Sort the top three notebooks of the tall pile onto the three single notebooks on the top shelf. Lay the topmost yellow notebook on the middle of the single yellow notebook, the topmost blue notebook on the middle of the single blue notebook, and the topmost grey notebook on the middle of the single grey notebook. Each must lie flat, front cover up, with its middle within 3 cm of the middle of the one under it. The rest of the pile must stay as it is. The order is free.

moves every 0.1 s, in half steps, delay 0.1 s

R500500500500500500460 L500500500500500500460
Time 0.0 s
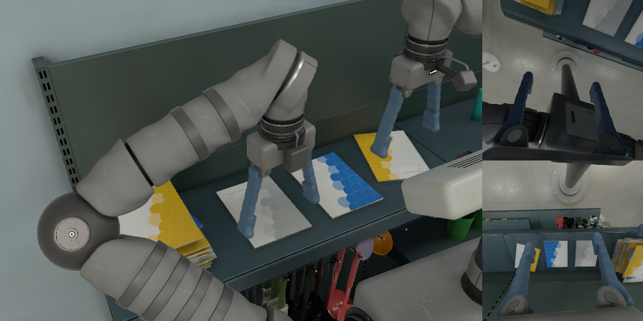C537 R567634435500600500418500443124e642600453 L508646401500600500582500557124e442612359

R497502501498502499460 L495502502500500500460
R493504501495506498460 L486504507500498500460
R485508504487514494500 L469510515500496500500
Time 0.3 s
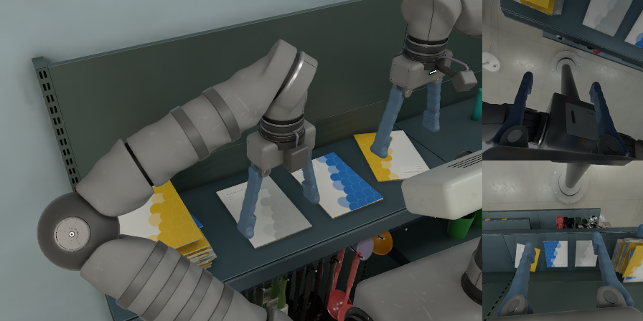C537 R567634436500600500418500443122e642601453 L508646401500600500582500557124e442613359

R477512507478524490460 L449514526500492500500
R468516512469534486460 L428520534500490500460
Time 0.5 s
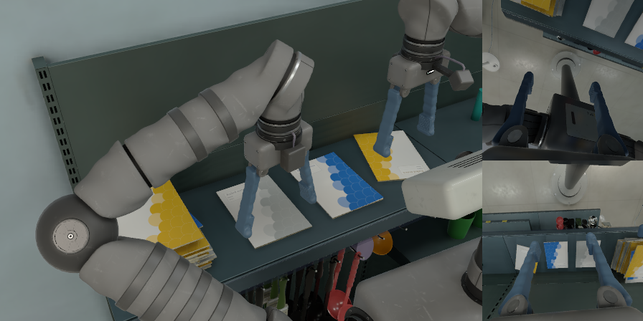C537 R566634436501600496416499446084e640601454 L505647402500600500581500558101e441614358

R459520515461544480460 L412524542500488500460
R452522516453550477460 L401528546500486500460
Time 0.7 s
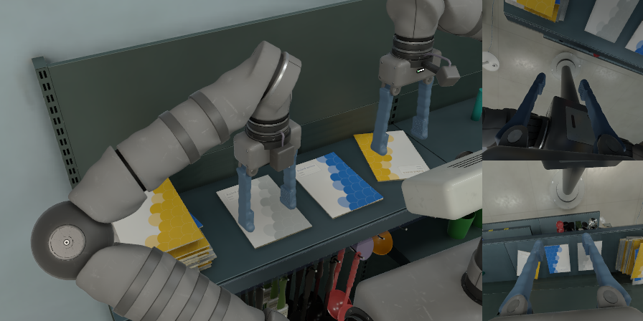C537 R564635436504599490412498452082e638602455 L502648404500600500580500560073e440615357

R446526518450556476461 L398530549500486500460
R444526519445558476500 L395530550501486503468
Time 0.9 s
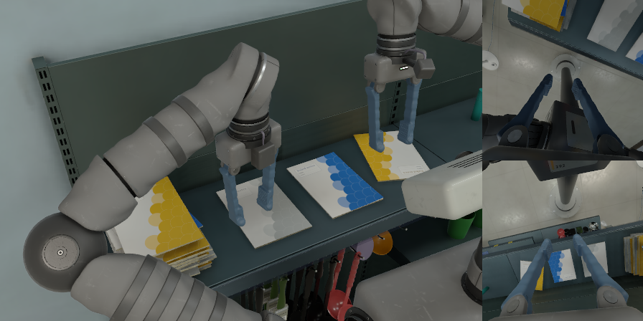C537 R561637438507597478407499464042e633605457 L494650407501600500578500562032e438617354

R442526518445560476500 L395530550501486503500
R441526520445560476500 L394530552501486503500
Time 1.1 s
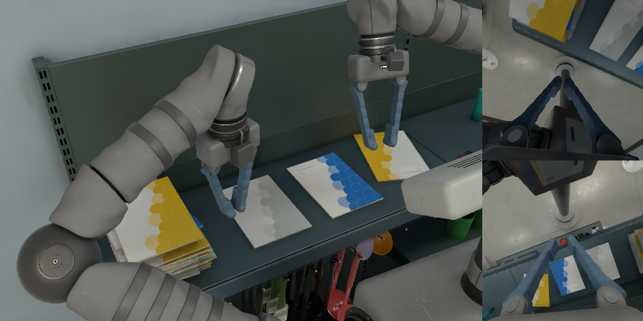C537 R555639439509591458401502483021e626612462 L484653412501600500575500566000e436620351

R439526519445558476500 L394530552501486503500
R438526521445558476500 L394530552501484503500
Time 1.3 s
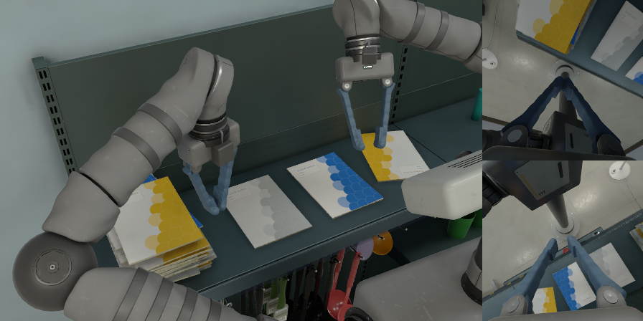C537 R550641441507583444400508499021e623618466 L476656416501600500572500569000e435622350

R438524521445558476500 L395530550501484503500
R438524523446560474500 L395530550502486501500
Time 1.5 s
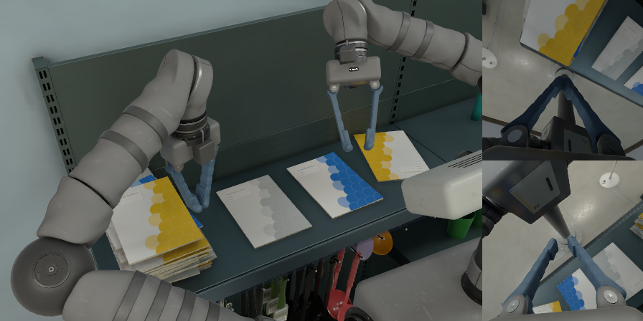C537 R545643442502573431402515513021e620626469 L467658420501600500569500572000e434623350

R438524523446560474500 L395530550502486501500
R435526524446560474500 L395530550502486501500
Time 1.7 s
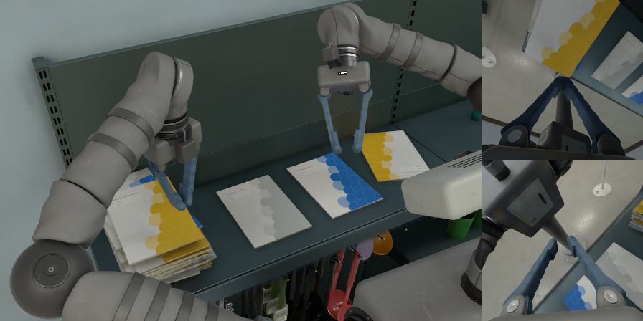C537 R541645444495562422407525526021e619634471 L459660424501600500566500575000e434624350

R433526523445560476500 L395530550501486503500
R429532521445560476500 L406532546499486502500
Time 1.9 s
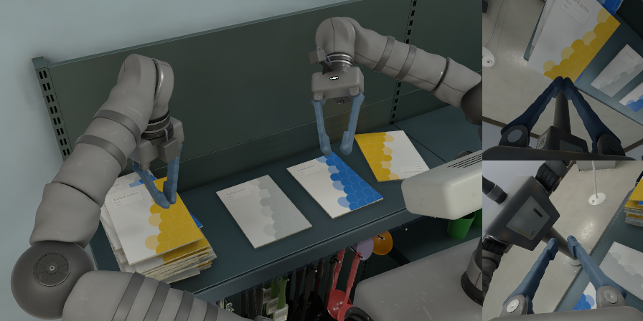C537 R535647446486551415414536536021e619641473 L451663428501600500563499577000e434625351

R425536517445560476500 L417534540499488502500
R417542514443560475500 L439538530
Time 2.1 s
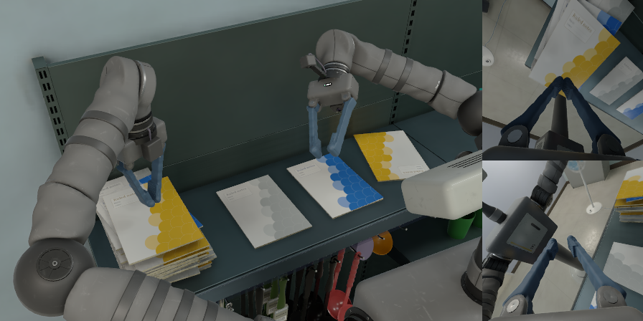C537 R531649447478542412420544541021e620645474 L445664431501600500561500579000e434625353

R412548512443562475500 L456542520501494503500
R406554509443562475500 L477544512
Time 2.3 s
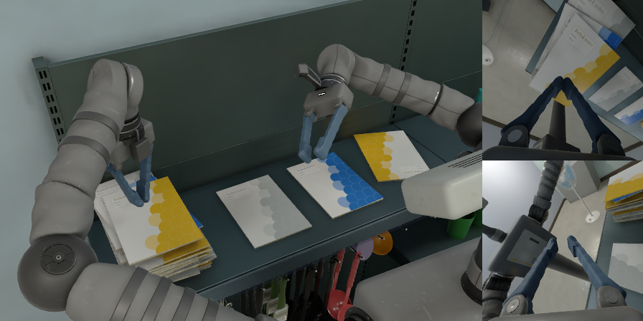C537 R523653449463528411433558546021e623658475 L438668434501600499559500581000e434627355

R405558508444562473500 L489546506
R405558508446562474500e536584494 L497544501
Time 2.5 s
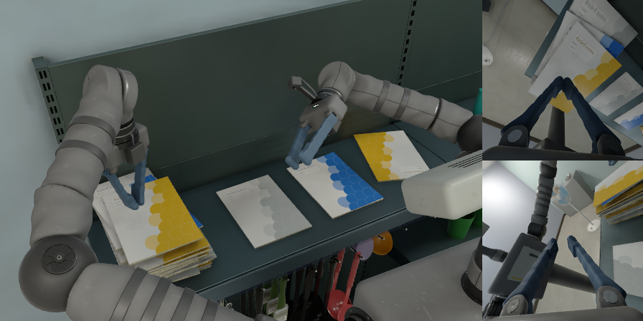C537 R516658449450518415446570547021e625665475 L436672435500600499558500582000e433629355

R405560508445562476500e532576492 L500540500
R405562508445562476500 L501532498
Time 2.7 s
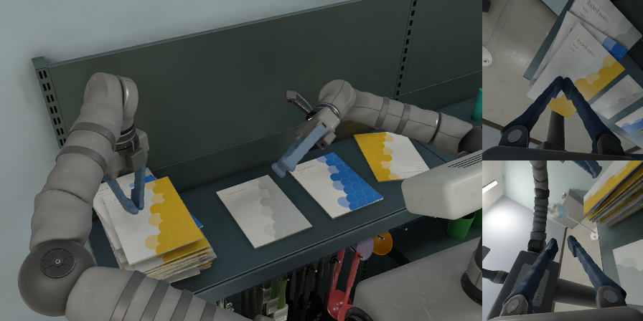C537 R508662450438510422459580543021e628671475 L436675435500600500558500582000e432631354

R405564508445560476500 L500524500
R405564508445560476500 L500516500
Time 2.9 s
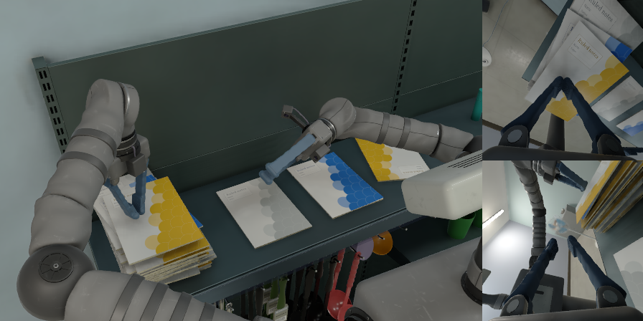C537 R501667451426503433471589536021e629677474 L436678435500600500558500582000e432632354

R406562509447560477500
R408558505451556476500
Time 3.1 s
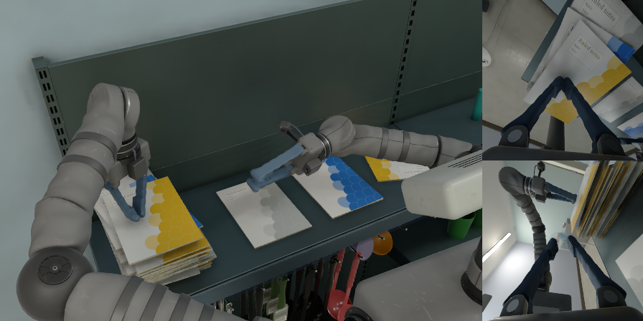C537 R493672452417499445482595526021e629681473 L436679435500600500558500582000e432632354

R410552500457550479500
R414542491466540483500
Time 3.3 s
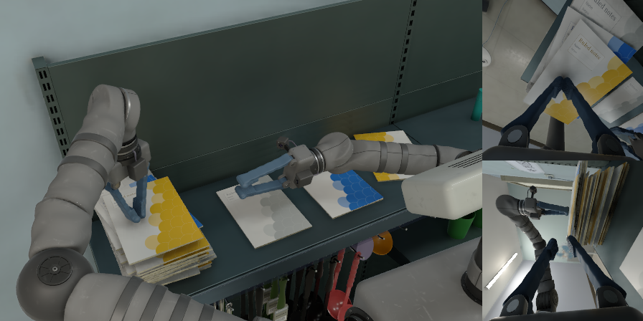C537 R486676452409498458492599515021e628682473 L436679435500600500558500582000e432633354

R420532484474530489500
R428520479484520493500
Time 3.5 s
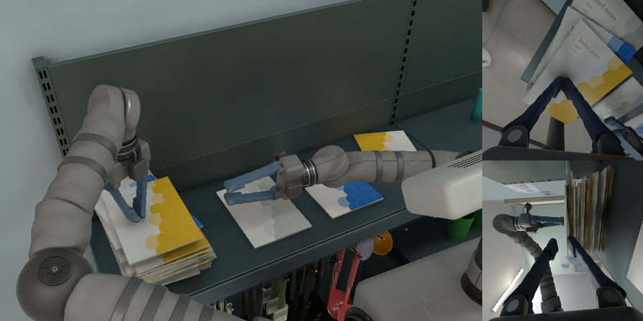C537 R479680452405499468497600505021e623682473 L436679435500600500558500582000e432633354

R437512479
R452506481
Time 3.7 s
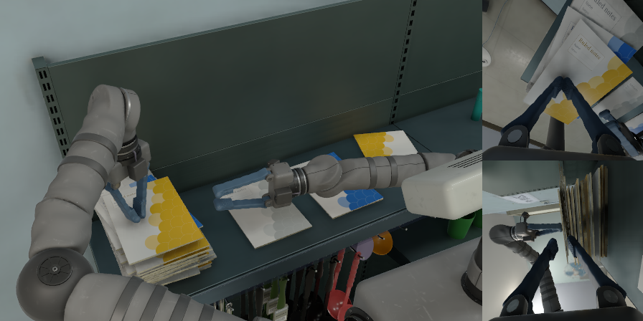C537 R473681450404499473499600501021e619682472 L436679435500600500558500582000e432633354

R466502483
R479500489
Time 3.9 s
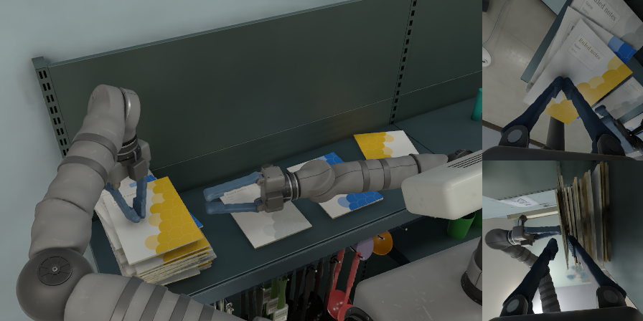C537 R470682449403500474500600500021e617682472 L436679435500600500558500582000e432633354

hold
hold
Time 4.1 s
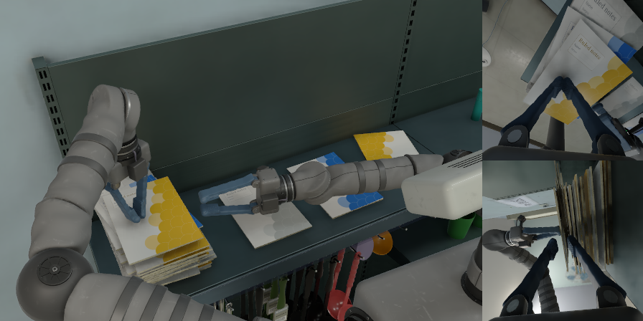C537 R468682448403500475500600500021e614681472 L436679435500600500558500582000e432633354

hold
hold
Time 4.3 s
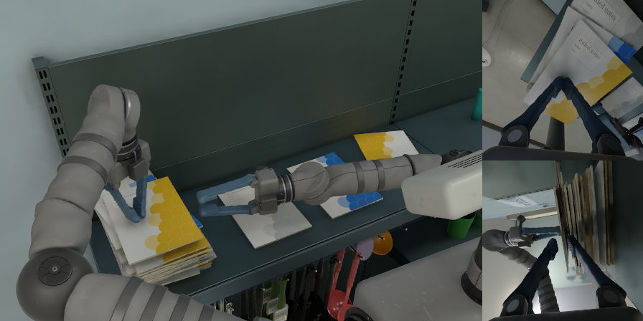C537 R468682448403500475500600500021e614681472 L436679435500600500558500582000e432633354

hold
L500504500
L500506500
L500508500
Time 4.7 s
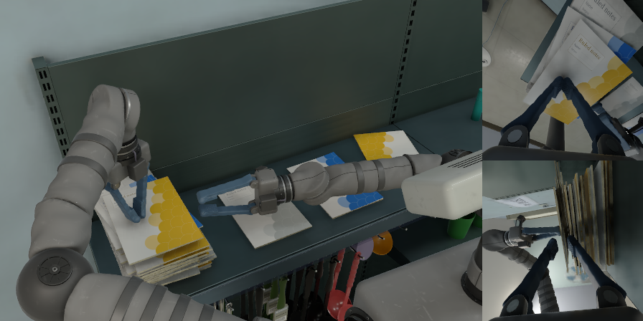C537 R468682448403500475500600500021e614681472 L436680435500600500558500582000e431633354

L500510500
L500510500
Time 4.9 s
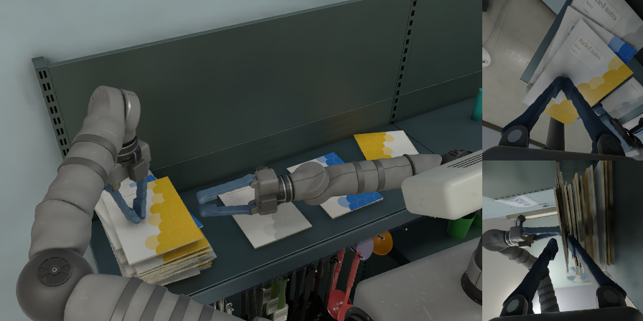C537 R468682448403500475500600500021e614681472 L436680435500600500558500582000e431633354

L500510500
L500508500
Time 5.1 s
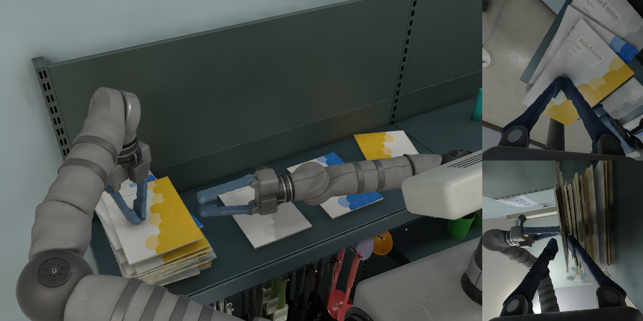C537 R468682448403500475500600500021e614681472 L436681435500600500558500582000e431633354

L500510500
L500512500
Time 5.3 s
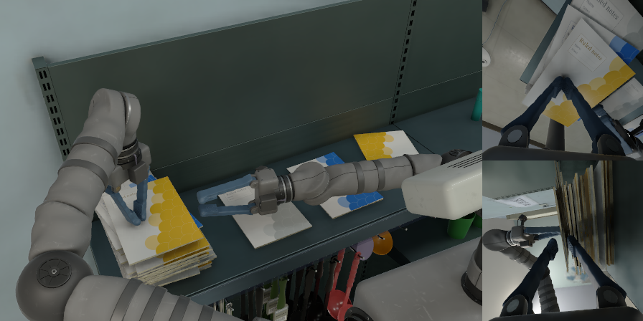C537 R468682448403500475500600500021e614681472 L436681435500600500558500582000e431634354

L500500500
hold
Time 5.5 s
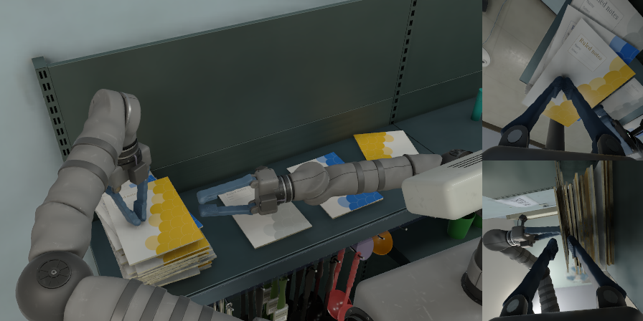C537 R468682448403500475500600500021e614681472 L436682435500600500558500582000e431634354

hold
hold
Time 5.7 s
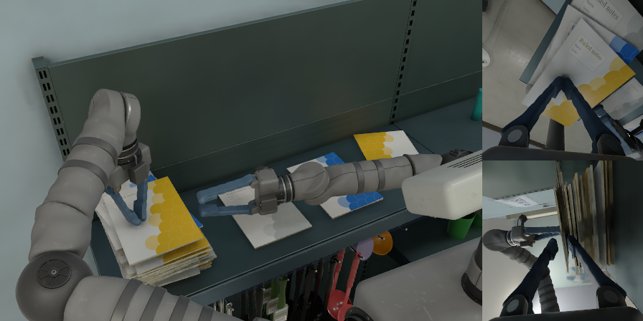C537 R468682448403500475500600500021e614681472 L436681435500600500558500582000e431634354

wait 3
L502502501
L513502506
L529502513
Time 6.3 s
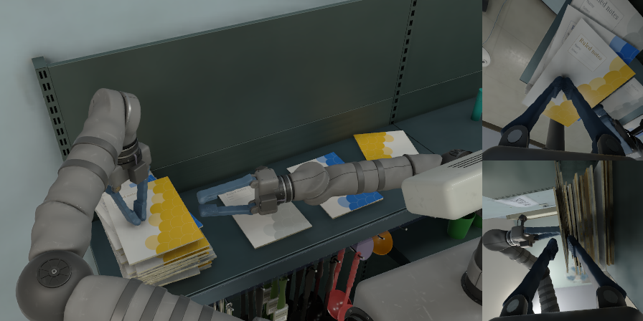C537 R468682448403500475500600500021e614681472 L436681435500600500558500582000e431633354

L543502521
L552502525
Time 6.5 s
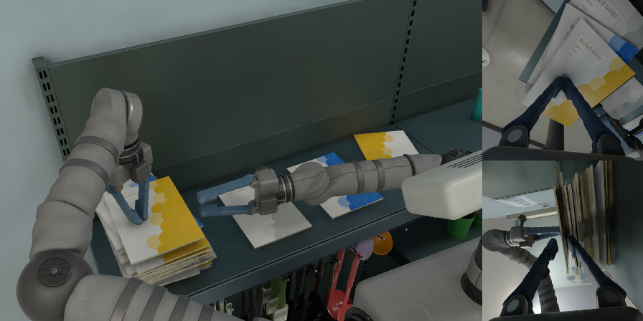C537 R468682448403500475500600500021e614681472 L438681436500600500558500582000e432633356

L554502526
L549502522
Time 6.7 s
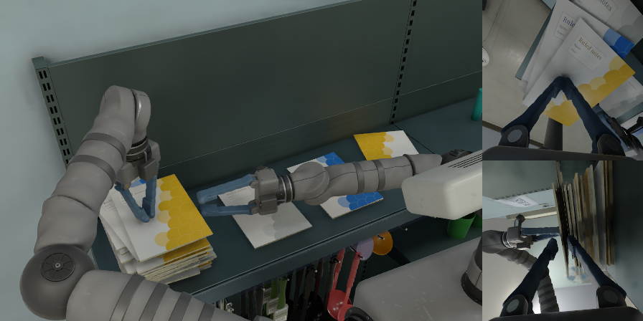C537 R468682448403500475500600500021e614681472 L442681438500600500558500582000e432633358

hold
L513502506
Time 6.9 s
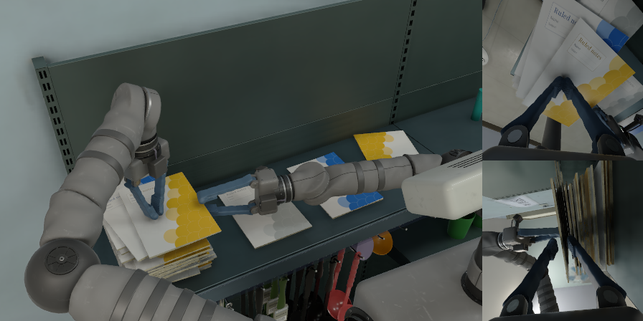C537 R468682448403500475500600500021e614681472 L446681440500600500558500582000e433633360

hold
hold
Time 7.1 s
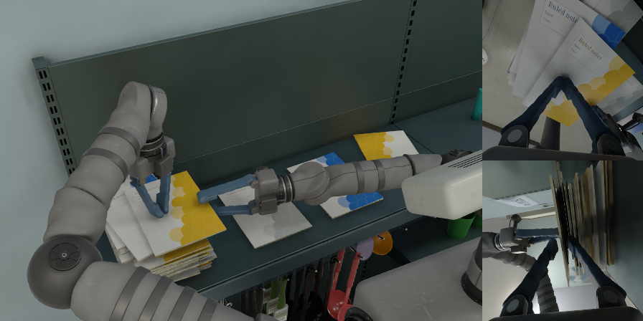C537 R468682448403500475500600500021e614681472 L447681440500600500558500582000e433633360

R500500500500500500478
hold
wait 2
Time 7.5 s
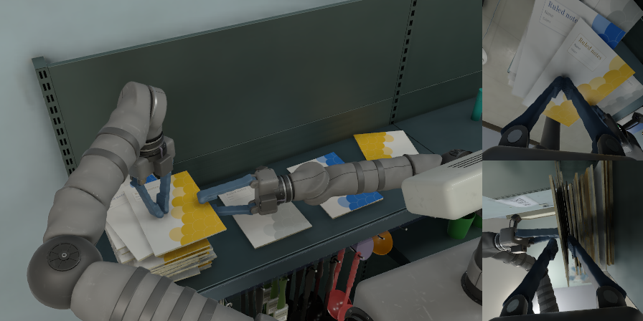C537 R468682448403500475500600500021e614681472 L447681441500600500558500582000e433633360

hold
hold
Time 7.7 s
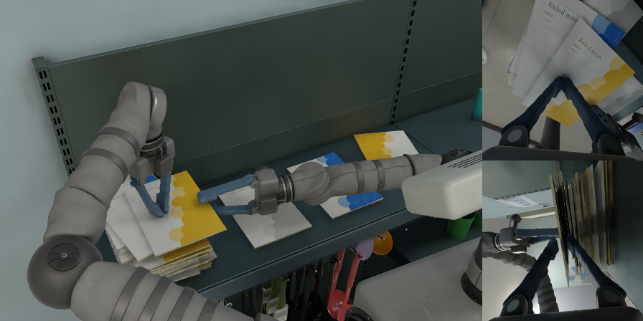C537 R468682448403500475500600500004e614681472 L447681441500600500558500582000e433633360

hold
hold
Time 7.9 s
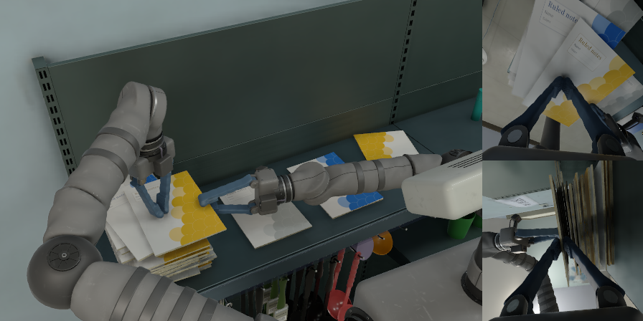C537 R468682447403500475500600500003e614681472 L447681441500600500558500582000e433633360

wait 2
R504494502 L496494498
R511490505 L493482497
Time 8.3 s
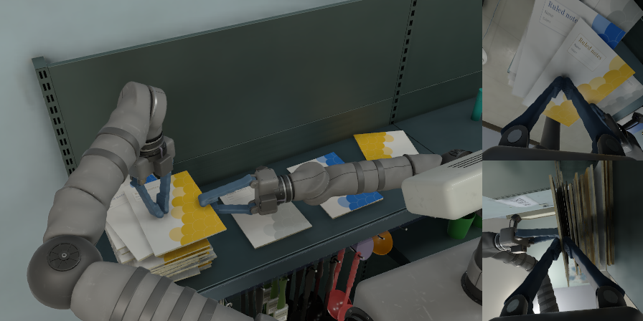C537 R468682447403500475500600500003e614681472 L447681441500600500558500582000e433633360

R528482515 L487464494
R548476525501502498500 L482450492
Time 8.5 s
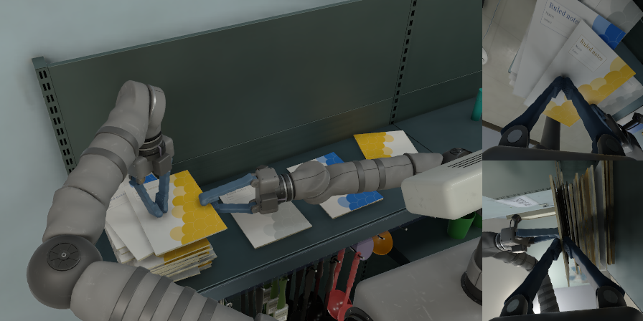C537 R469681448403500475500600500003e615680472 L446679440500600500558500582000e433631360

R576478542502504496500 L472446490
R597480553502506496500 L463450486
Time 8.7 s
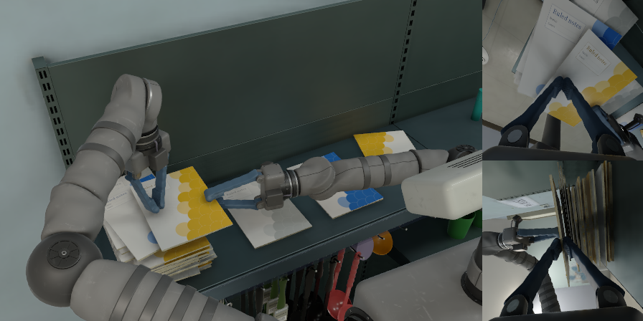C537 R474679451403501476501600501003e620677474 L444675439500600500558500582000e434629359

R614486563502506495500 L454460484
R624490570502506495500 L453468484
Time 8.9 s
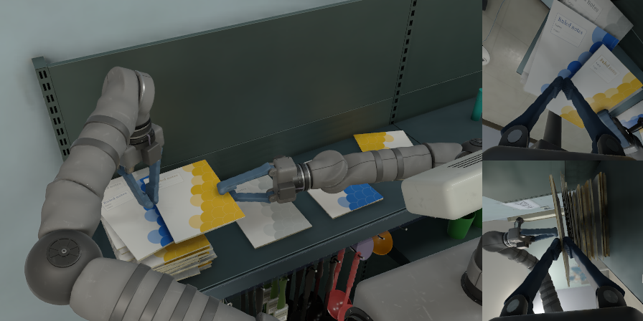C537 R482678456402502478502600501003e629674474 L441671438500600500558500582000e434627358

R628492572502506495500 L460476487
R630496572503506493500 L470484489
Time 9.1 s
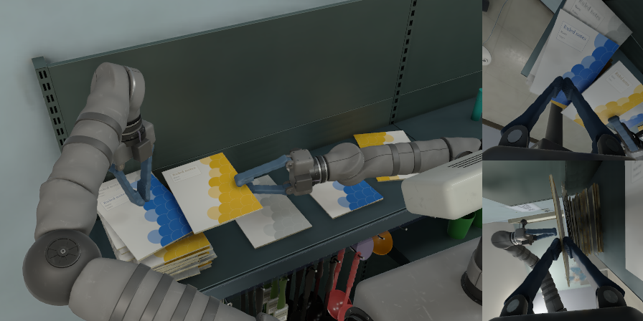C537 R492677461402504480504600502003e640672474 L437669437500600500558500582000e434626357

R629500574504508491500 L483490495
R629504574505508489500
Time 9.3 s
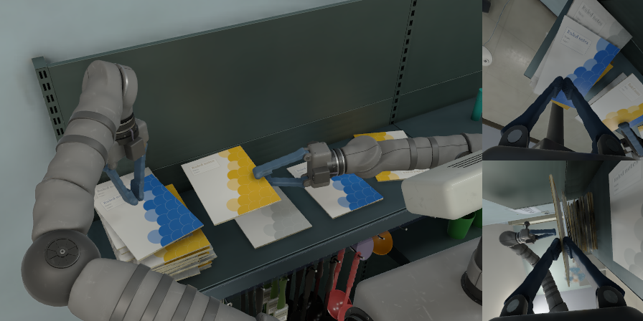C537 R503677467402507482506600503003e650669473 L436668436500600500558500582000e434626356

R629508574506508485500
R629510574505506485500
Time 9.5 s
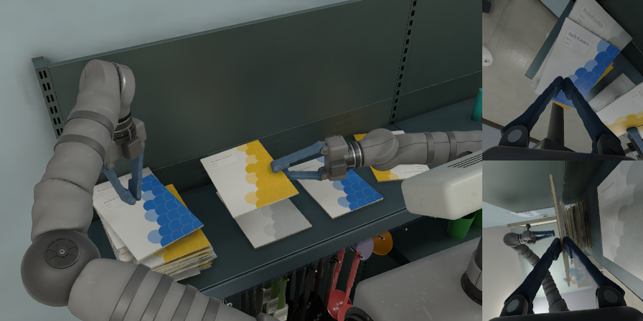C537 R513677473402510484510599504003e659666470 L435668436500600500558500582000e434626356

R629510574505506483500
R629512574505508483500
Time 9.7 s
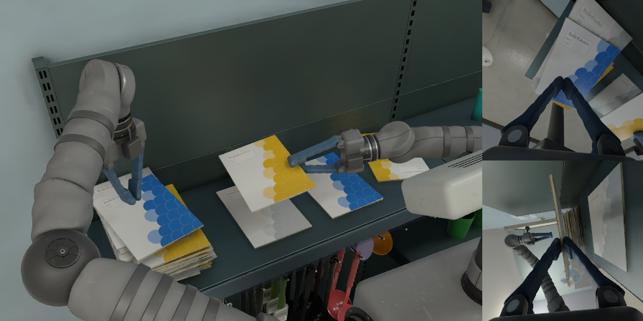C537 R523678479402515486514599505003e668663467 L435668436500600500558500582000e434626356

R628512576505508483500
R629512574505508483500
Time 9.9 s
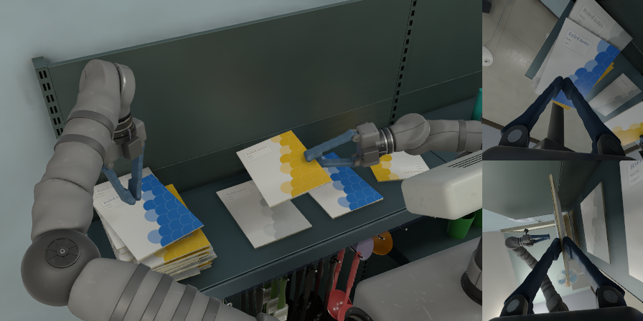C537 R531679483402519488518598506003e671661465 L435668436500600500558500582000e434626356

R628512576505508483500
R629512574505508483500
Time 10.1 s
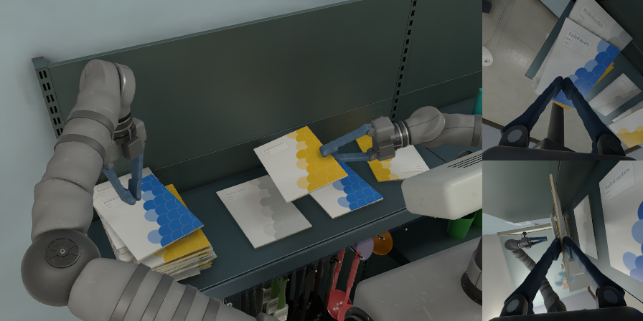C537 R543680491403524491524597507003e681658459 L435668436500600500558500582000e434626356

R629514574505508483500
R629514574504508482500
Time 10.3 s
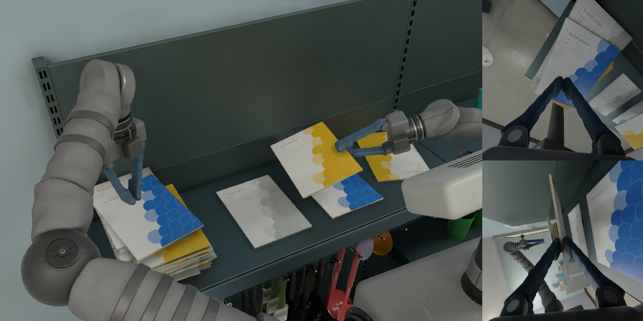C537 R554681496405529493529595508003e686657456 L435668436500600500558500582000e434626356

R629514574504508482500
R631512575505508483500e537486466
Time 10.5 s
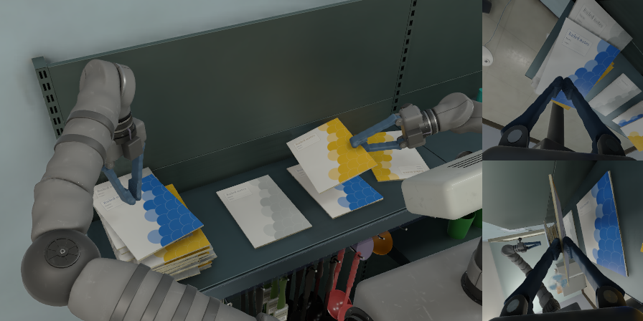C537 R564682502406534496533594509003e690656452 L435668436500600500558500582000e434626356

R631512575505508483500
R629512574505508483500
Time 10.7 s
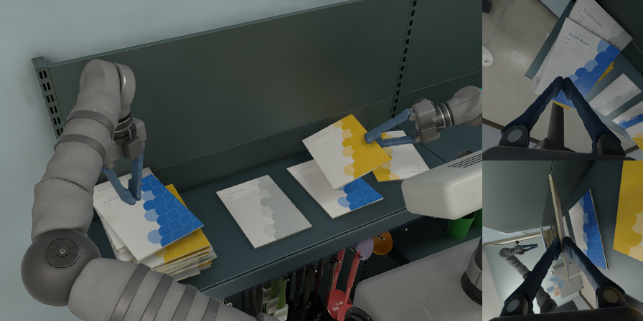C537 R574683508408538498538592509003e693655450 L435668436500600500558500582000e434626356

R629512574505508483500
R627512573505508483500
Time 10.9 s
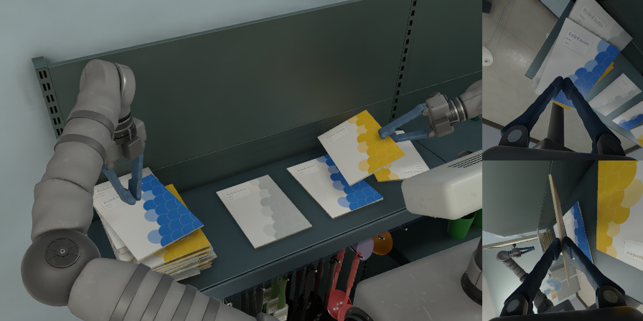C537 R584684514410543501542590510003e695655448 L435668436500600500558500582000e434626356

R622514571505508483500
R608518563505506485500
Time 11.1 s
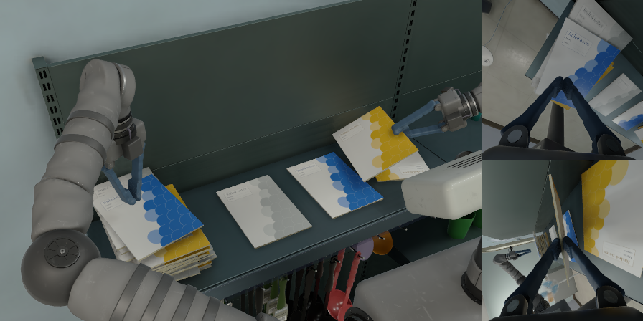C537 R594685520412547503547588510003e696655447 L435668436500600500558500582000e434626356

R581524549503504488500
R554530532
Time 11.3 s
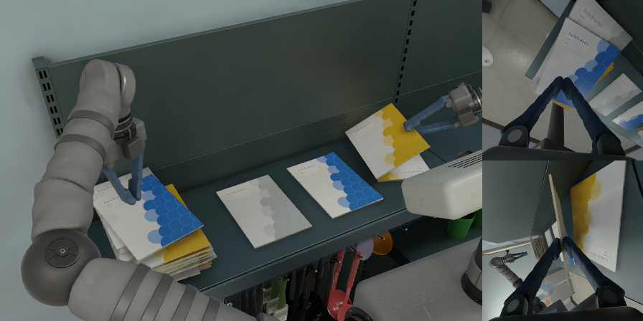C537 R602687524414550505550586510003e696655446 L435668436500600500558500582000e434626356

R528530517502502496500
R512524507
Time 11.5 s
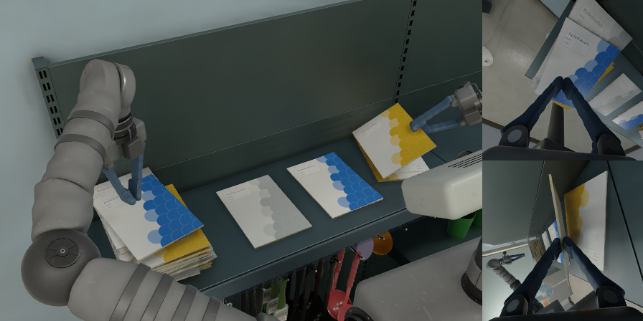C537 R605689526414551505551585510003e696655447 L435668436500600500558500582000e434626356

R504514502
hold
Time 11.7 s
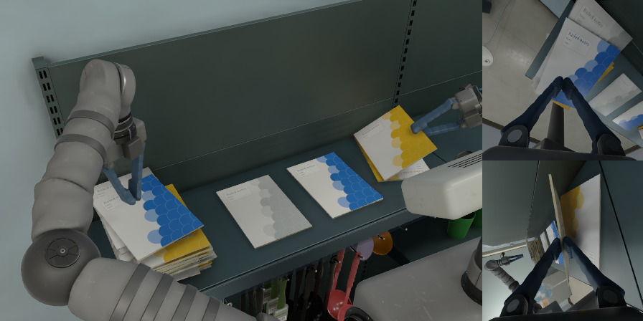C537 R606691527414551506552585511003e696656447 L435668436500600500558500582000e434626356

hold
hold
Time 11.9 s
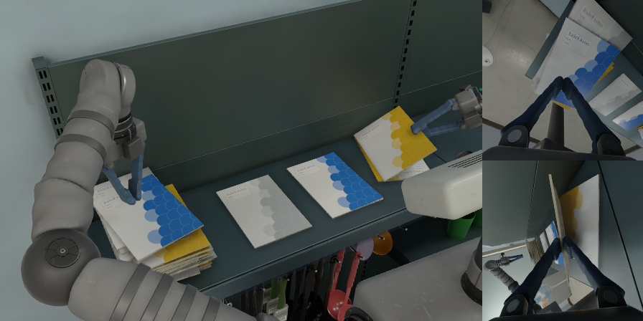C537 R606691527414551506552585510003e696656447 L435668436500600500558500582000e434626356

R500500500500500500540
R500500500500500500540
R500500500500500500540
R500500500500500500540
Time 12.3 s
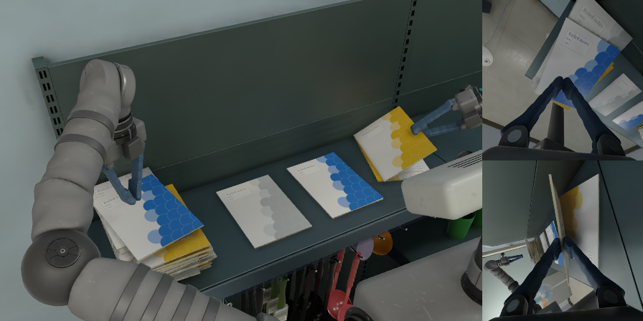C537 R606691527414551506552585510005e696656447 L435668436500600500558500582000e434626356

R500500500500500500540
R500500500500500500523
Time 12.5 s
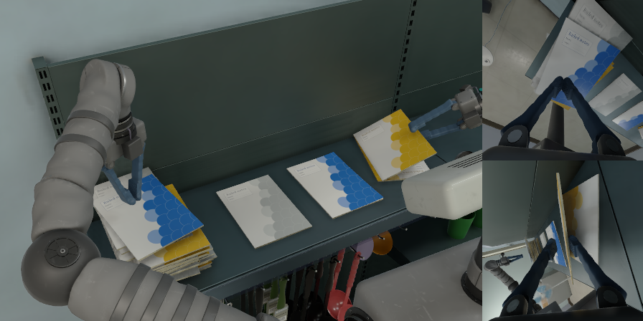C537 R606691527414551506552585510046e696656447 L435668436500600500558500582000e434626356

hold
hold
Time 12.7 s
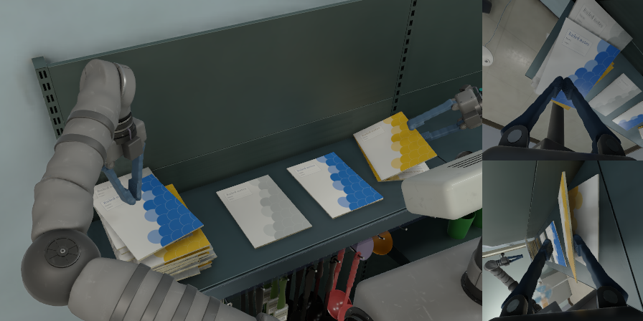C537 R606691527414551506552585510045e696656447 L435668436500600500558500582000e434626356

hold
hold
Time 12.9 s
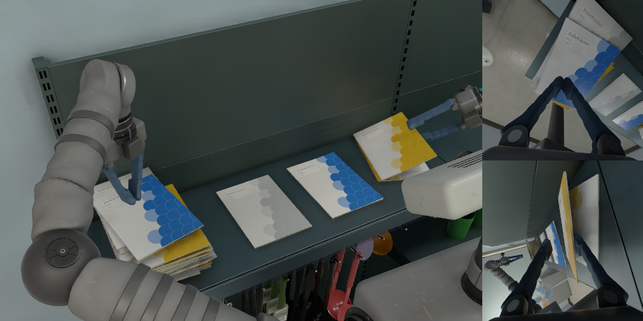C537 R606691527414551506552585510049e696656447 L435668436500600500558500582000e434626356

R500502500
R502508501498502495500
R505518502496506489500
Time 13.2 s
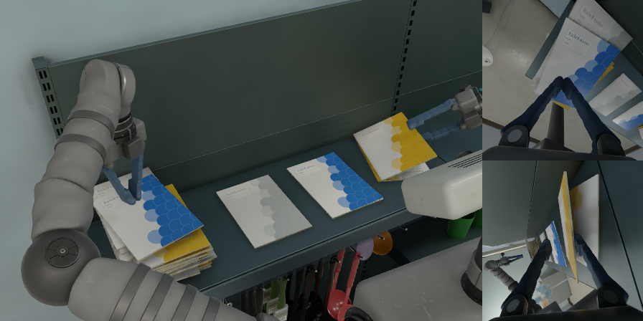C537 R606691527414551506552585510049e696656447 L435668436500600500558500582000e434626356

R510530507494510478500
R514542508491512470500e492480508
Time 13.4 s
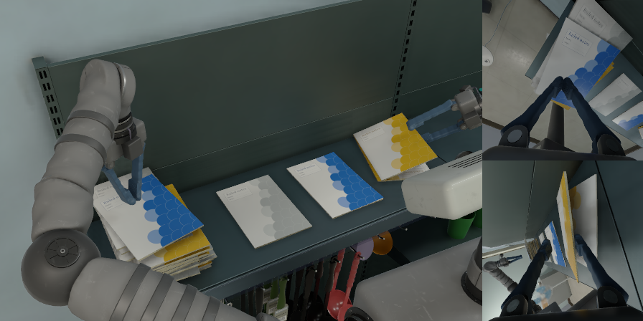C537 R606693527416554506555583508049e696655447 L435668436500600500558500582000e434626356

R515544511489516460500
R515542511488518458500
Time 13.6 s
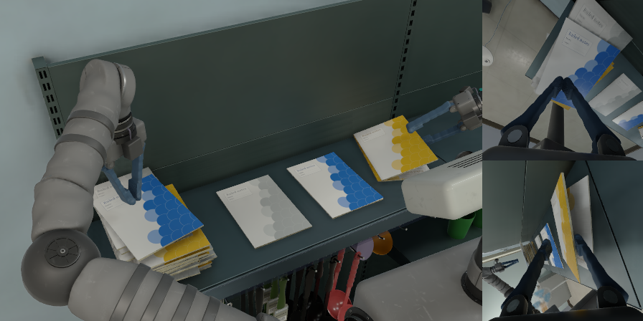C537 R607696527421561508561579505049e695654447 L435668436500600500558500582000e434626356

R512532512487520455500
R510526511488520453500
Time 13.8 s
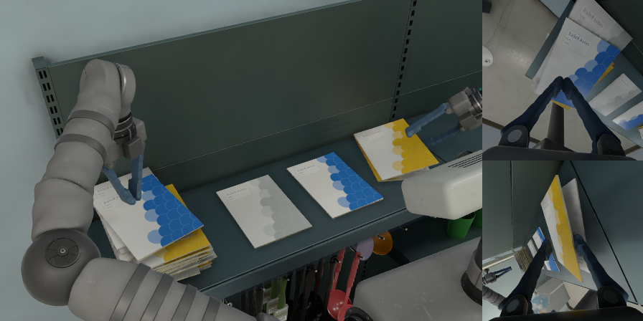C537 R608700528429570509570571499049e693651449 L435668436500600500558500582000e434626356

R509520510488520453500
R509520510488518453500
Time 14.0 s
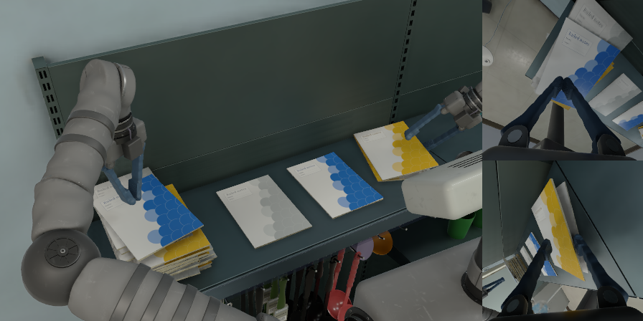C537 R609702529439579510578562492049e690648451 L435668436500600500558500582000e434626356

R513518510486518452500
R519514511487518455500
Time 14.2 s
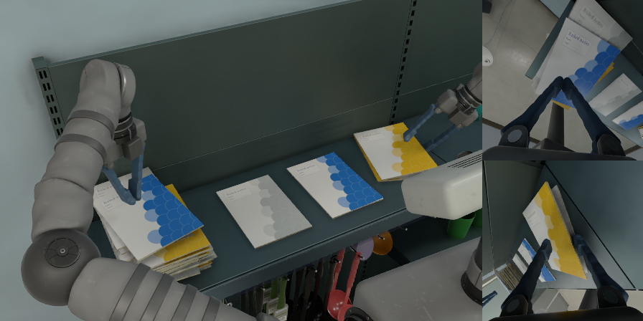C537 R610703530450586510585551486049e687645454 L435668436500600500558500582000e434626356

R526500511488518458500
R526486509491514466472
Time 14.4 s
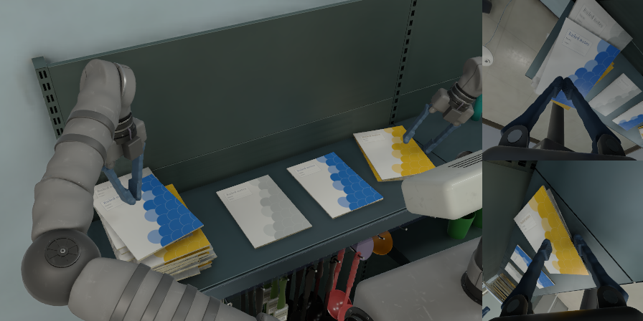C537 R611704531459591509589542482049e684643455 L435668436500600500558500582000e434626356

R515464505494508480500
R494452493495500496500
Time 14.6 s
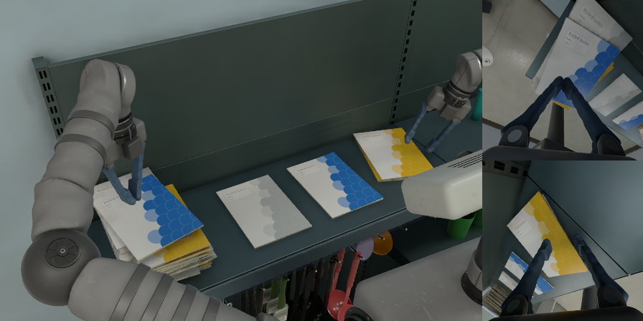C537 R613703531470595508592531476049e679639458 L435668436500600500558500582000e434626356

R464450478494492513500
R431456463494484528500
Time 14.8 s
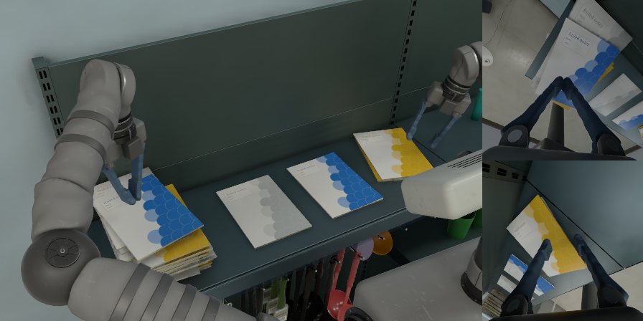C537 R614700531472596507592529475044e679638458 L435668436500600500558500582000e434626356

R405466454495480537500e507512499
R390472447494476543500e506520501
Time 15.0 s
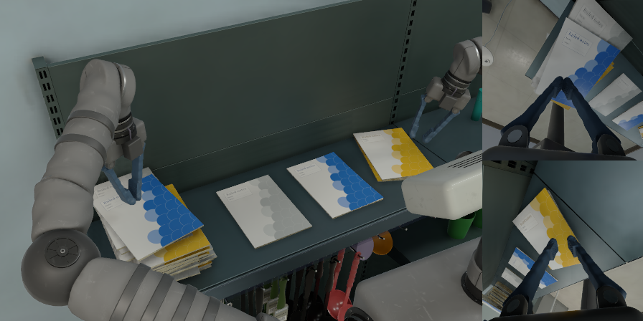C537 R609696529467594505591534477021e679637457 L435668436500600500558500582000e434626356

R384474445493476545500e503524503
R382476441492476547500e501532507
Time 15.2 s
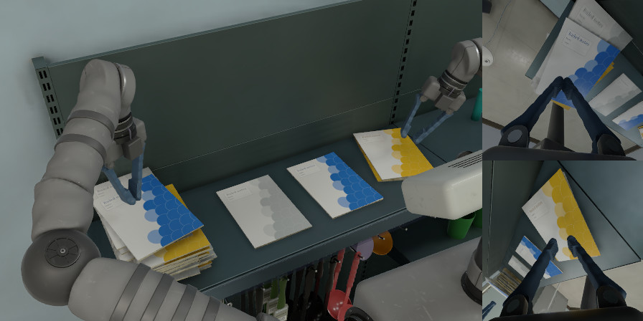C537 R599694524454589500588546484021e679640458 L435668436500600500558500582000e434626356

R382476441492476549500e498534510
R382474440494476550500
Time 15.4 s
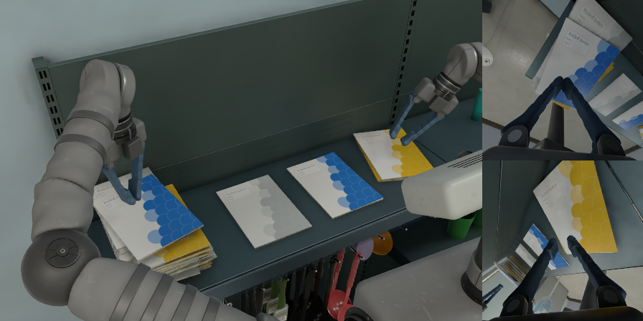C537 R589692519444582495582556488021e679642458 L435668436500600500558500582000e434626356

R382474441494474550500
R382474441494474550500
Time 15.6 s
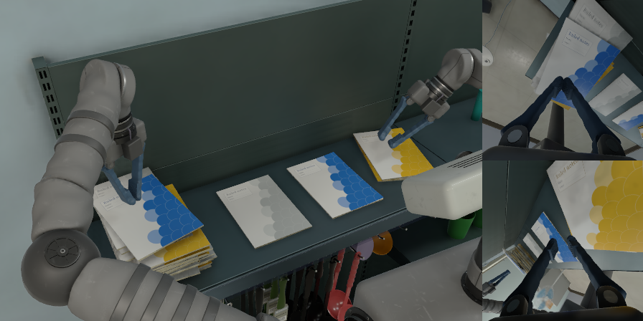C537 R580690515434574489575566493021e679645459 L435668436500600500558500582000e434626356

R382474441494474550500
R384474440492476549500
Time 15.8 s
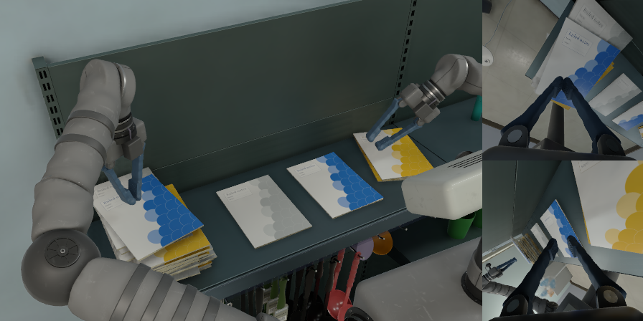C537 R573688511428567485569573496021e678646460 L435668436500600500558500582000e434626356

R386474441492476547500
R384474440492476547500
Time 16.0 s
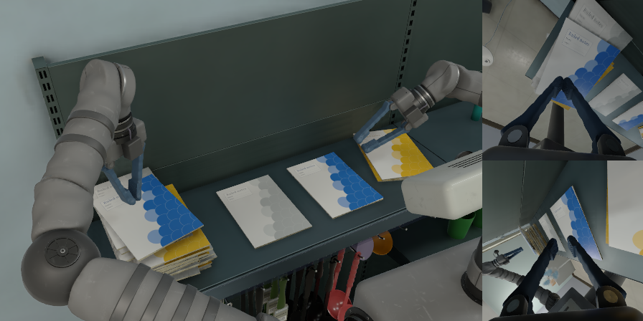C537 R562686505420554476556583499021e674652463 L435668436500600500558500582000e434626356

R375478436493478545500e445550530
R366482432495480541500
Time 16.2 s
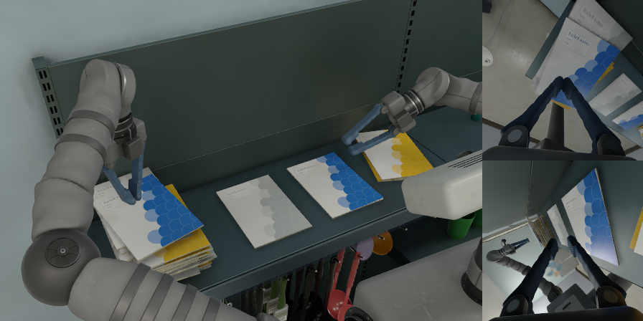C537 R552684501415544470546589501021e669656466 L435668436500600500558500582000e434626356

R349488425495484535500 L497504501
R336494417496486529500 L496510505
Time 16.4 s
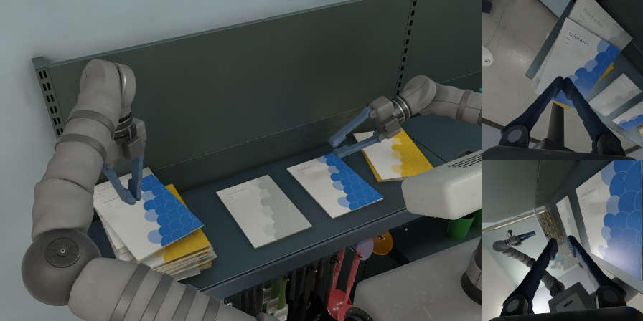C537 R542682495413534465536593502021e664660469 L435668436500600500558500582000e434626356

R325500410496490524500 L492522508
R320502408497490521500 L488530512
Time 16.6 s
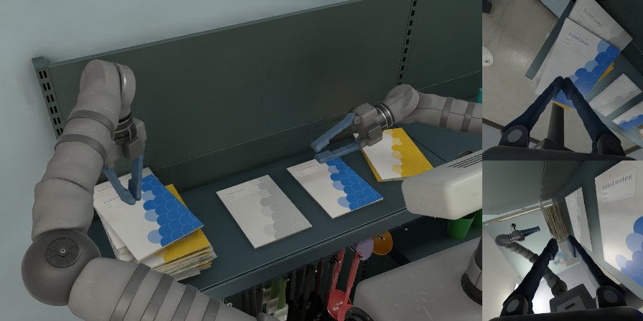C537 R529682489412527461528596502021e655663472 L435668437500600500558500582000e434626357

R317504409497492521500 L488536512
R315504408497492521500e353546516 L488538512
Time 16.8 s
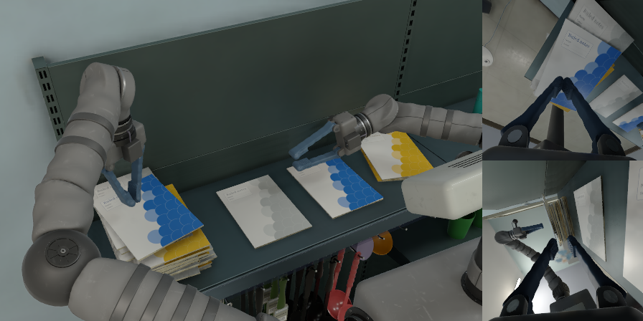C537 R515682482412522458523597502021e645667474 L434671438500600500558500582000e434627357

R317506409496492520500 L492538509
R321504410496492518500 L493534506
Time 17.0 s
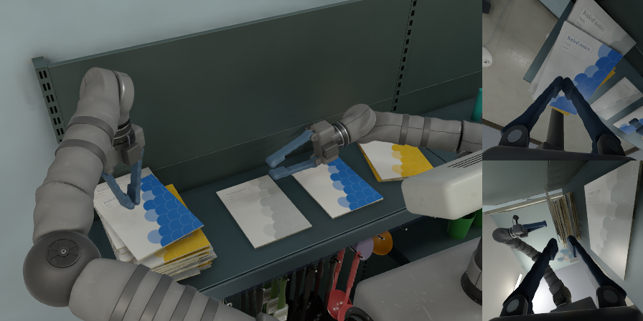C537 R500683474412516455517598502021e633671475 L433674438500600499558501582000e434629358

R336502417496492518500 L497532503
R355502428499492517500 L500528500
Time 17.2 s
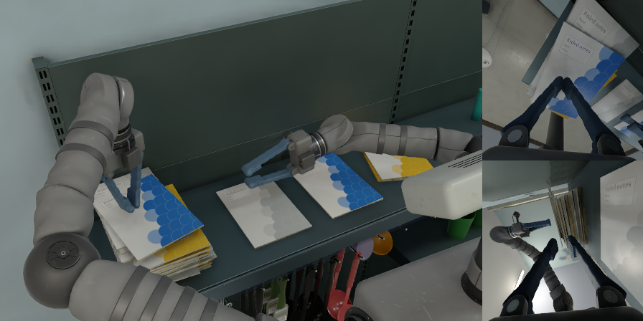C537 R486683467413511453512599501021e620675474 L433677439500600499558501582000e433630358

R382502441499492517500 L500522500
R406500455500494515500 L500516500
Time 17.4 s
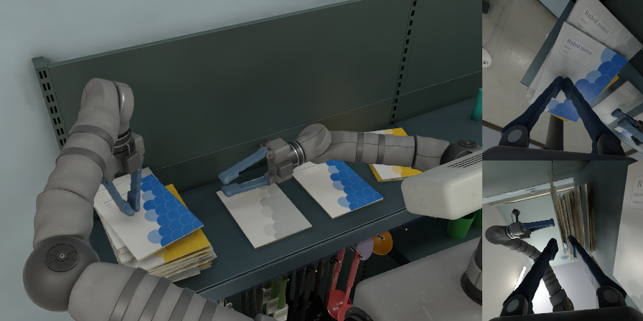C537 R477683463413508451509600501021e614677473 L433679439500600500558500582000e433631358

R432502466499496513500 L500510500
R453500477498498510500
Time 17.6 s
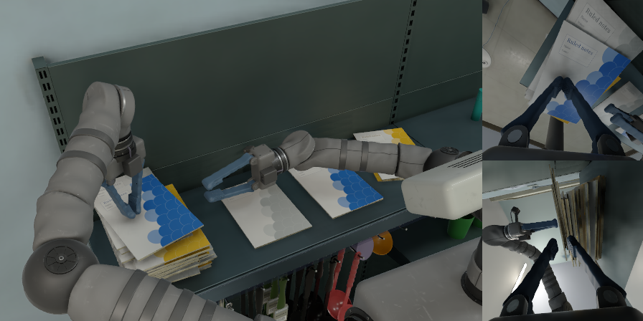C537 R469683459414504448504600501021e605680470 L433680439500600500558500582000e433632357

hold
hold
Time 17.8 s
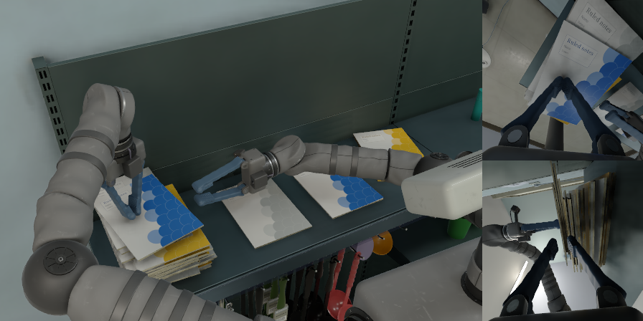C537 R464683456415501448501600500021e599682468 L433681439500600500558500582000e432632357

R496498498
hold
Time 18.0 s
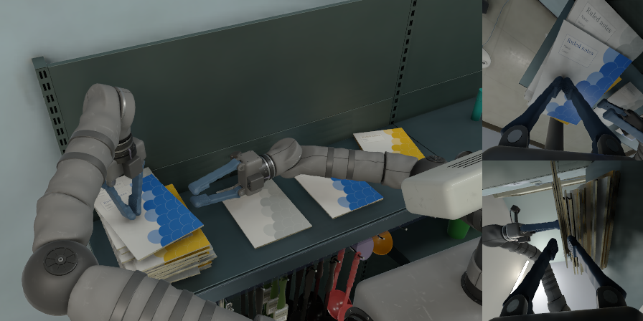C537 R463683456415500447500600500021e599682468 L433681439500600500558500582000e432632357

hold
R500500500 L500506500
L500512500
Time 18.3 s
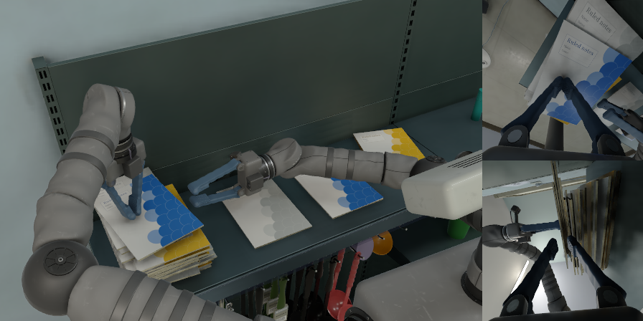C537 R463683455415500448500600500021e599682468 L433681439500600500558500582000e432632357

L500514500
L502510501
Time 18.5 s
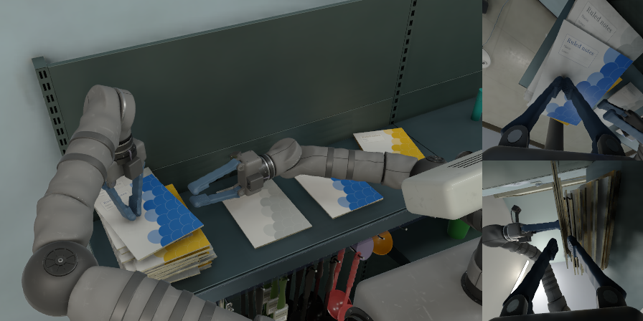C537 R463683456415500448500600500021e599682468 L433682439500600500558500582000e432633357

L515504506
L529502513
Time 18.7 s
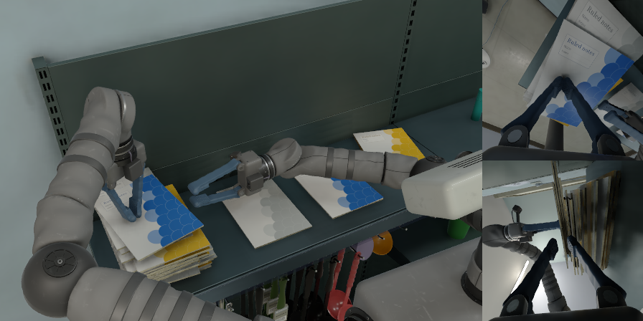C537 R463683455415500448500600500021e599682468 L433682439500600500558500582000e432633357

L547502523
L556502527
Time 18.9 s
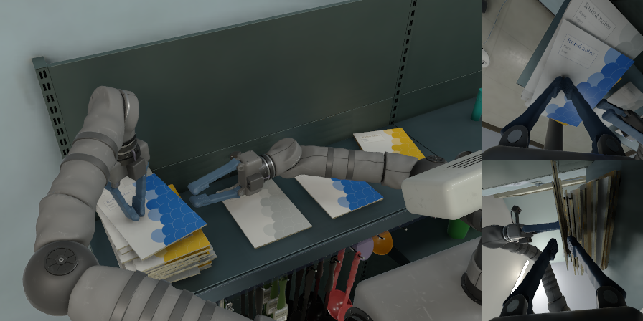C537 R463683456415500448500600500021e599682468 L436682441500600500558500582000e432633359

L558502528
L550502524
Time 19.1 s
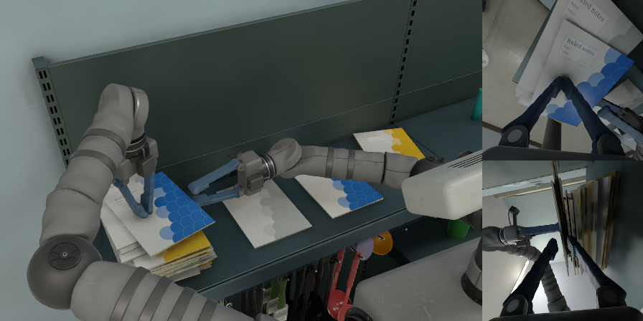C537 R463683456415500448500600500021e599682468 L441682443500600500558500582000e433632361

L532502516501500498500
L514502508
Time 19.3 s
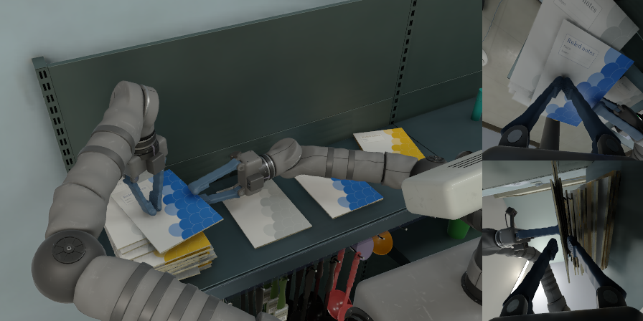C537 R463683456415500448500600500021e599682468 L444682444500600500558500582000e434632363

L502502501
hold
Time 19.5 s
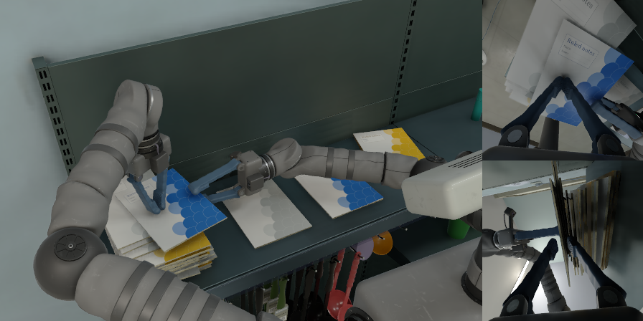C537 R463683456415500448500600500021e599682468 L445682445500600500558500582000e434632363

hold
hold
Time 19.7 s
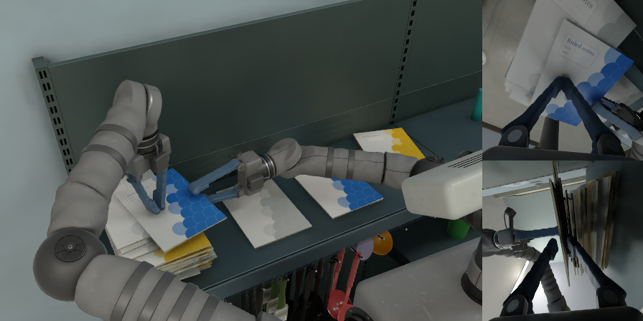C537 R463683456415500448500600500021e599682468 L445682445500600500558500582000e434632363

R500500500500500500479
hold
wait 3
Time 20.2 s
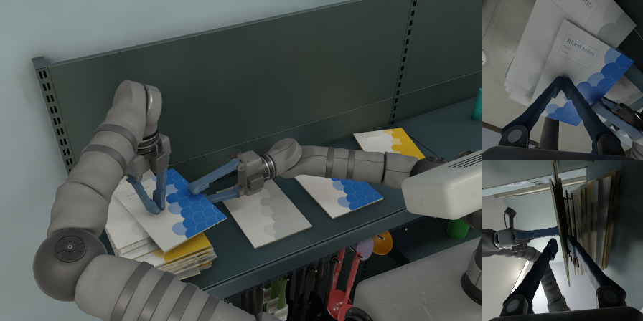C537 R463683456415500448500600500013e599682468 L445682445500600500558500582000e434632363

hold
hold
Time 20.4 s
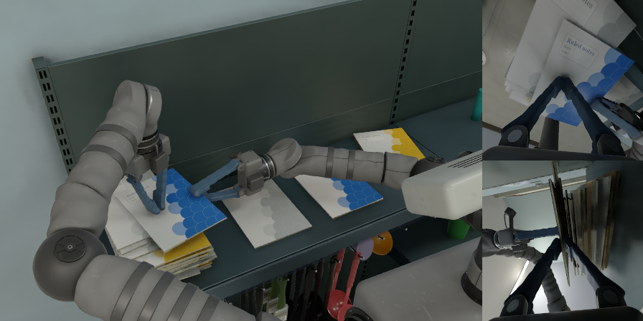C537 R463683455415500448500600500003e599682468 L445682445500600500558500582000e434632363

hold
R502498501 L496498500
R505494502 L494488499
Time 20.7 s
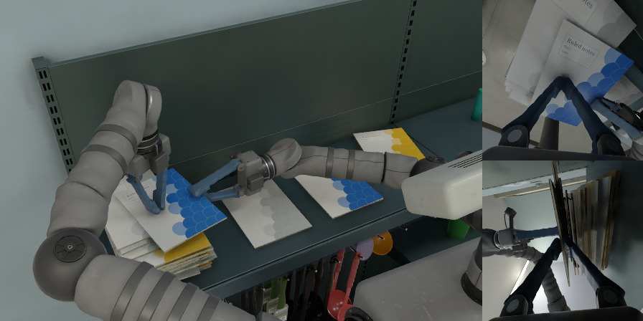C537 R463683455415500448500600500003e599682468 L445682445500600500558500582000e434632363

R518486510 L488474497
R534478517501500498500 L484456493
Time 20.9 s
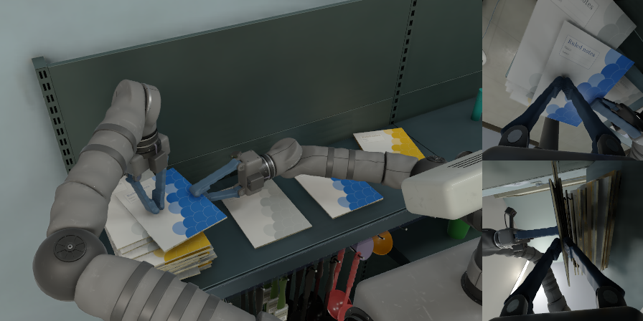C537 R463682456415500448500600500003e600682468 L444681444501600500558500582000e434632363

R560474528503502497500 L476446490
R585476540504504495500 L465446485
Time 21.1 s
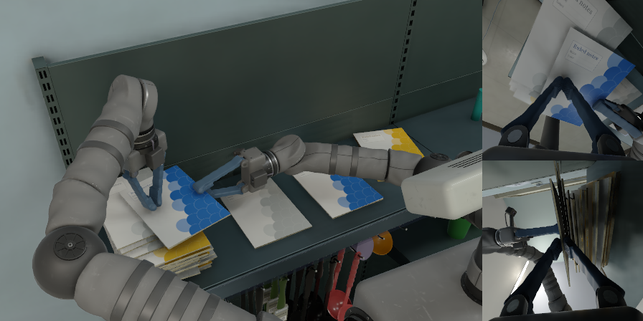C537 R467680458415501448501600500003e603680470 L442677444501600500558499582000e435630362

R606482551504506495500 L457454483
R619486557505506493500 L453464484
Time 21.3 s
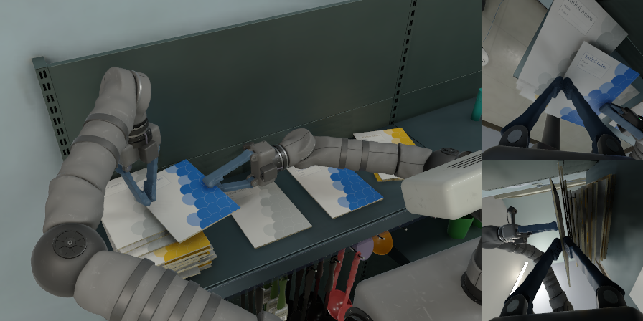C537 R475679461414503450502600502003e612678472 L439673442501600500558499582000e435628361

R625488559505506493500 L454472484
R628492561506506492500 L462480488
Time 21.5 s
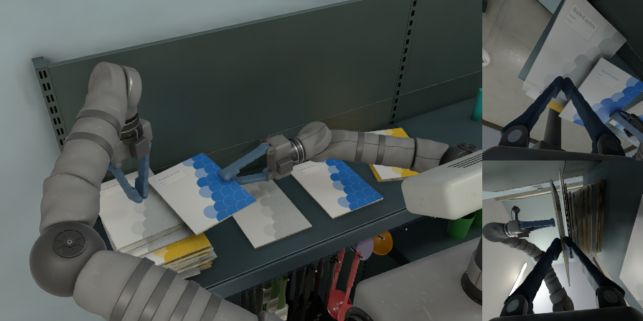C537 R482678465413505451504600503003e617678473 L436671441501600500558499582000e435627361

R630496562507506490500 L475486491
R631500560508506486500e617452501 L487494494
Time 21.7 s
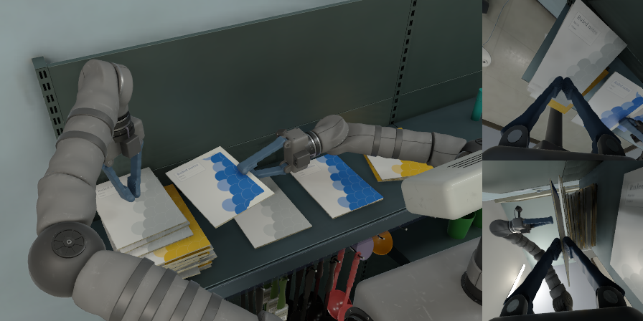C537 R495677471412508454507600505003e631674474 L433669440501600500558499582000e435626359

R629508559511506481500
R628514561512506477500
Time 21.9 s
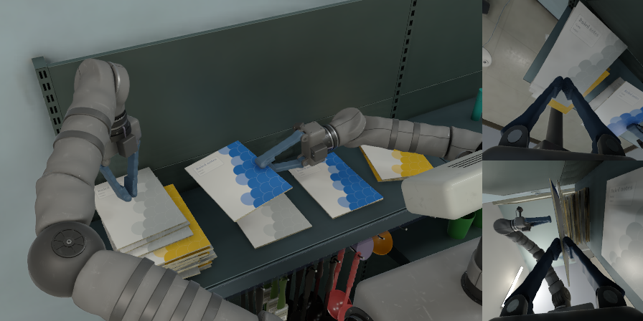C537 R505678476411513456511599507003e641670474 L432669440501600500558499582000e435625359

R628518561513508475500
R630520562515508476500
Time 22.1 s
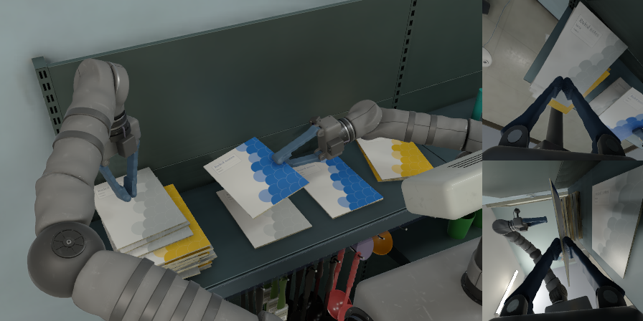C537 R513678479412519457516598510003e645668474 L432669440501600500558499582000e435625359

R630520562516508474500
R630522562516506474500
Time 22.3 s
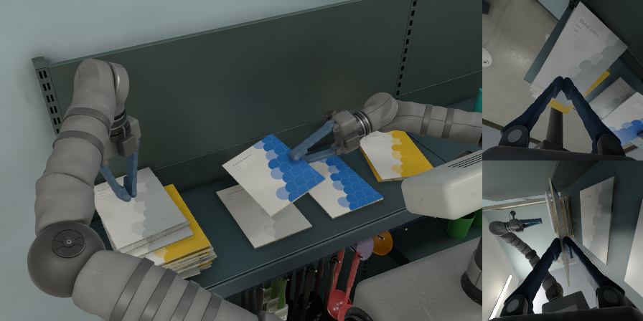C537 R525681485412528461525596514003e656662471 L432669440501600500558500582000e435625359

R629522563514506473500
R630522562514506473500
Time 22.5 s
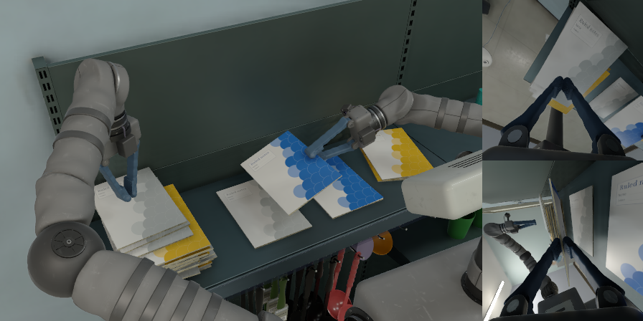C537 R536682490414536464532593517003e663659469 L432669440501600500558500582000e435625359

R625522559513508475500
R616522555514508478500
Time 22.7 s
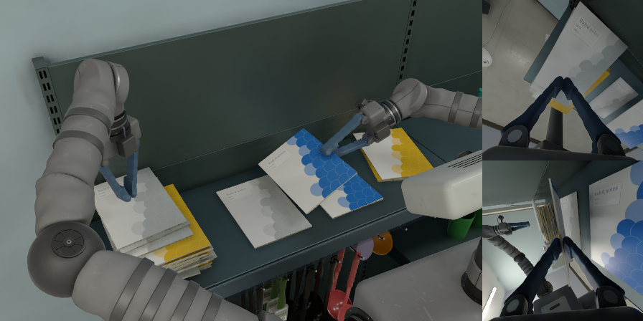C537 R546684495416543467539590520003e668657467 L432669440501600500558500582000e435625359

R594528545511506481500e540478478
R567532532508504486500
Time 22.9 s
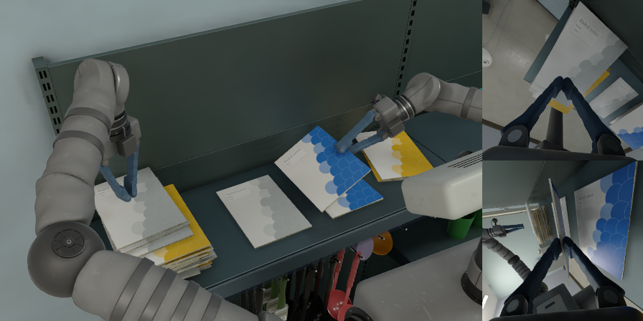C537 R554686499418549471544587522003e672655465 L432669440501600500558500582000e435625359

R538532519
R518528508
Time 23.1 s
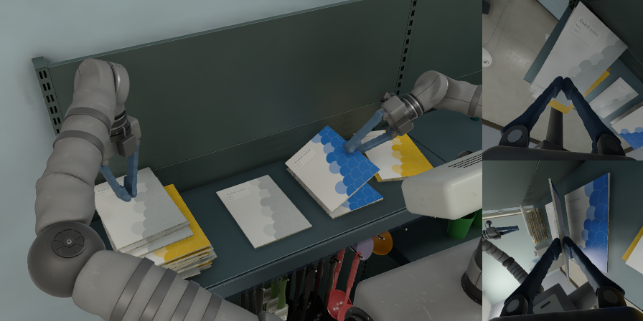C537 R558688501419552472546585523003e673654464 L432669440501600500558500582000e435625359

R507520503501500498500
hold
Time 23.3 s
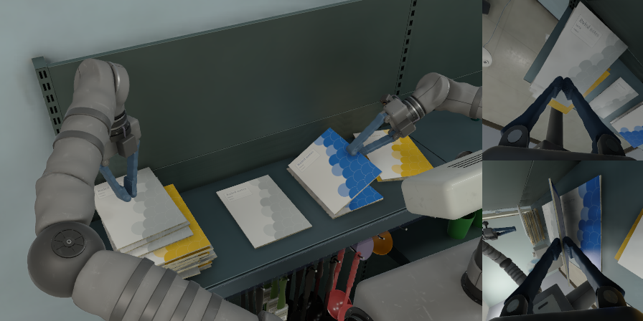C537 R559691501420553472547585524003e674655464 L432669440500600500558500582000e435625359

hold
hold
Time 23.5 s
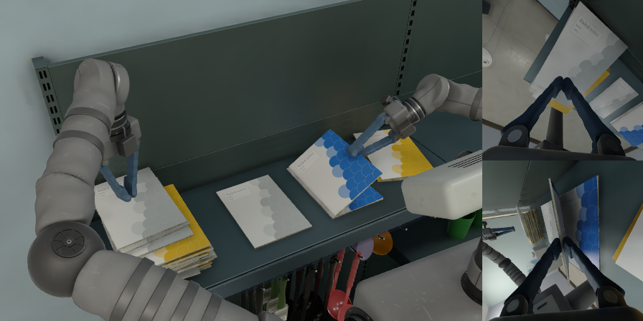C537 R559691502420553473547585524003e674655464 L432669440500600500558500582000e435625359

hold
R500500500500500500540
R500500500500500500540
R500500500500500500540
R500500500500500500540
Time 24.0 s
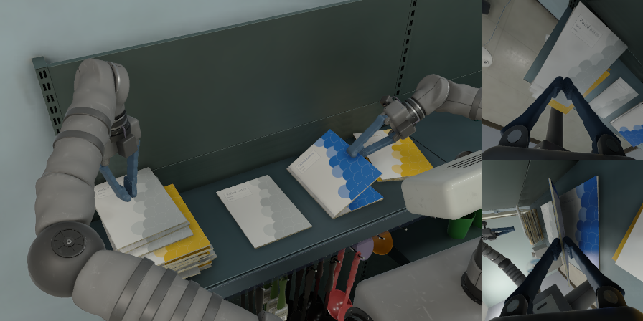C537 R559691502420553473547585524003e674655464 L432669440500600500558500582000e435625359

R500500500500500500540
R500500500500500500523
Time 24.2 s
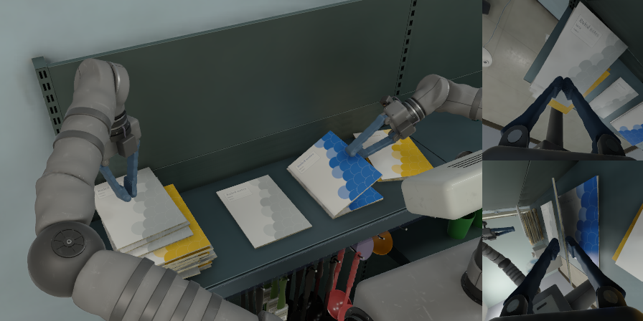C537 R559691502420553473547585524040e674655464 L432669440500600500558500582000e435625359

hold
hold
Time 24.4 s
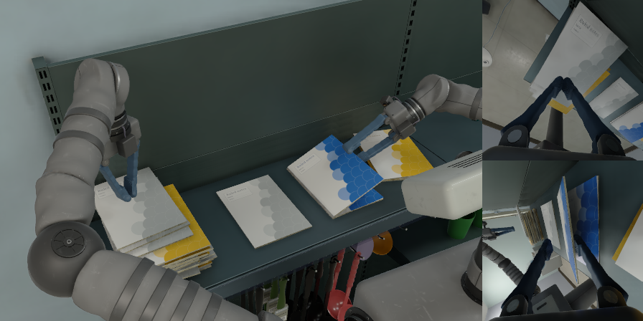C537 R559691502420553473547585524045e674655464 L432669440500600500558500582000e435625359

hold
hold
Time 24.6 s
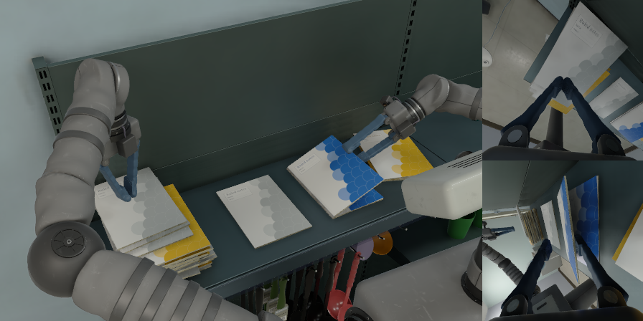C537 R559691502420553473547585524049e674655464 L432669440500600500558500582000e435625359

R500502500
R501508503501500494500
R503518503503500488500
R505534504506502476500
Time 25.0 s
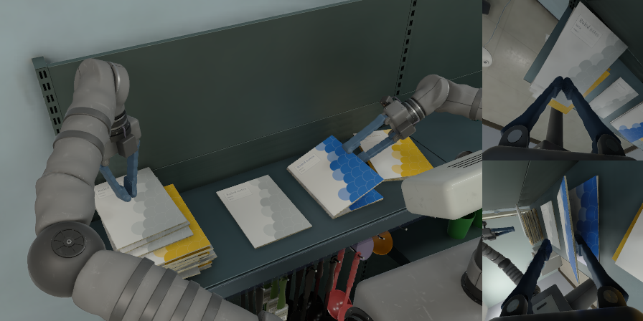C537 R559692502420554473549584524049e673655464 L432669440500600500558500582000e435625359

R509546504508502466500
R509548504511502459500
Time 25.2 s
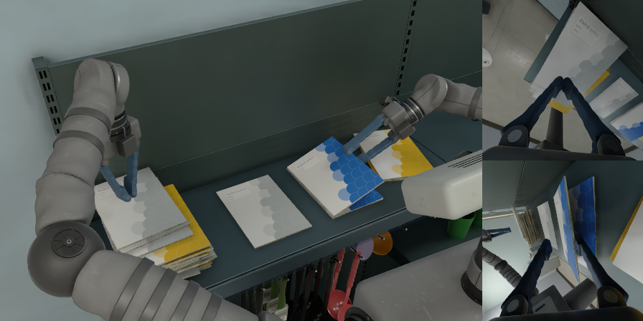C537 R560694502422557473552582525049e673654464 L432669440500600500558500582000e435625359

R508542506514502454500
R507532505515502452500
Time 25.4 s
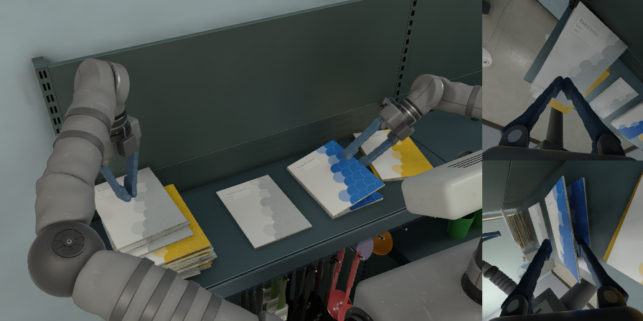C537 R561698502431568476562573527049e670650465 L432669440500600500558500582000e435625359

R507526505515502450500
R508522506514502449500
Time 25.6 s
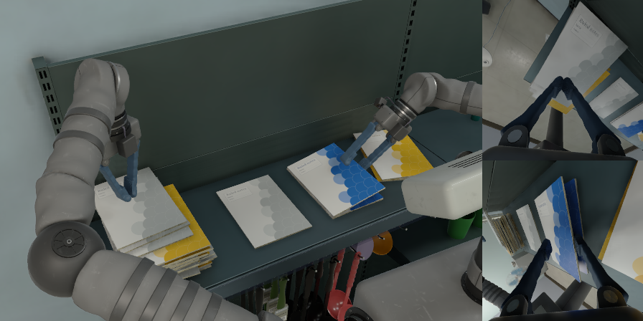C537 R561701503437575478569566529049e668648466 L432669440500600500558500582000e435625359

R511520509515502450500e436434511
R517514512515504452500e438434508
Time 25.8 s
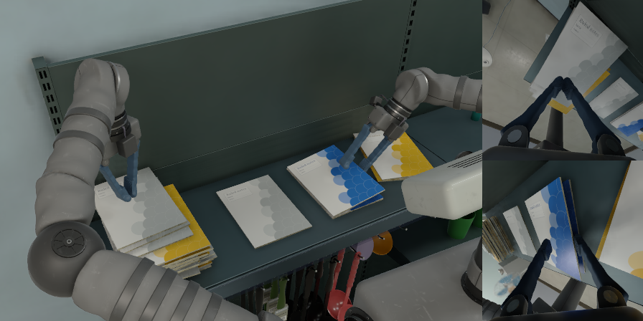C537 R562703503451585483579552531049e661641468 L432669440500600500558500582000e435625359

R522504514513502455500
R523484512511502465500
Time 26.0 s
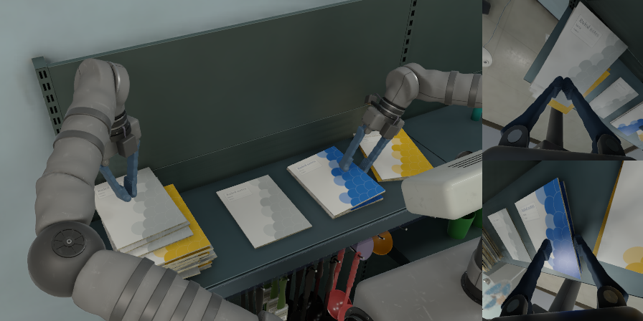C537 R563704504462592486586540532049e657636468 L432669440500600500558500582000e435625359

R518464510505500478472
R499452502500500496500
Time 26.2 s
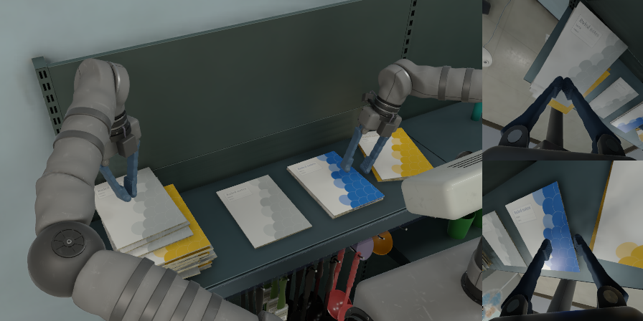C537 R565703505471595489589531533049e654632468 L432669440500600500558500582000e435625359

R479448493493498510500
R453456482487494525500
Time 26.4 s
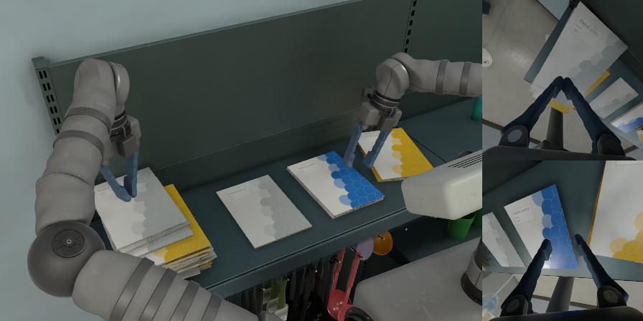C537 R565699505472595489590530533036e653631467 L432669440500600500558500582000e435625359

R437464474482494536500
R426470470482492542500
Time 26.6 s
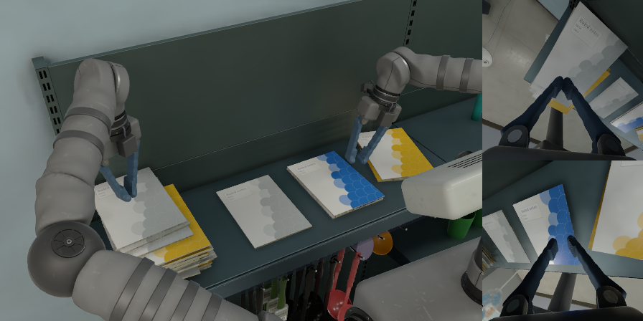C537 R561695504466593486587537533021e653632468 L432669440500600500558500582000e435625359

R420472467480492546500
R419472466480492546500
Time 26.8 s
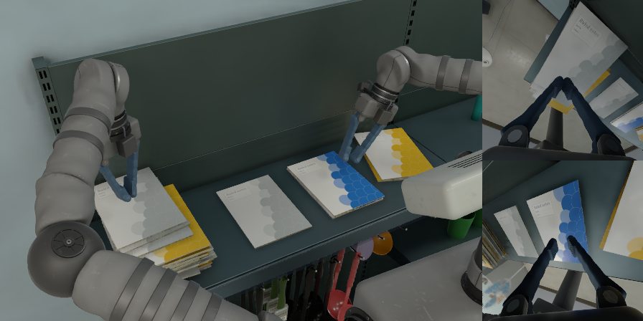C537 R557694502459589481583545533021e653634468 L432669440500600500558500582000e435625359

R420474467477492547500
R420472467478494545500
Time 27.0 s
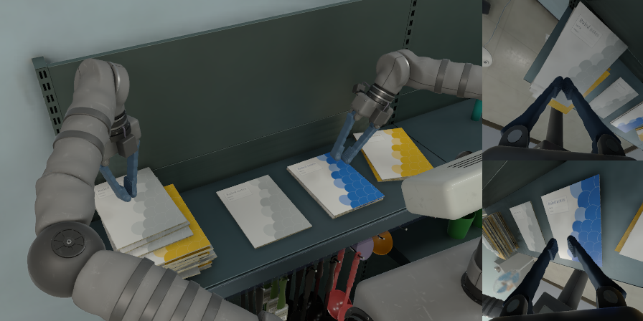C537 R549691499447581474574559532021e653640470 L432669440500600500558500582000e435625359

R420472467477494547500
R420472467480494546500
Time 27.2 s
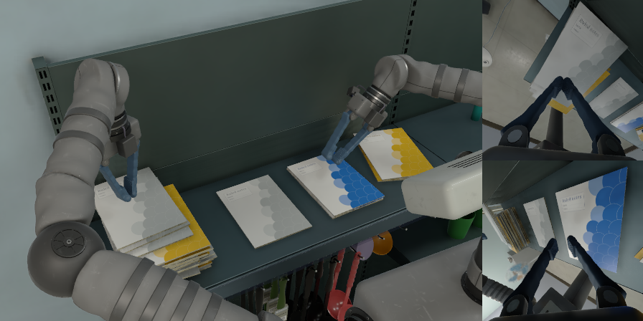C537 R543689496438572468566570529021e653645471 L432669440500600500558500582000e435625359

R420472467478492545500e482562512
R422472468478492545500e475562511
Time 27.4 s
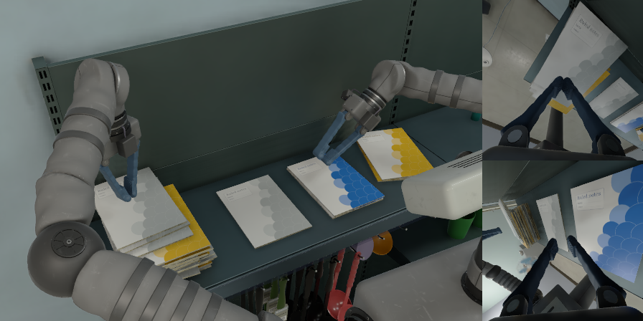C537 R536687493431562463556579526021e651650472 L432669440500600500558500582000e435625359

R420472467478492545500
R419474466480494546500
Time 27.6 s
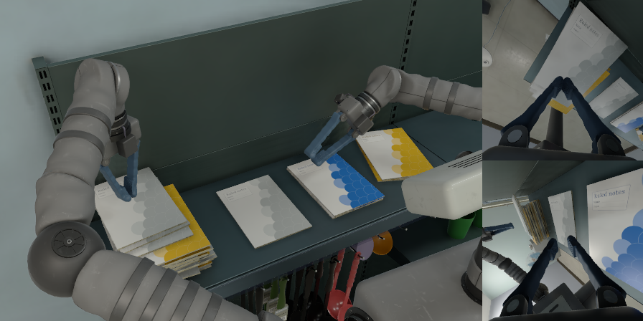C537 R530685491425551458546586522021e649655473 L432669440500600500558500582000e435625359

R415476465482496542500 L499500502
R402484459484502537500 L496504505
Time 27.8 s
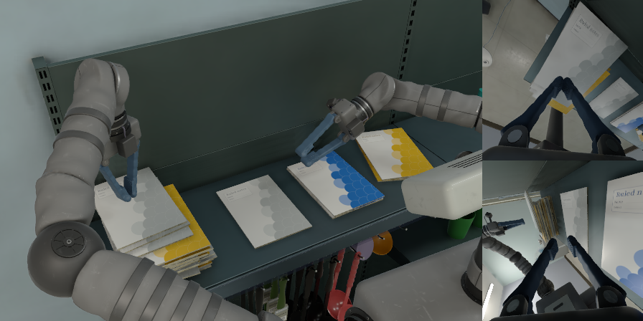C537 R524682488420539454535592518021e646660474 L432669440500600500558500582000e435625359

R390492456486506531500 L492510509
R378502451490512524500 L485518520
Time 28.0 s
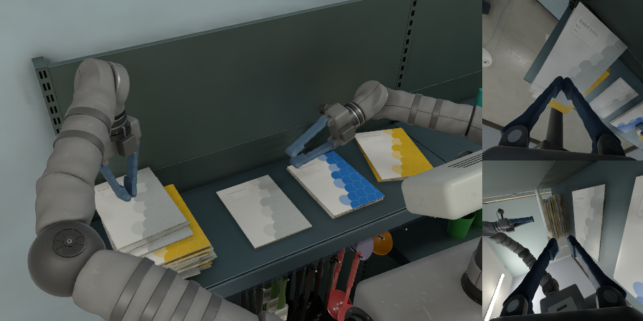C537 R516681485417529453525596514021e642665474 L432669440500600500558500582000e435625360

R369506449491516520500 L479524528
R366510448493518516500 L474530534
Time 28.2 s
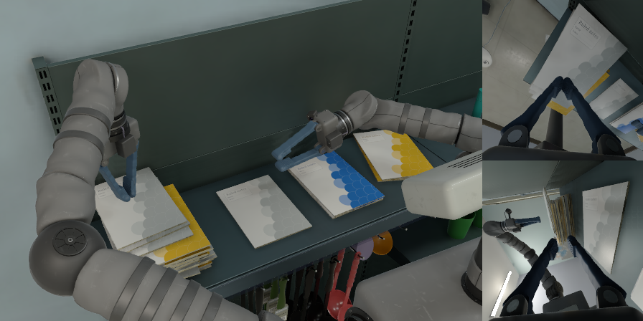C537 R506681481414522454520597511021e636670475 L431670442501600500558500582000e436626362

R364512447494520515500 L472534534
R364512447494520515500 L476536529
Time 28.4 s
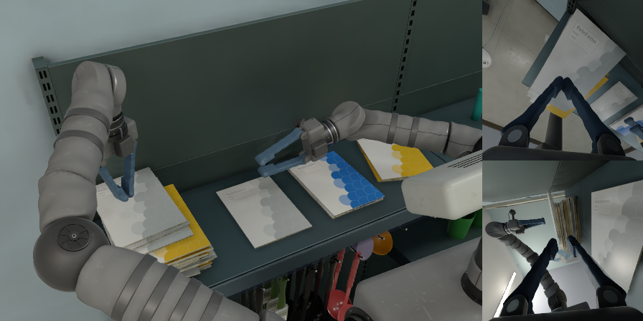C537 R496682477411518458516598508021e630673475 L429673445501600500558500582000e436627364

R364510447494518515500 L482538521501500503500
R374510449494516515500 L490536513
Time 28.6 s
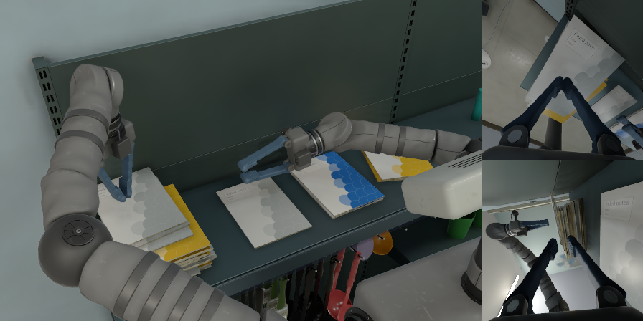C537 R485683473408513462512599506021e623677474 L427676447501600500558500582000e436628366

R383508453494512515500 L495534507
R401504457494510515500 L497528501
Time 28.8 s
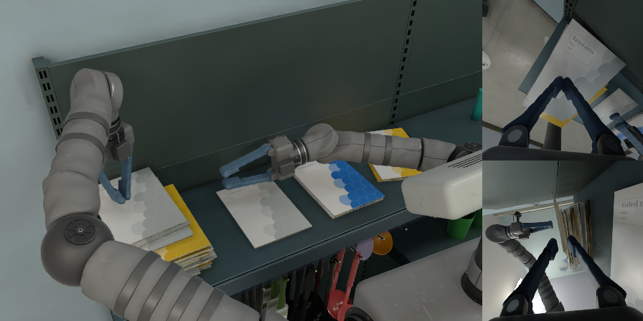C537 R475684469407509465509600503021e615680472 L426679448500600500558500582000e436630367

R416502463494506513500 L500522500
R437500470495504511500
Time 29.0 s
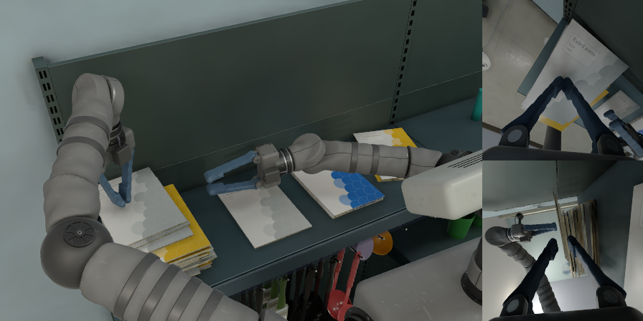C537 R467684466406505467505600501021e609684470 L426681448500600500558500582000e435631366

R455500478
R474500489
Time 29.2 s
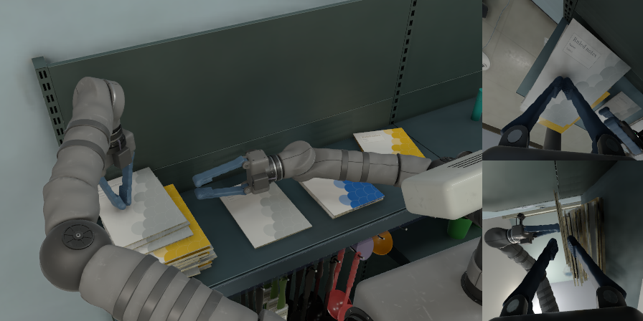C537 R462684463405502468502600500021e605686468 L426682448500600500558500582000e435631366

hold
R496500498
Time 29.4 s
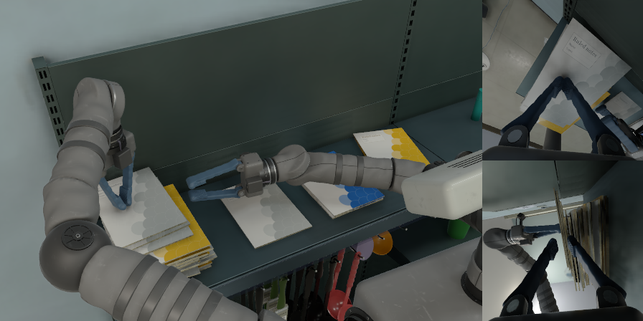C537 R460684462405501468501600500021e604687468 L426682448500600500558500582000e435631366

hold
hold
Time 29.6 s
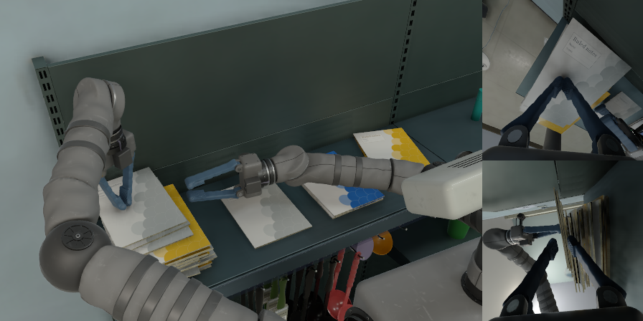C537 R460684462405501468501600500021e604687468 L426682448500600500558500582000e435631366

L500506500
L500510500
L500512500
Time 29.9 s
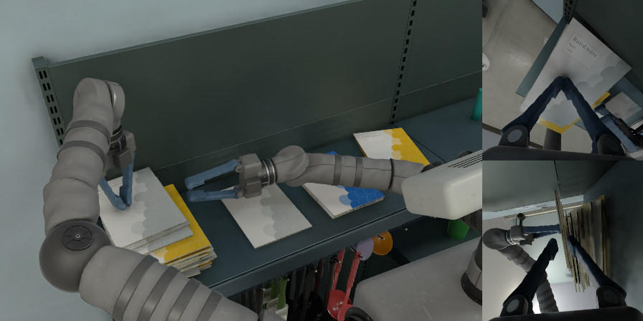C537 R460684462405501468501600500021e604687468 L426683448500600500558500582000e435632366

L502510501
L516506507
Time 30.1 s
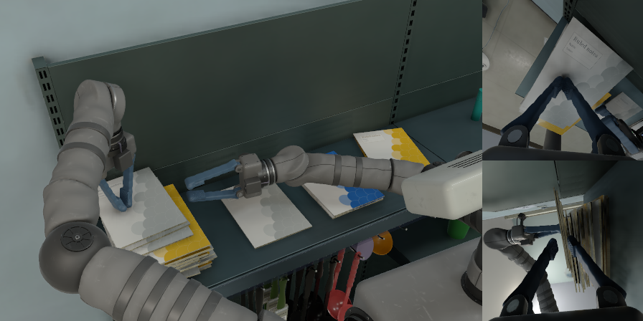C537 R460684462405501468501600500021e604687468 L426683448500600500558500582000e435632366

L536502518
L556502527
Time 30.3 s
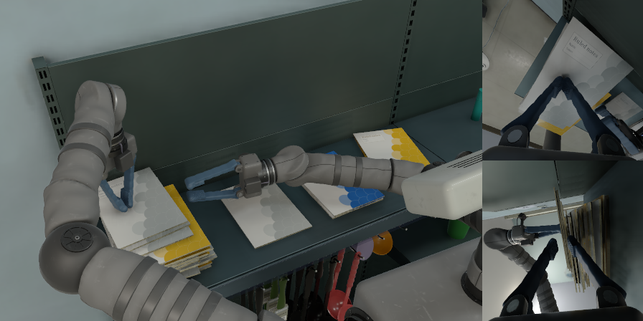C537 R460684462405501468501600500021e604687468 L428684449500600500558500582000e435632366

L567502532e510506531
L569502532
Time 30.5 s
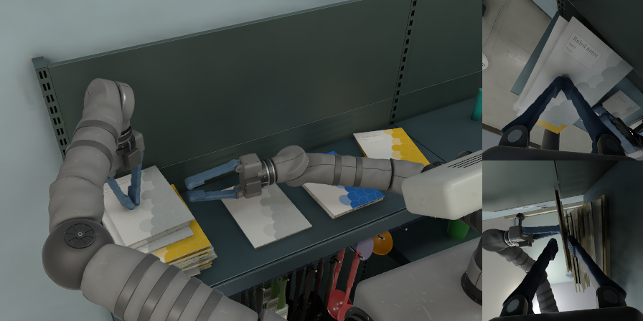C537 R460684462405501468501600500021e604687468 L433683451500600500558500582000e436632369

L561502529
hold
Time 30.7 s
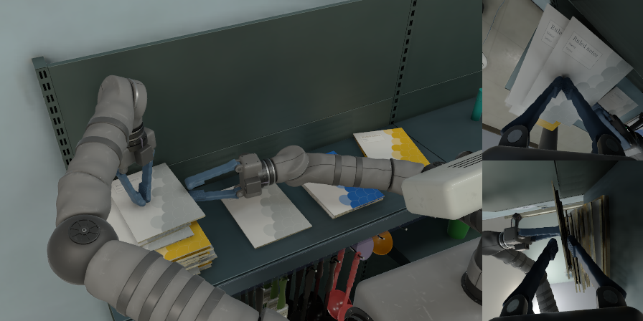C537 R460684462405501468501600500021e604687468 L438683454499600500558500582000e437632371

L520502509
L504502502
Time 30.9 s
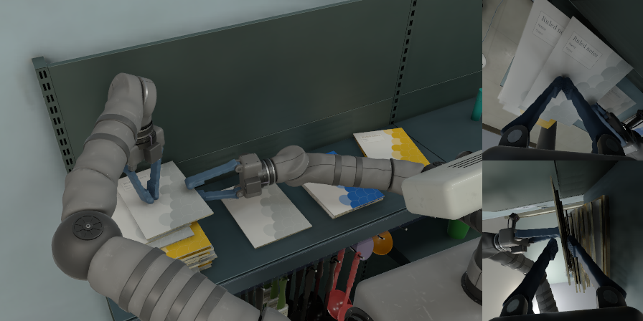C537 R460684462405501468501600500021e604687468 L440684455499600500558500582000e437632372

hold
hold
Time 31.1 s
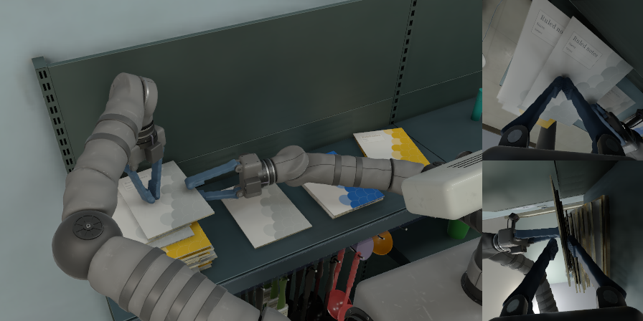C537 R460684462405501468501600500021e604687468 L440684455500600500558500582000e437633372

R500500500499500502478
hold
hold
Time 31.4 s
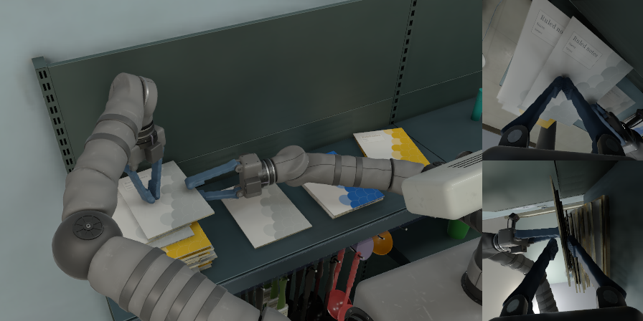C537 R460684462405500468500600499021e604687468 L440684455500600500558500582000e437633372

hold
hold
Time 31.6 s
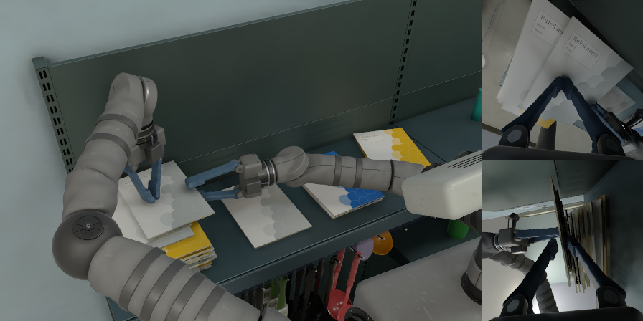C537 R460684462405500468500600499018e604688467 L440684455500600500558500582000e437633372

hold
hold
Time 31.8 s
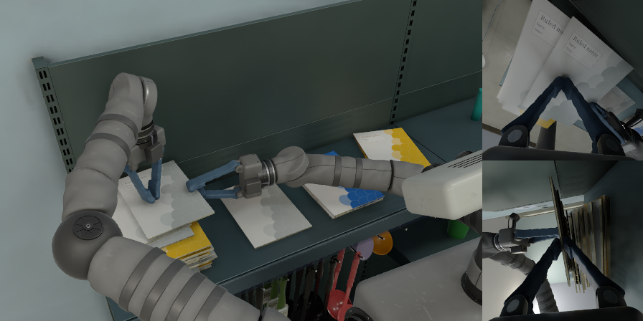C537 R460684462405500468500600499003e604688467 L440683455500600500558500582000e437633372

hold
R502498501 L500498500
R505492502 L500488500
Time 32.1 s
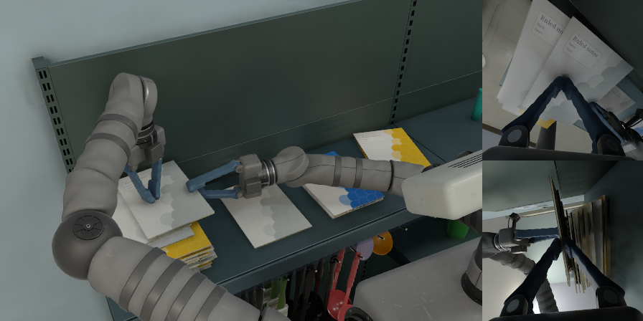C537 R460684462405500468500600499003e604688467 L440683455500600500558500582000e437632372

R518484508501500498500 L500470500
R539476515502500496500 L501450498
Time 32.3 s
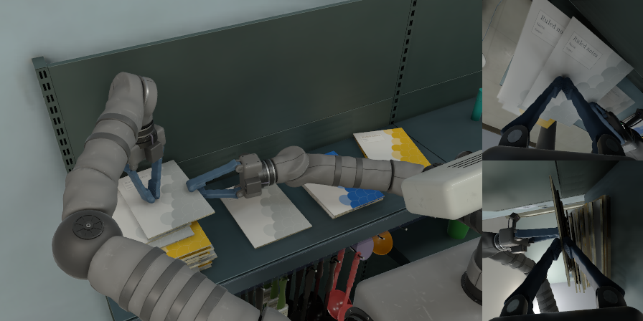C537 R460683462405500468500600499003e604687468 L440682455500600500558500582000e438632372

R567472521504502495500 L504434491500500500540
R597474527506502492500 L510426482500500500540
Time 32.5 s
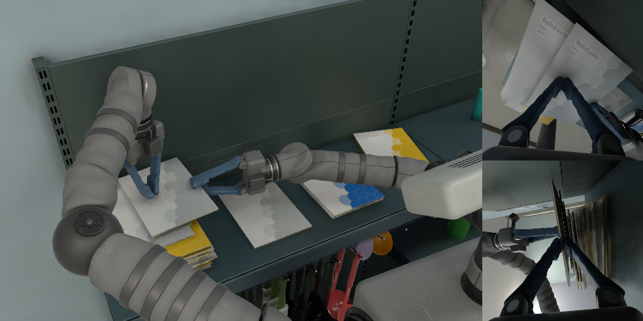C537 R464681464405501469501600500003e609684470 L440677454500600500558500582000e439629372

R620478531507504488500 L515424472500500500540
R633480535508504486500e635426526 L519426462500500500540
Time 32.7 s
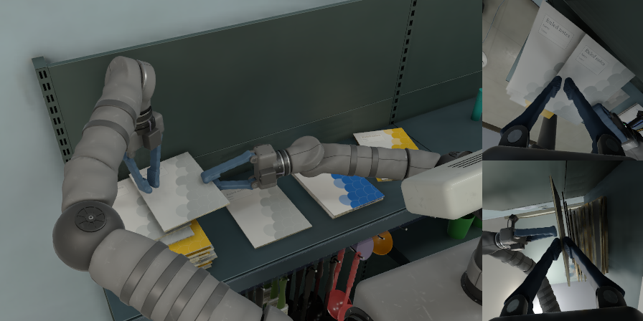C537 R473679466405505470504600502003e618680473 L441671453500600500558500582031e439626371

R637482536509504484500 L522428455500500500540
R635486535508504482500 L524430451498500499540
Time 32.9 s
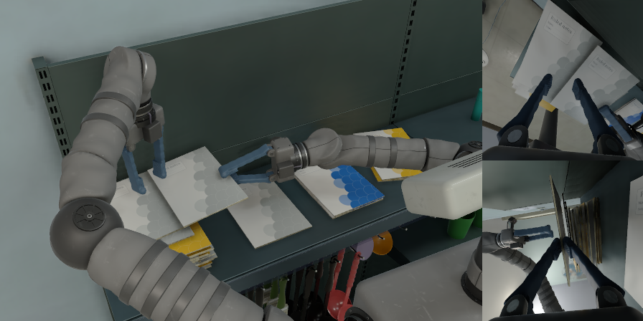C537 R484678469404509472508600504003e629674474 L443666449500600501558500582062e439623368

R624496531510502478500 L524432451498500499540
R607510525514502473500 L523434453498500499537
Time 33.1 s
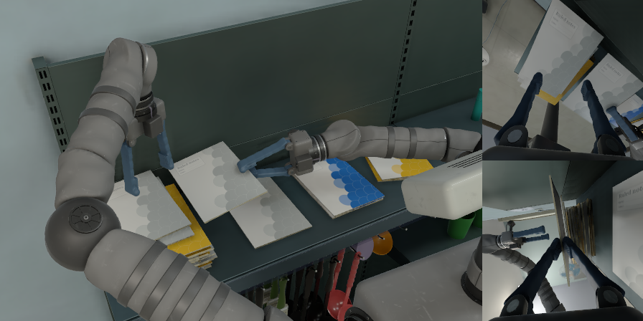C537 R492677471405513473512599506003e634671475 L444662446500600501558500582092e440621367

R588524519517502466500 L520442459
R572536516520502461500 L516454468
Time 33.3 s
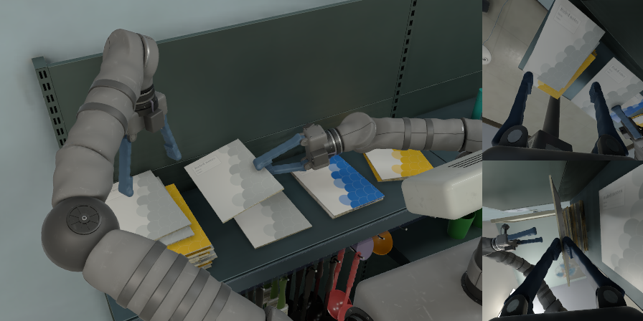C537 R502678473406523475521597511003e645660474 L446655442500600500558500582124e440617363

R562542514520502459500 L511470479
R554546515520502459500
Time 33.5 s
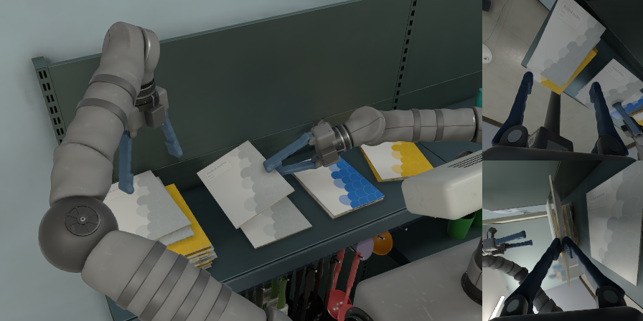C537 R507682475409535477532593516003e648651473 L448652440500600500558500582124e441615361

R545546511517502466500
R532544507513502475500
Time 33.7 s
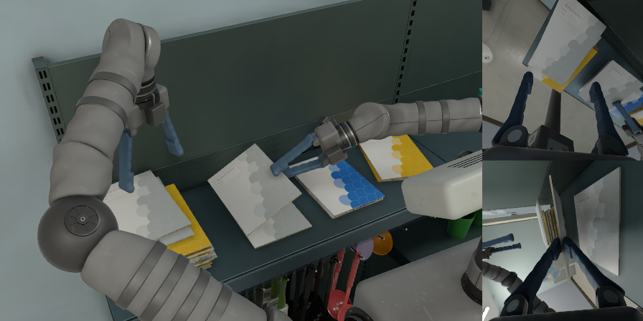C537 R511685475413545480542589520003e648644472 L448651439500600500558500582124e441615361

R520540504
R510532502503500493500
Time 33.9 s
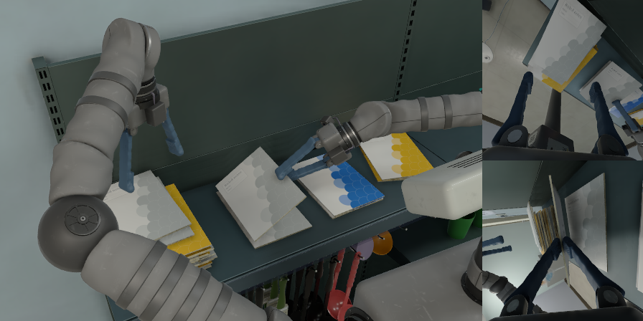C537 R513689476416550481546586523003e648641471 L448651439500600500558500582124e441615361

R504522502
hold
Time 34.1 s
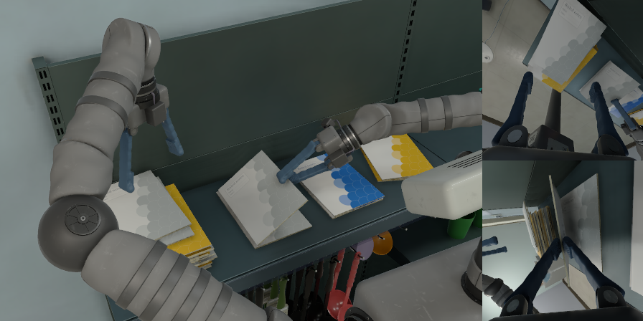C537 R513690476416551481547585523003e648641472 L448651439500600500558500582124e441615361

hold
hold
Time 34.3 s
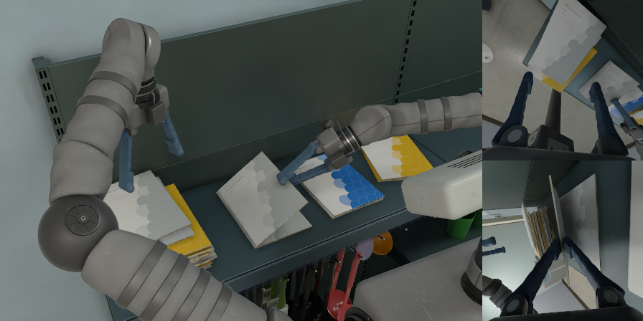C537 R513691476416551482547585523003e648642472 L448651439500600500558500582124e441615361

hold
R500500500500500500540
R500500500500500500540
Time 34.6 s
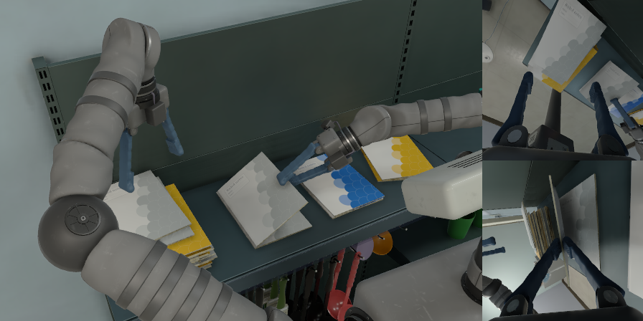C537 R513691476416552482547585523003e648642472 L448651439500600500558500582124e441615361

R500500500500500500540
R500500500500500500538
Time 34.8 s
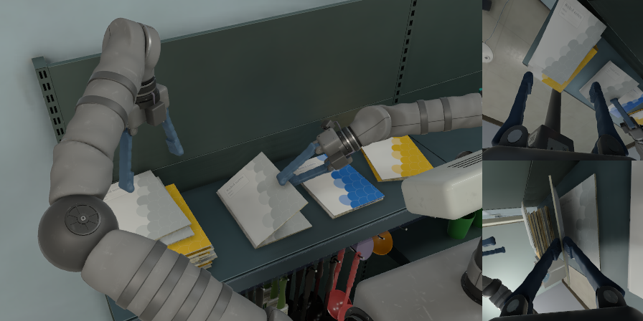C537 R513692476416551482547585523012e648642472 L448651439500600500558500582124e441615361

hold
hold
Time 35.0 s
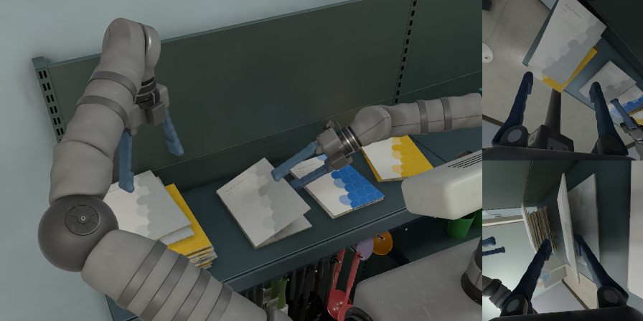C537 R513692476416551482547585523050e648642472 L448651439500600500558500582124e441615361

R500500500501500498500
R500508500501500494500
R502516501501500487500
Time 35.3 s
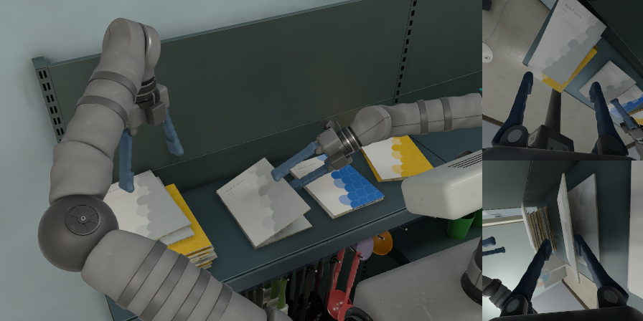C537 R513692476416552482547585523050e648642472 L448651439500600500558500582124e441615361

R505530504503502477500
R508540506503504469500
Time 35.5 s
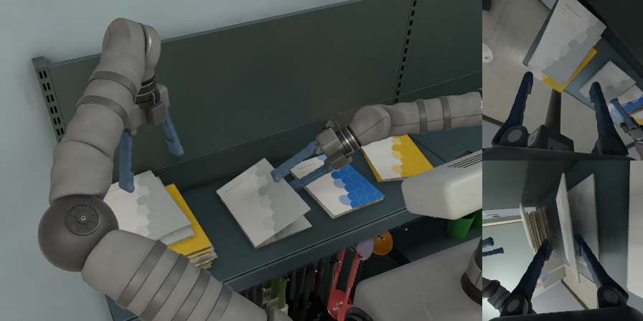C537 R513692476418554482549584524050e647640472 L448651439500600500558500582124e441615361

R508544508505504459500
R507542510507504455500
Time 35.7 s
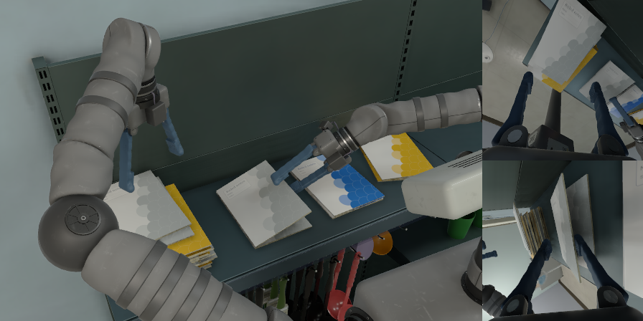C537 R514696477423562483557578524050e642634471 L448651439500600500558500582124e441615361

R507534510508504453500
R508526508508504451500
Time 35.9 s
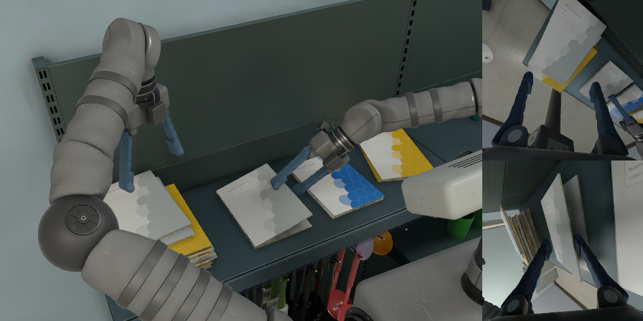C537 R514699477429569484564572524050e639631470 L448651439500600500558500582124e441615361

R508520508508504451500
R508518508506506450500
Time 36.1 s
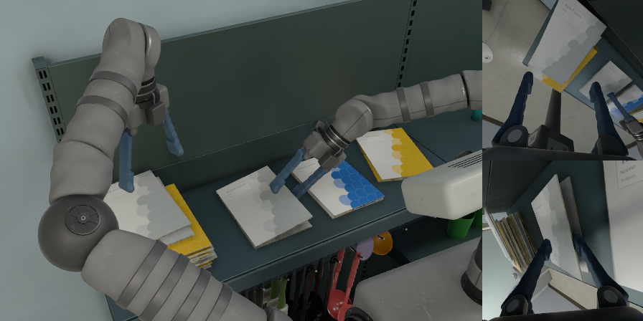C537 R515701478438577486573563525050e633625469 L448651439500600500558500582124e441615361

R511518509508506451500
R517514512508506453500
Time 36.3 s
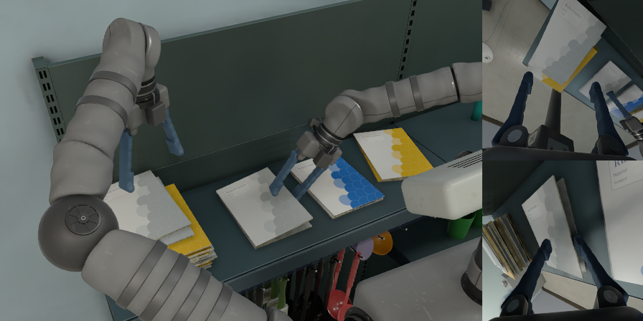C537 R516703478451587489583550525050e621617465 L448651439500600500558500582124e441615361

R522500514507504459500
R525482513505502465540
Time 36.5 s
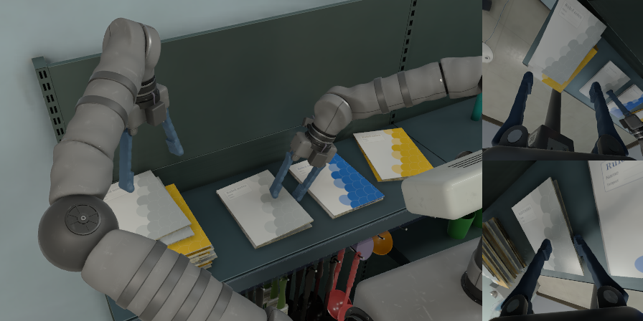C537 R517704479460591491588541525050e618615464 L448651439500600500558500582124e441615361

R525458509503502477540e477470477
R522436499502502486540e502470481
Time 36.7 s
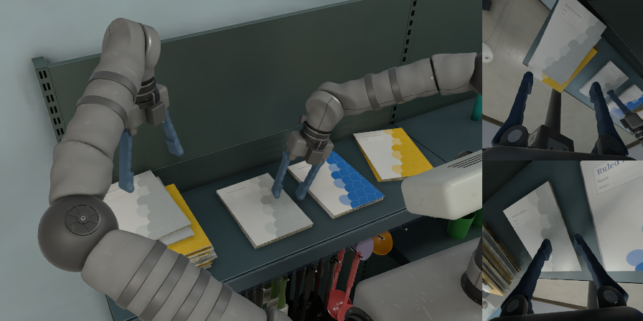C537 R519703480471596493592530524050e612612460 L448651439500600500558500582124e441615361

R522420485501500494540
R520412474501500498540
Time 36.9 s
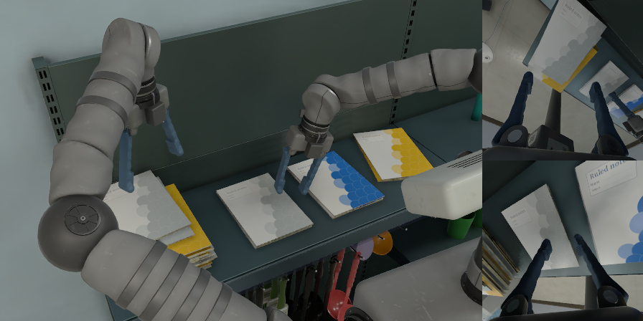C537 R521698480475597494593526524055e613609459 L448651439500600500558500582124e441615361

R521414463500500500540
R521418461500500500533
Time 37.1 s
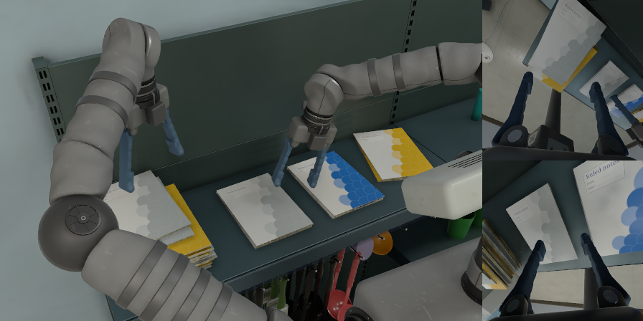C537 R522693479475597494594526524090e615607458 L448651439500600500558500582124e441615361

R517432466
R514450473
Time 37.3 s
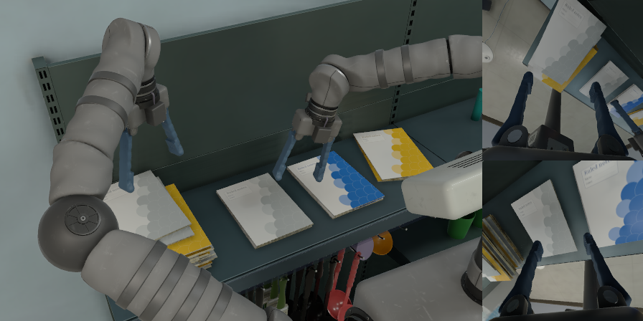C537 R524684475475597494594526524108e619602454 L448651439500600500558500582124e441615361

R507470484
hold
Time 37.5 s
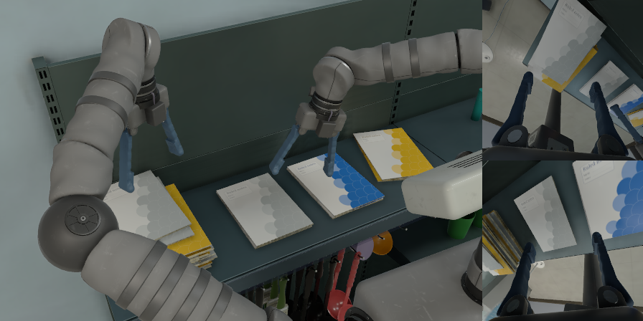C537 R525680473475597494594526524123e620600453 L448651439500600500558500582124e441615361

hold
hold
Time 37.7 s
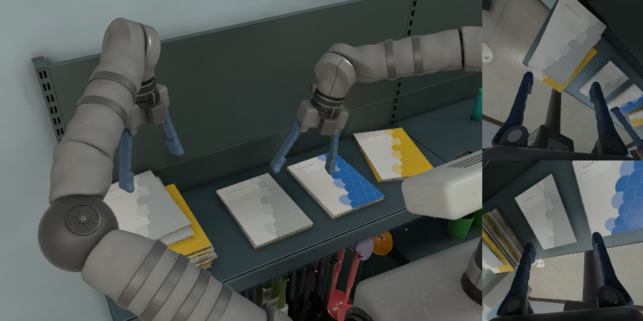C537 R525679472475597494594526524123e620600453 L448651439500600500558500582124e441615361

hold
hold
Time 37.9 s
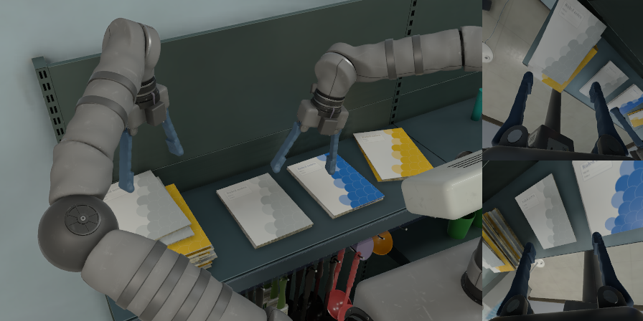C537 R525679472475597494594526524123e620600453 L448651439500600500558500582124e441615361

hold
hold
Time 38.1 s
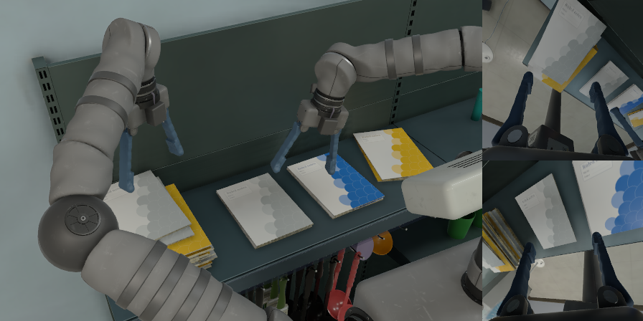C537 R525679472475597494594526524123e620600453 L448651439500600500558500582124e441615361

hold
hold
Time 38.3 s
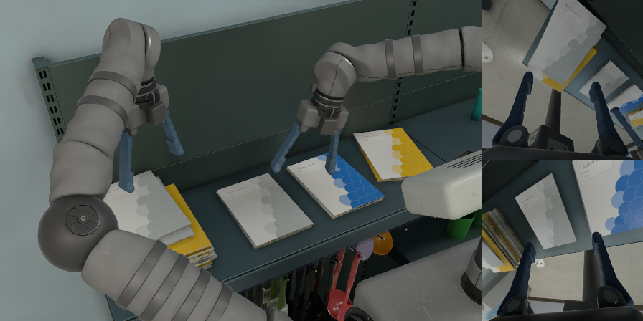C537 R525679472475597494594526524123e620600453 L448651439500600500558500582124e441615361

hold
hold
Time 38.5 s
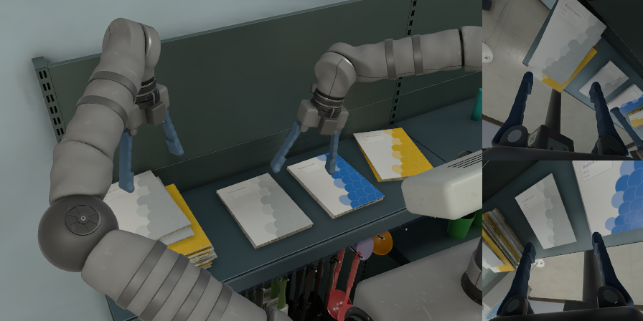C537 R525679472475597494594526524123e620600453 L448651439500600500558500582124e441615361

done
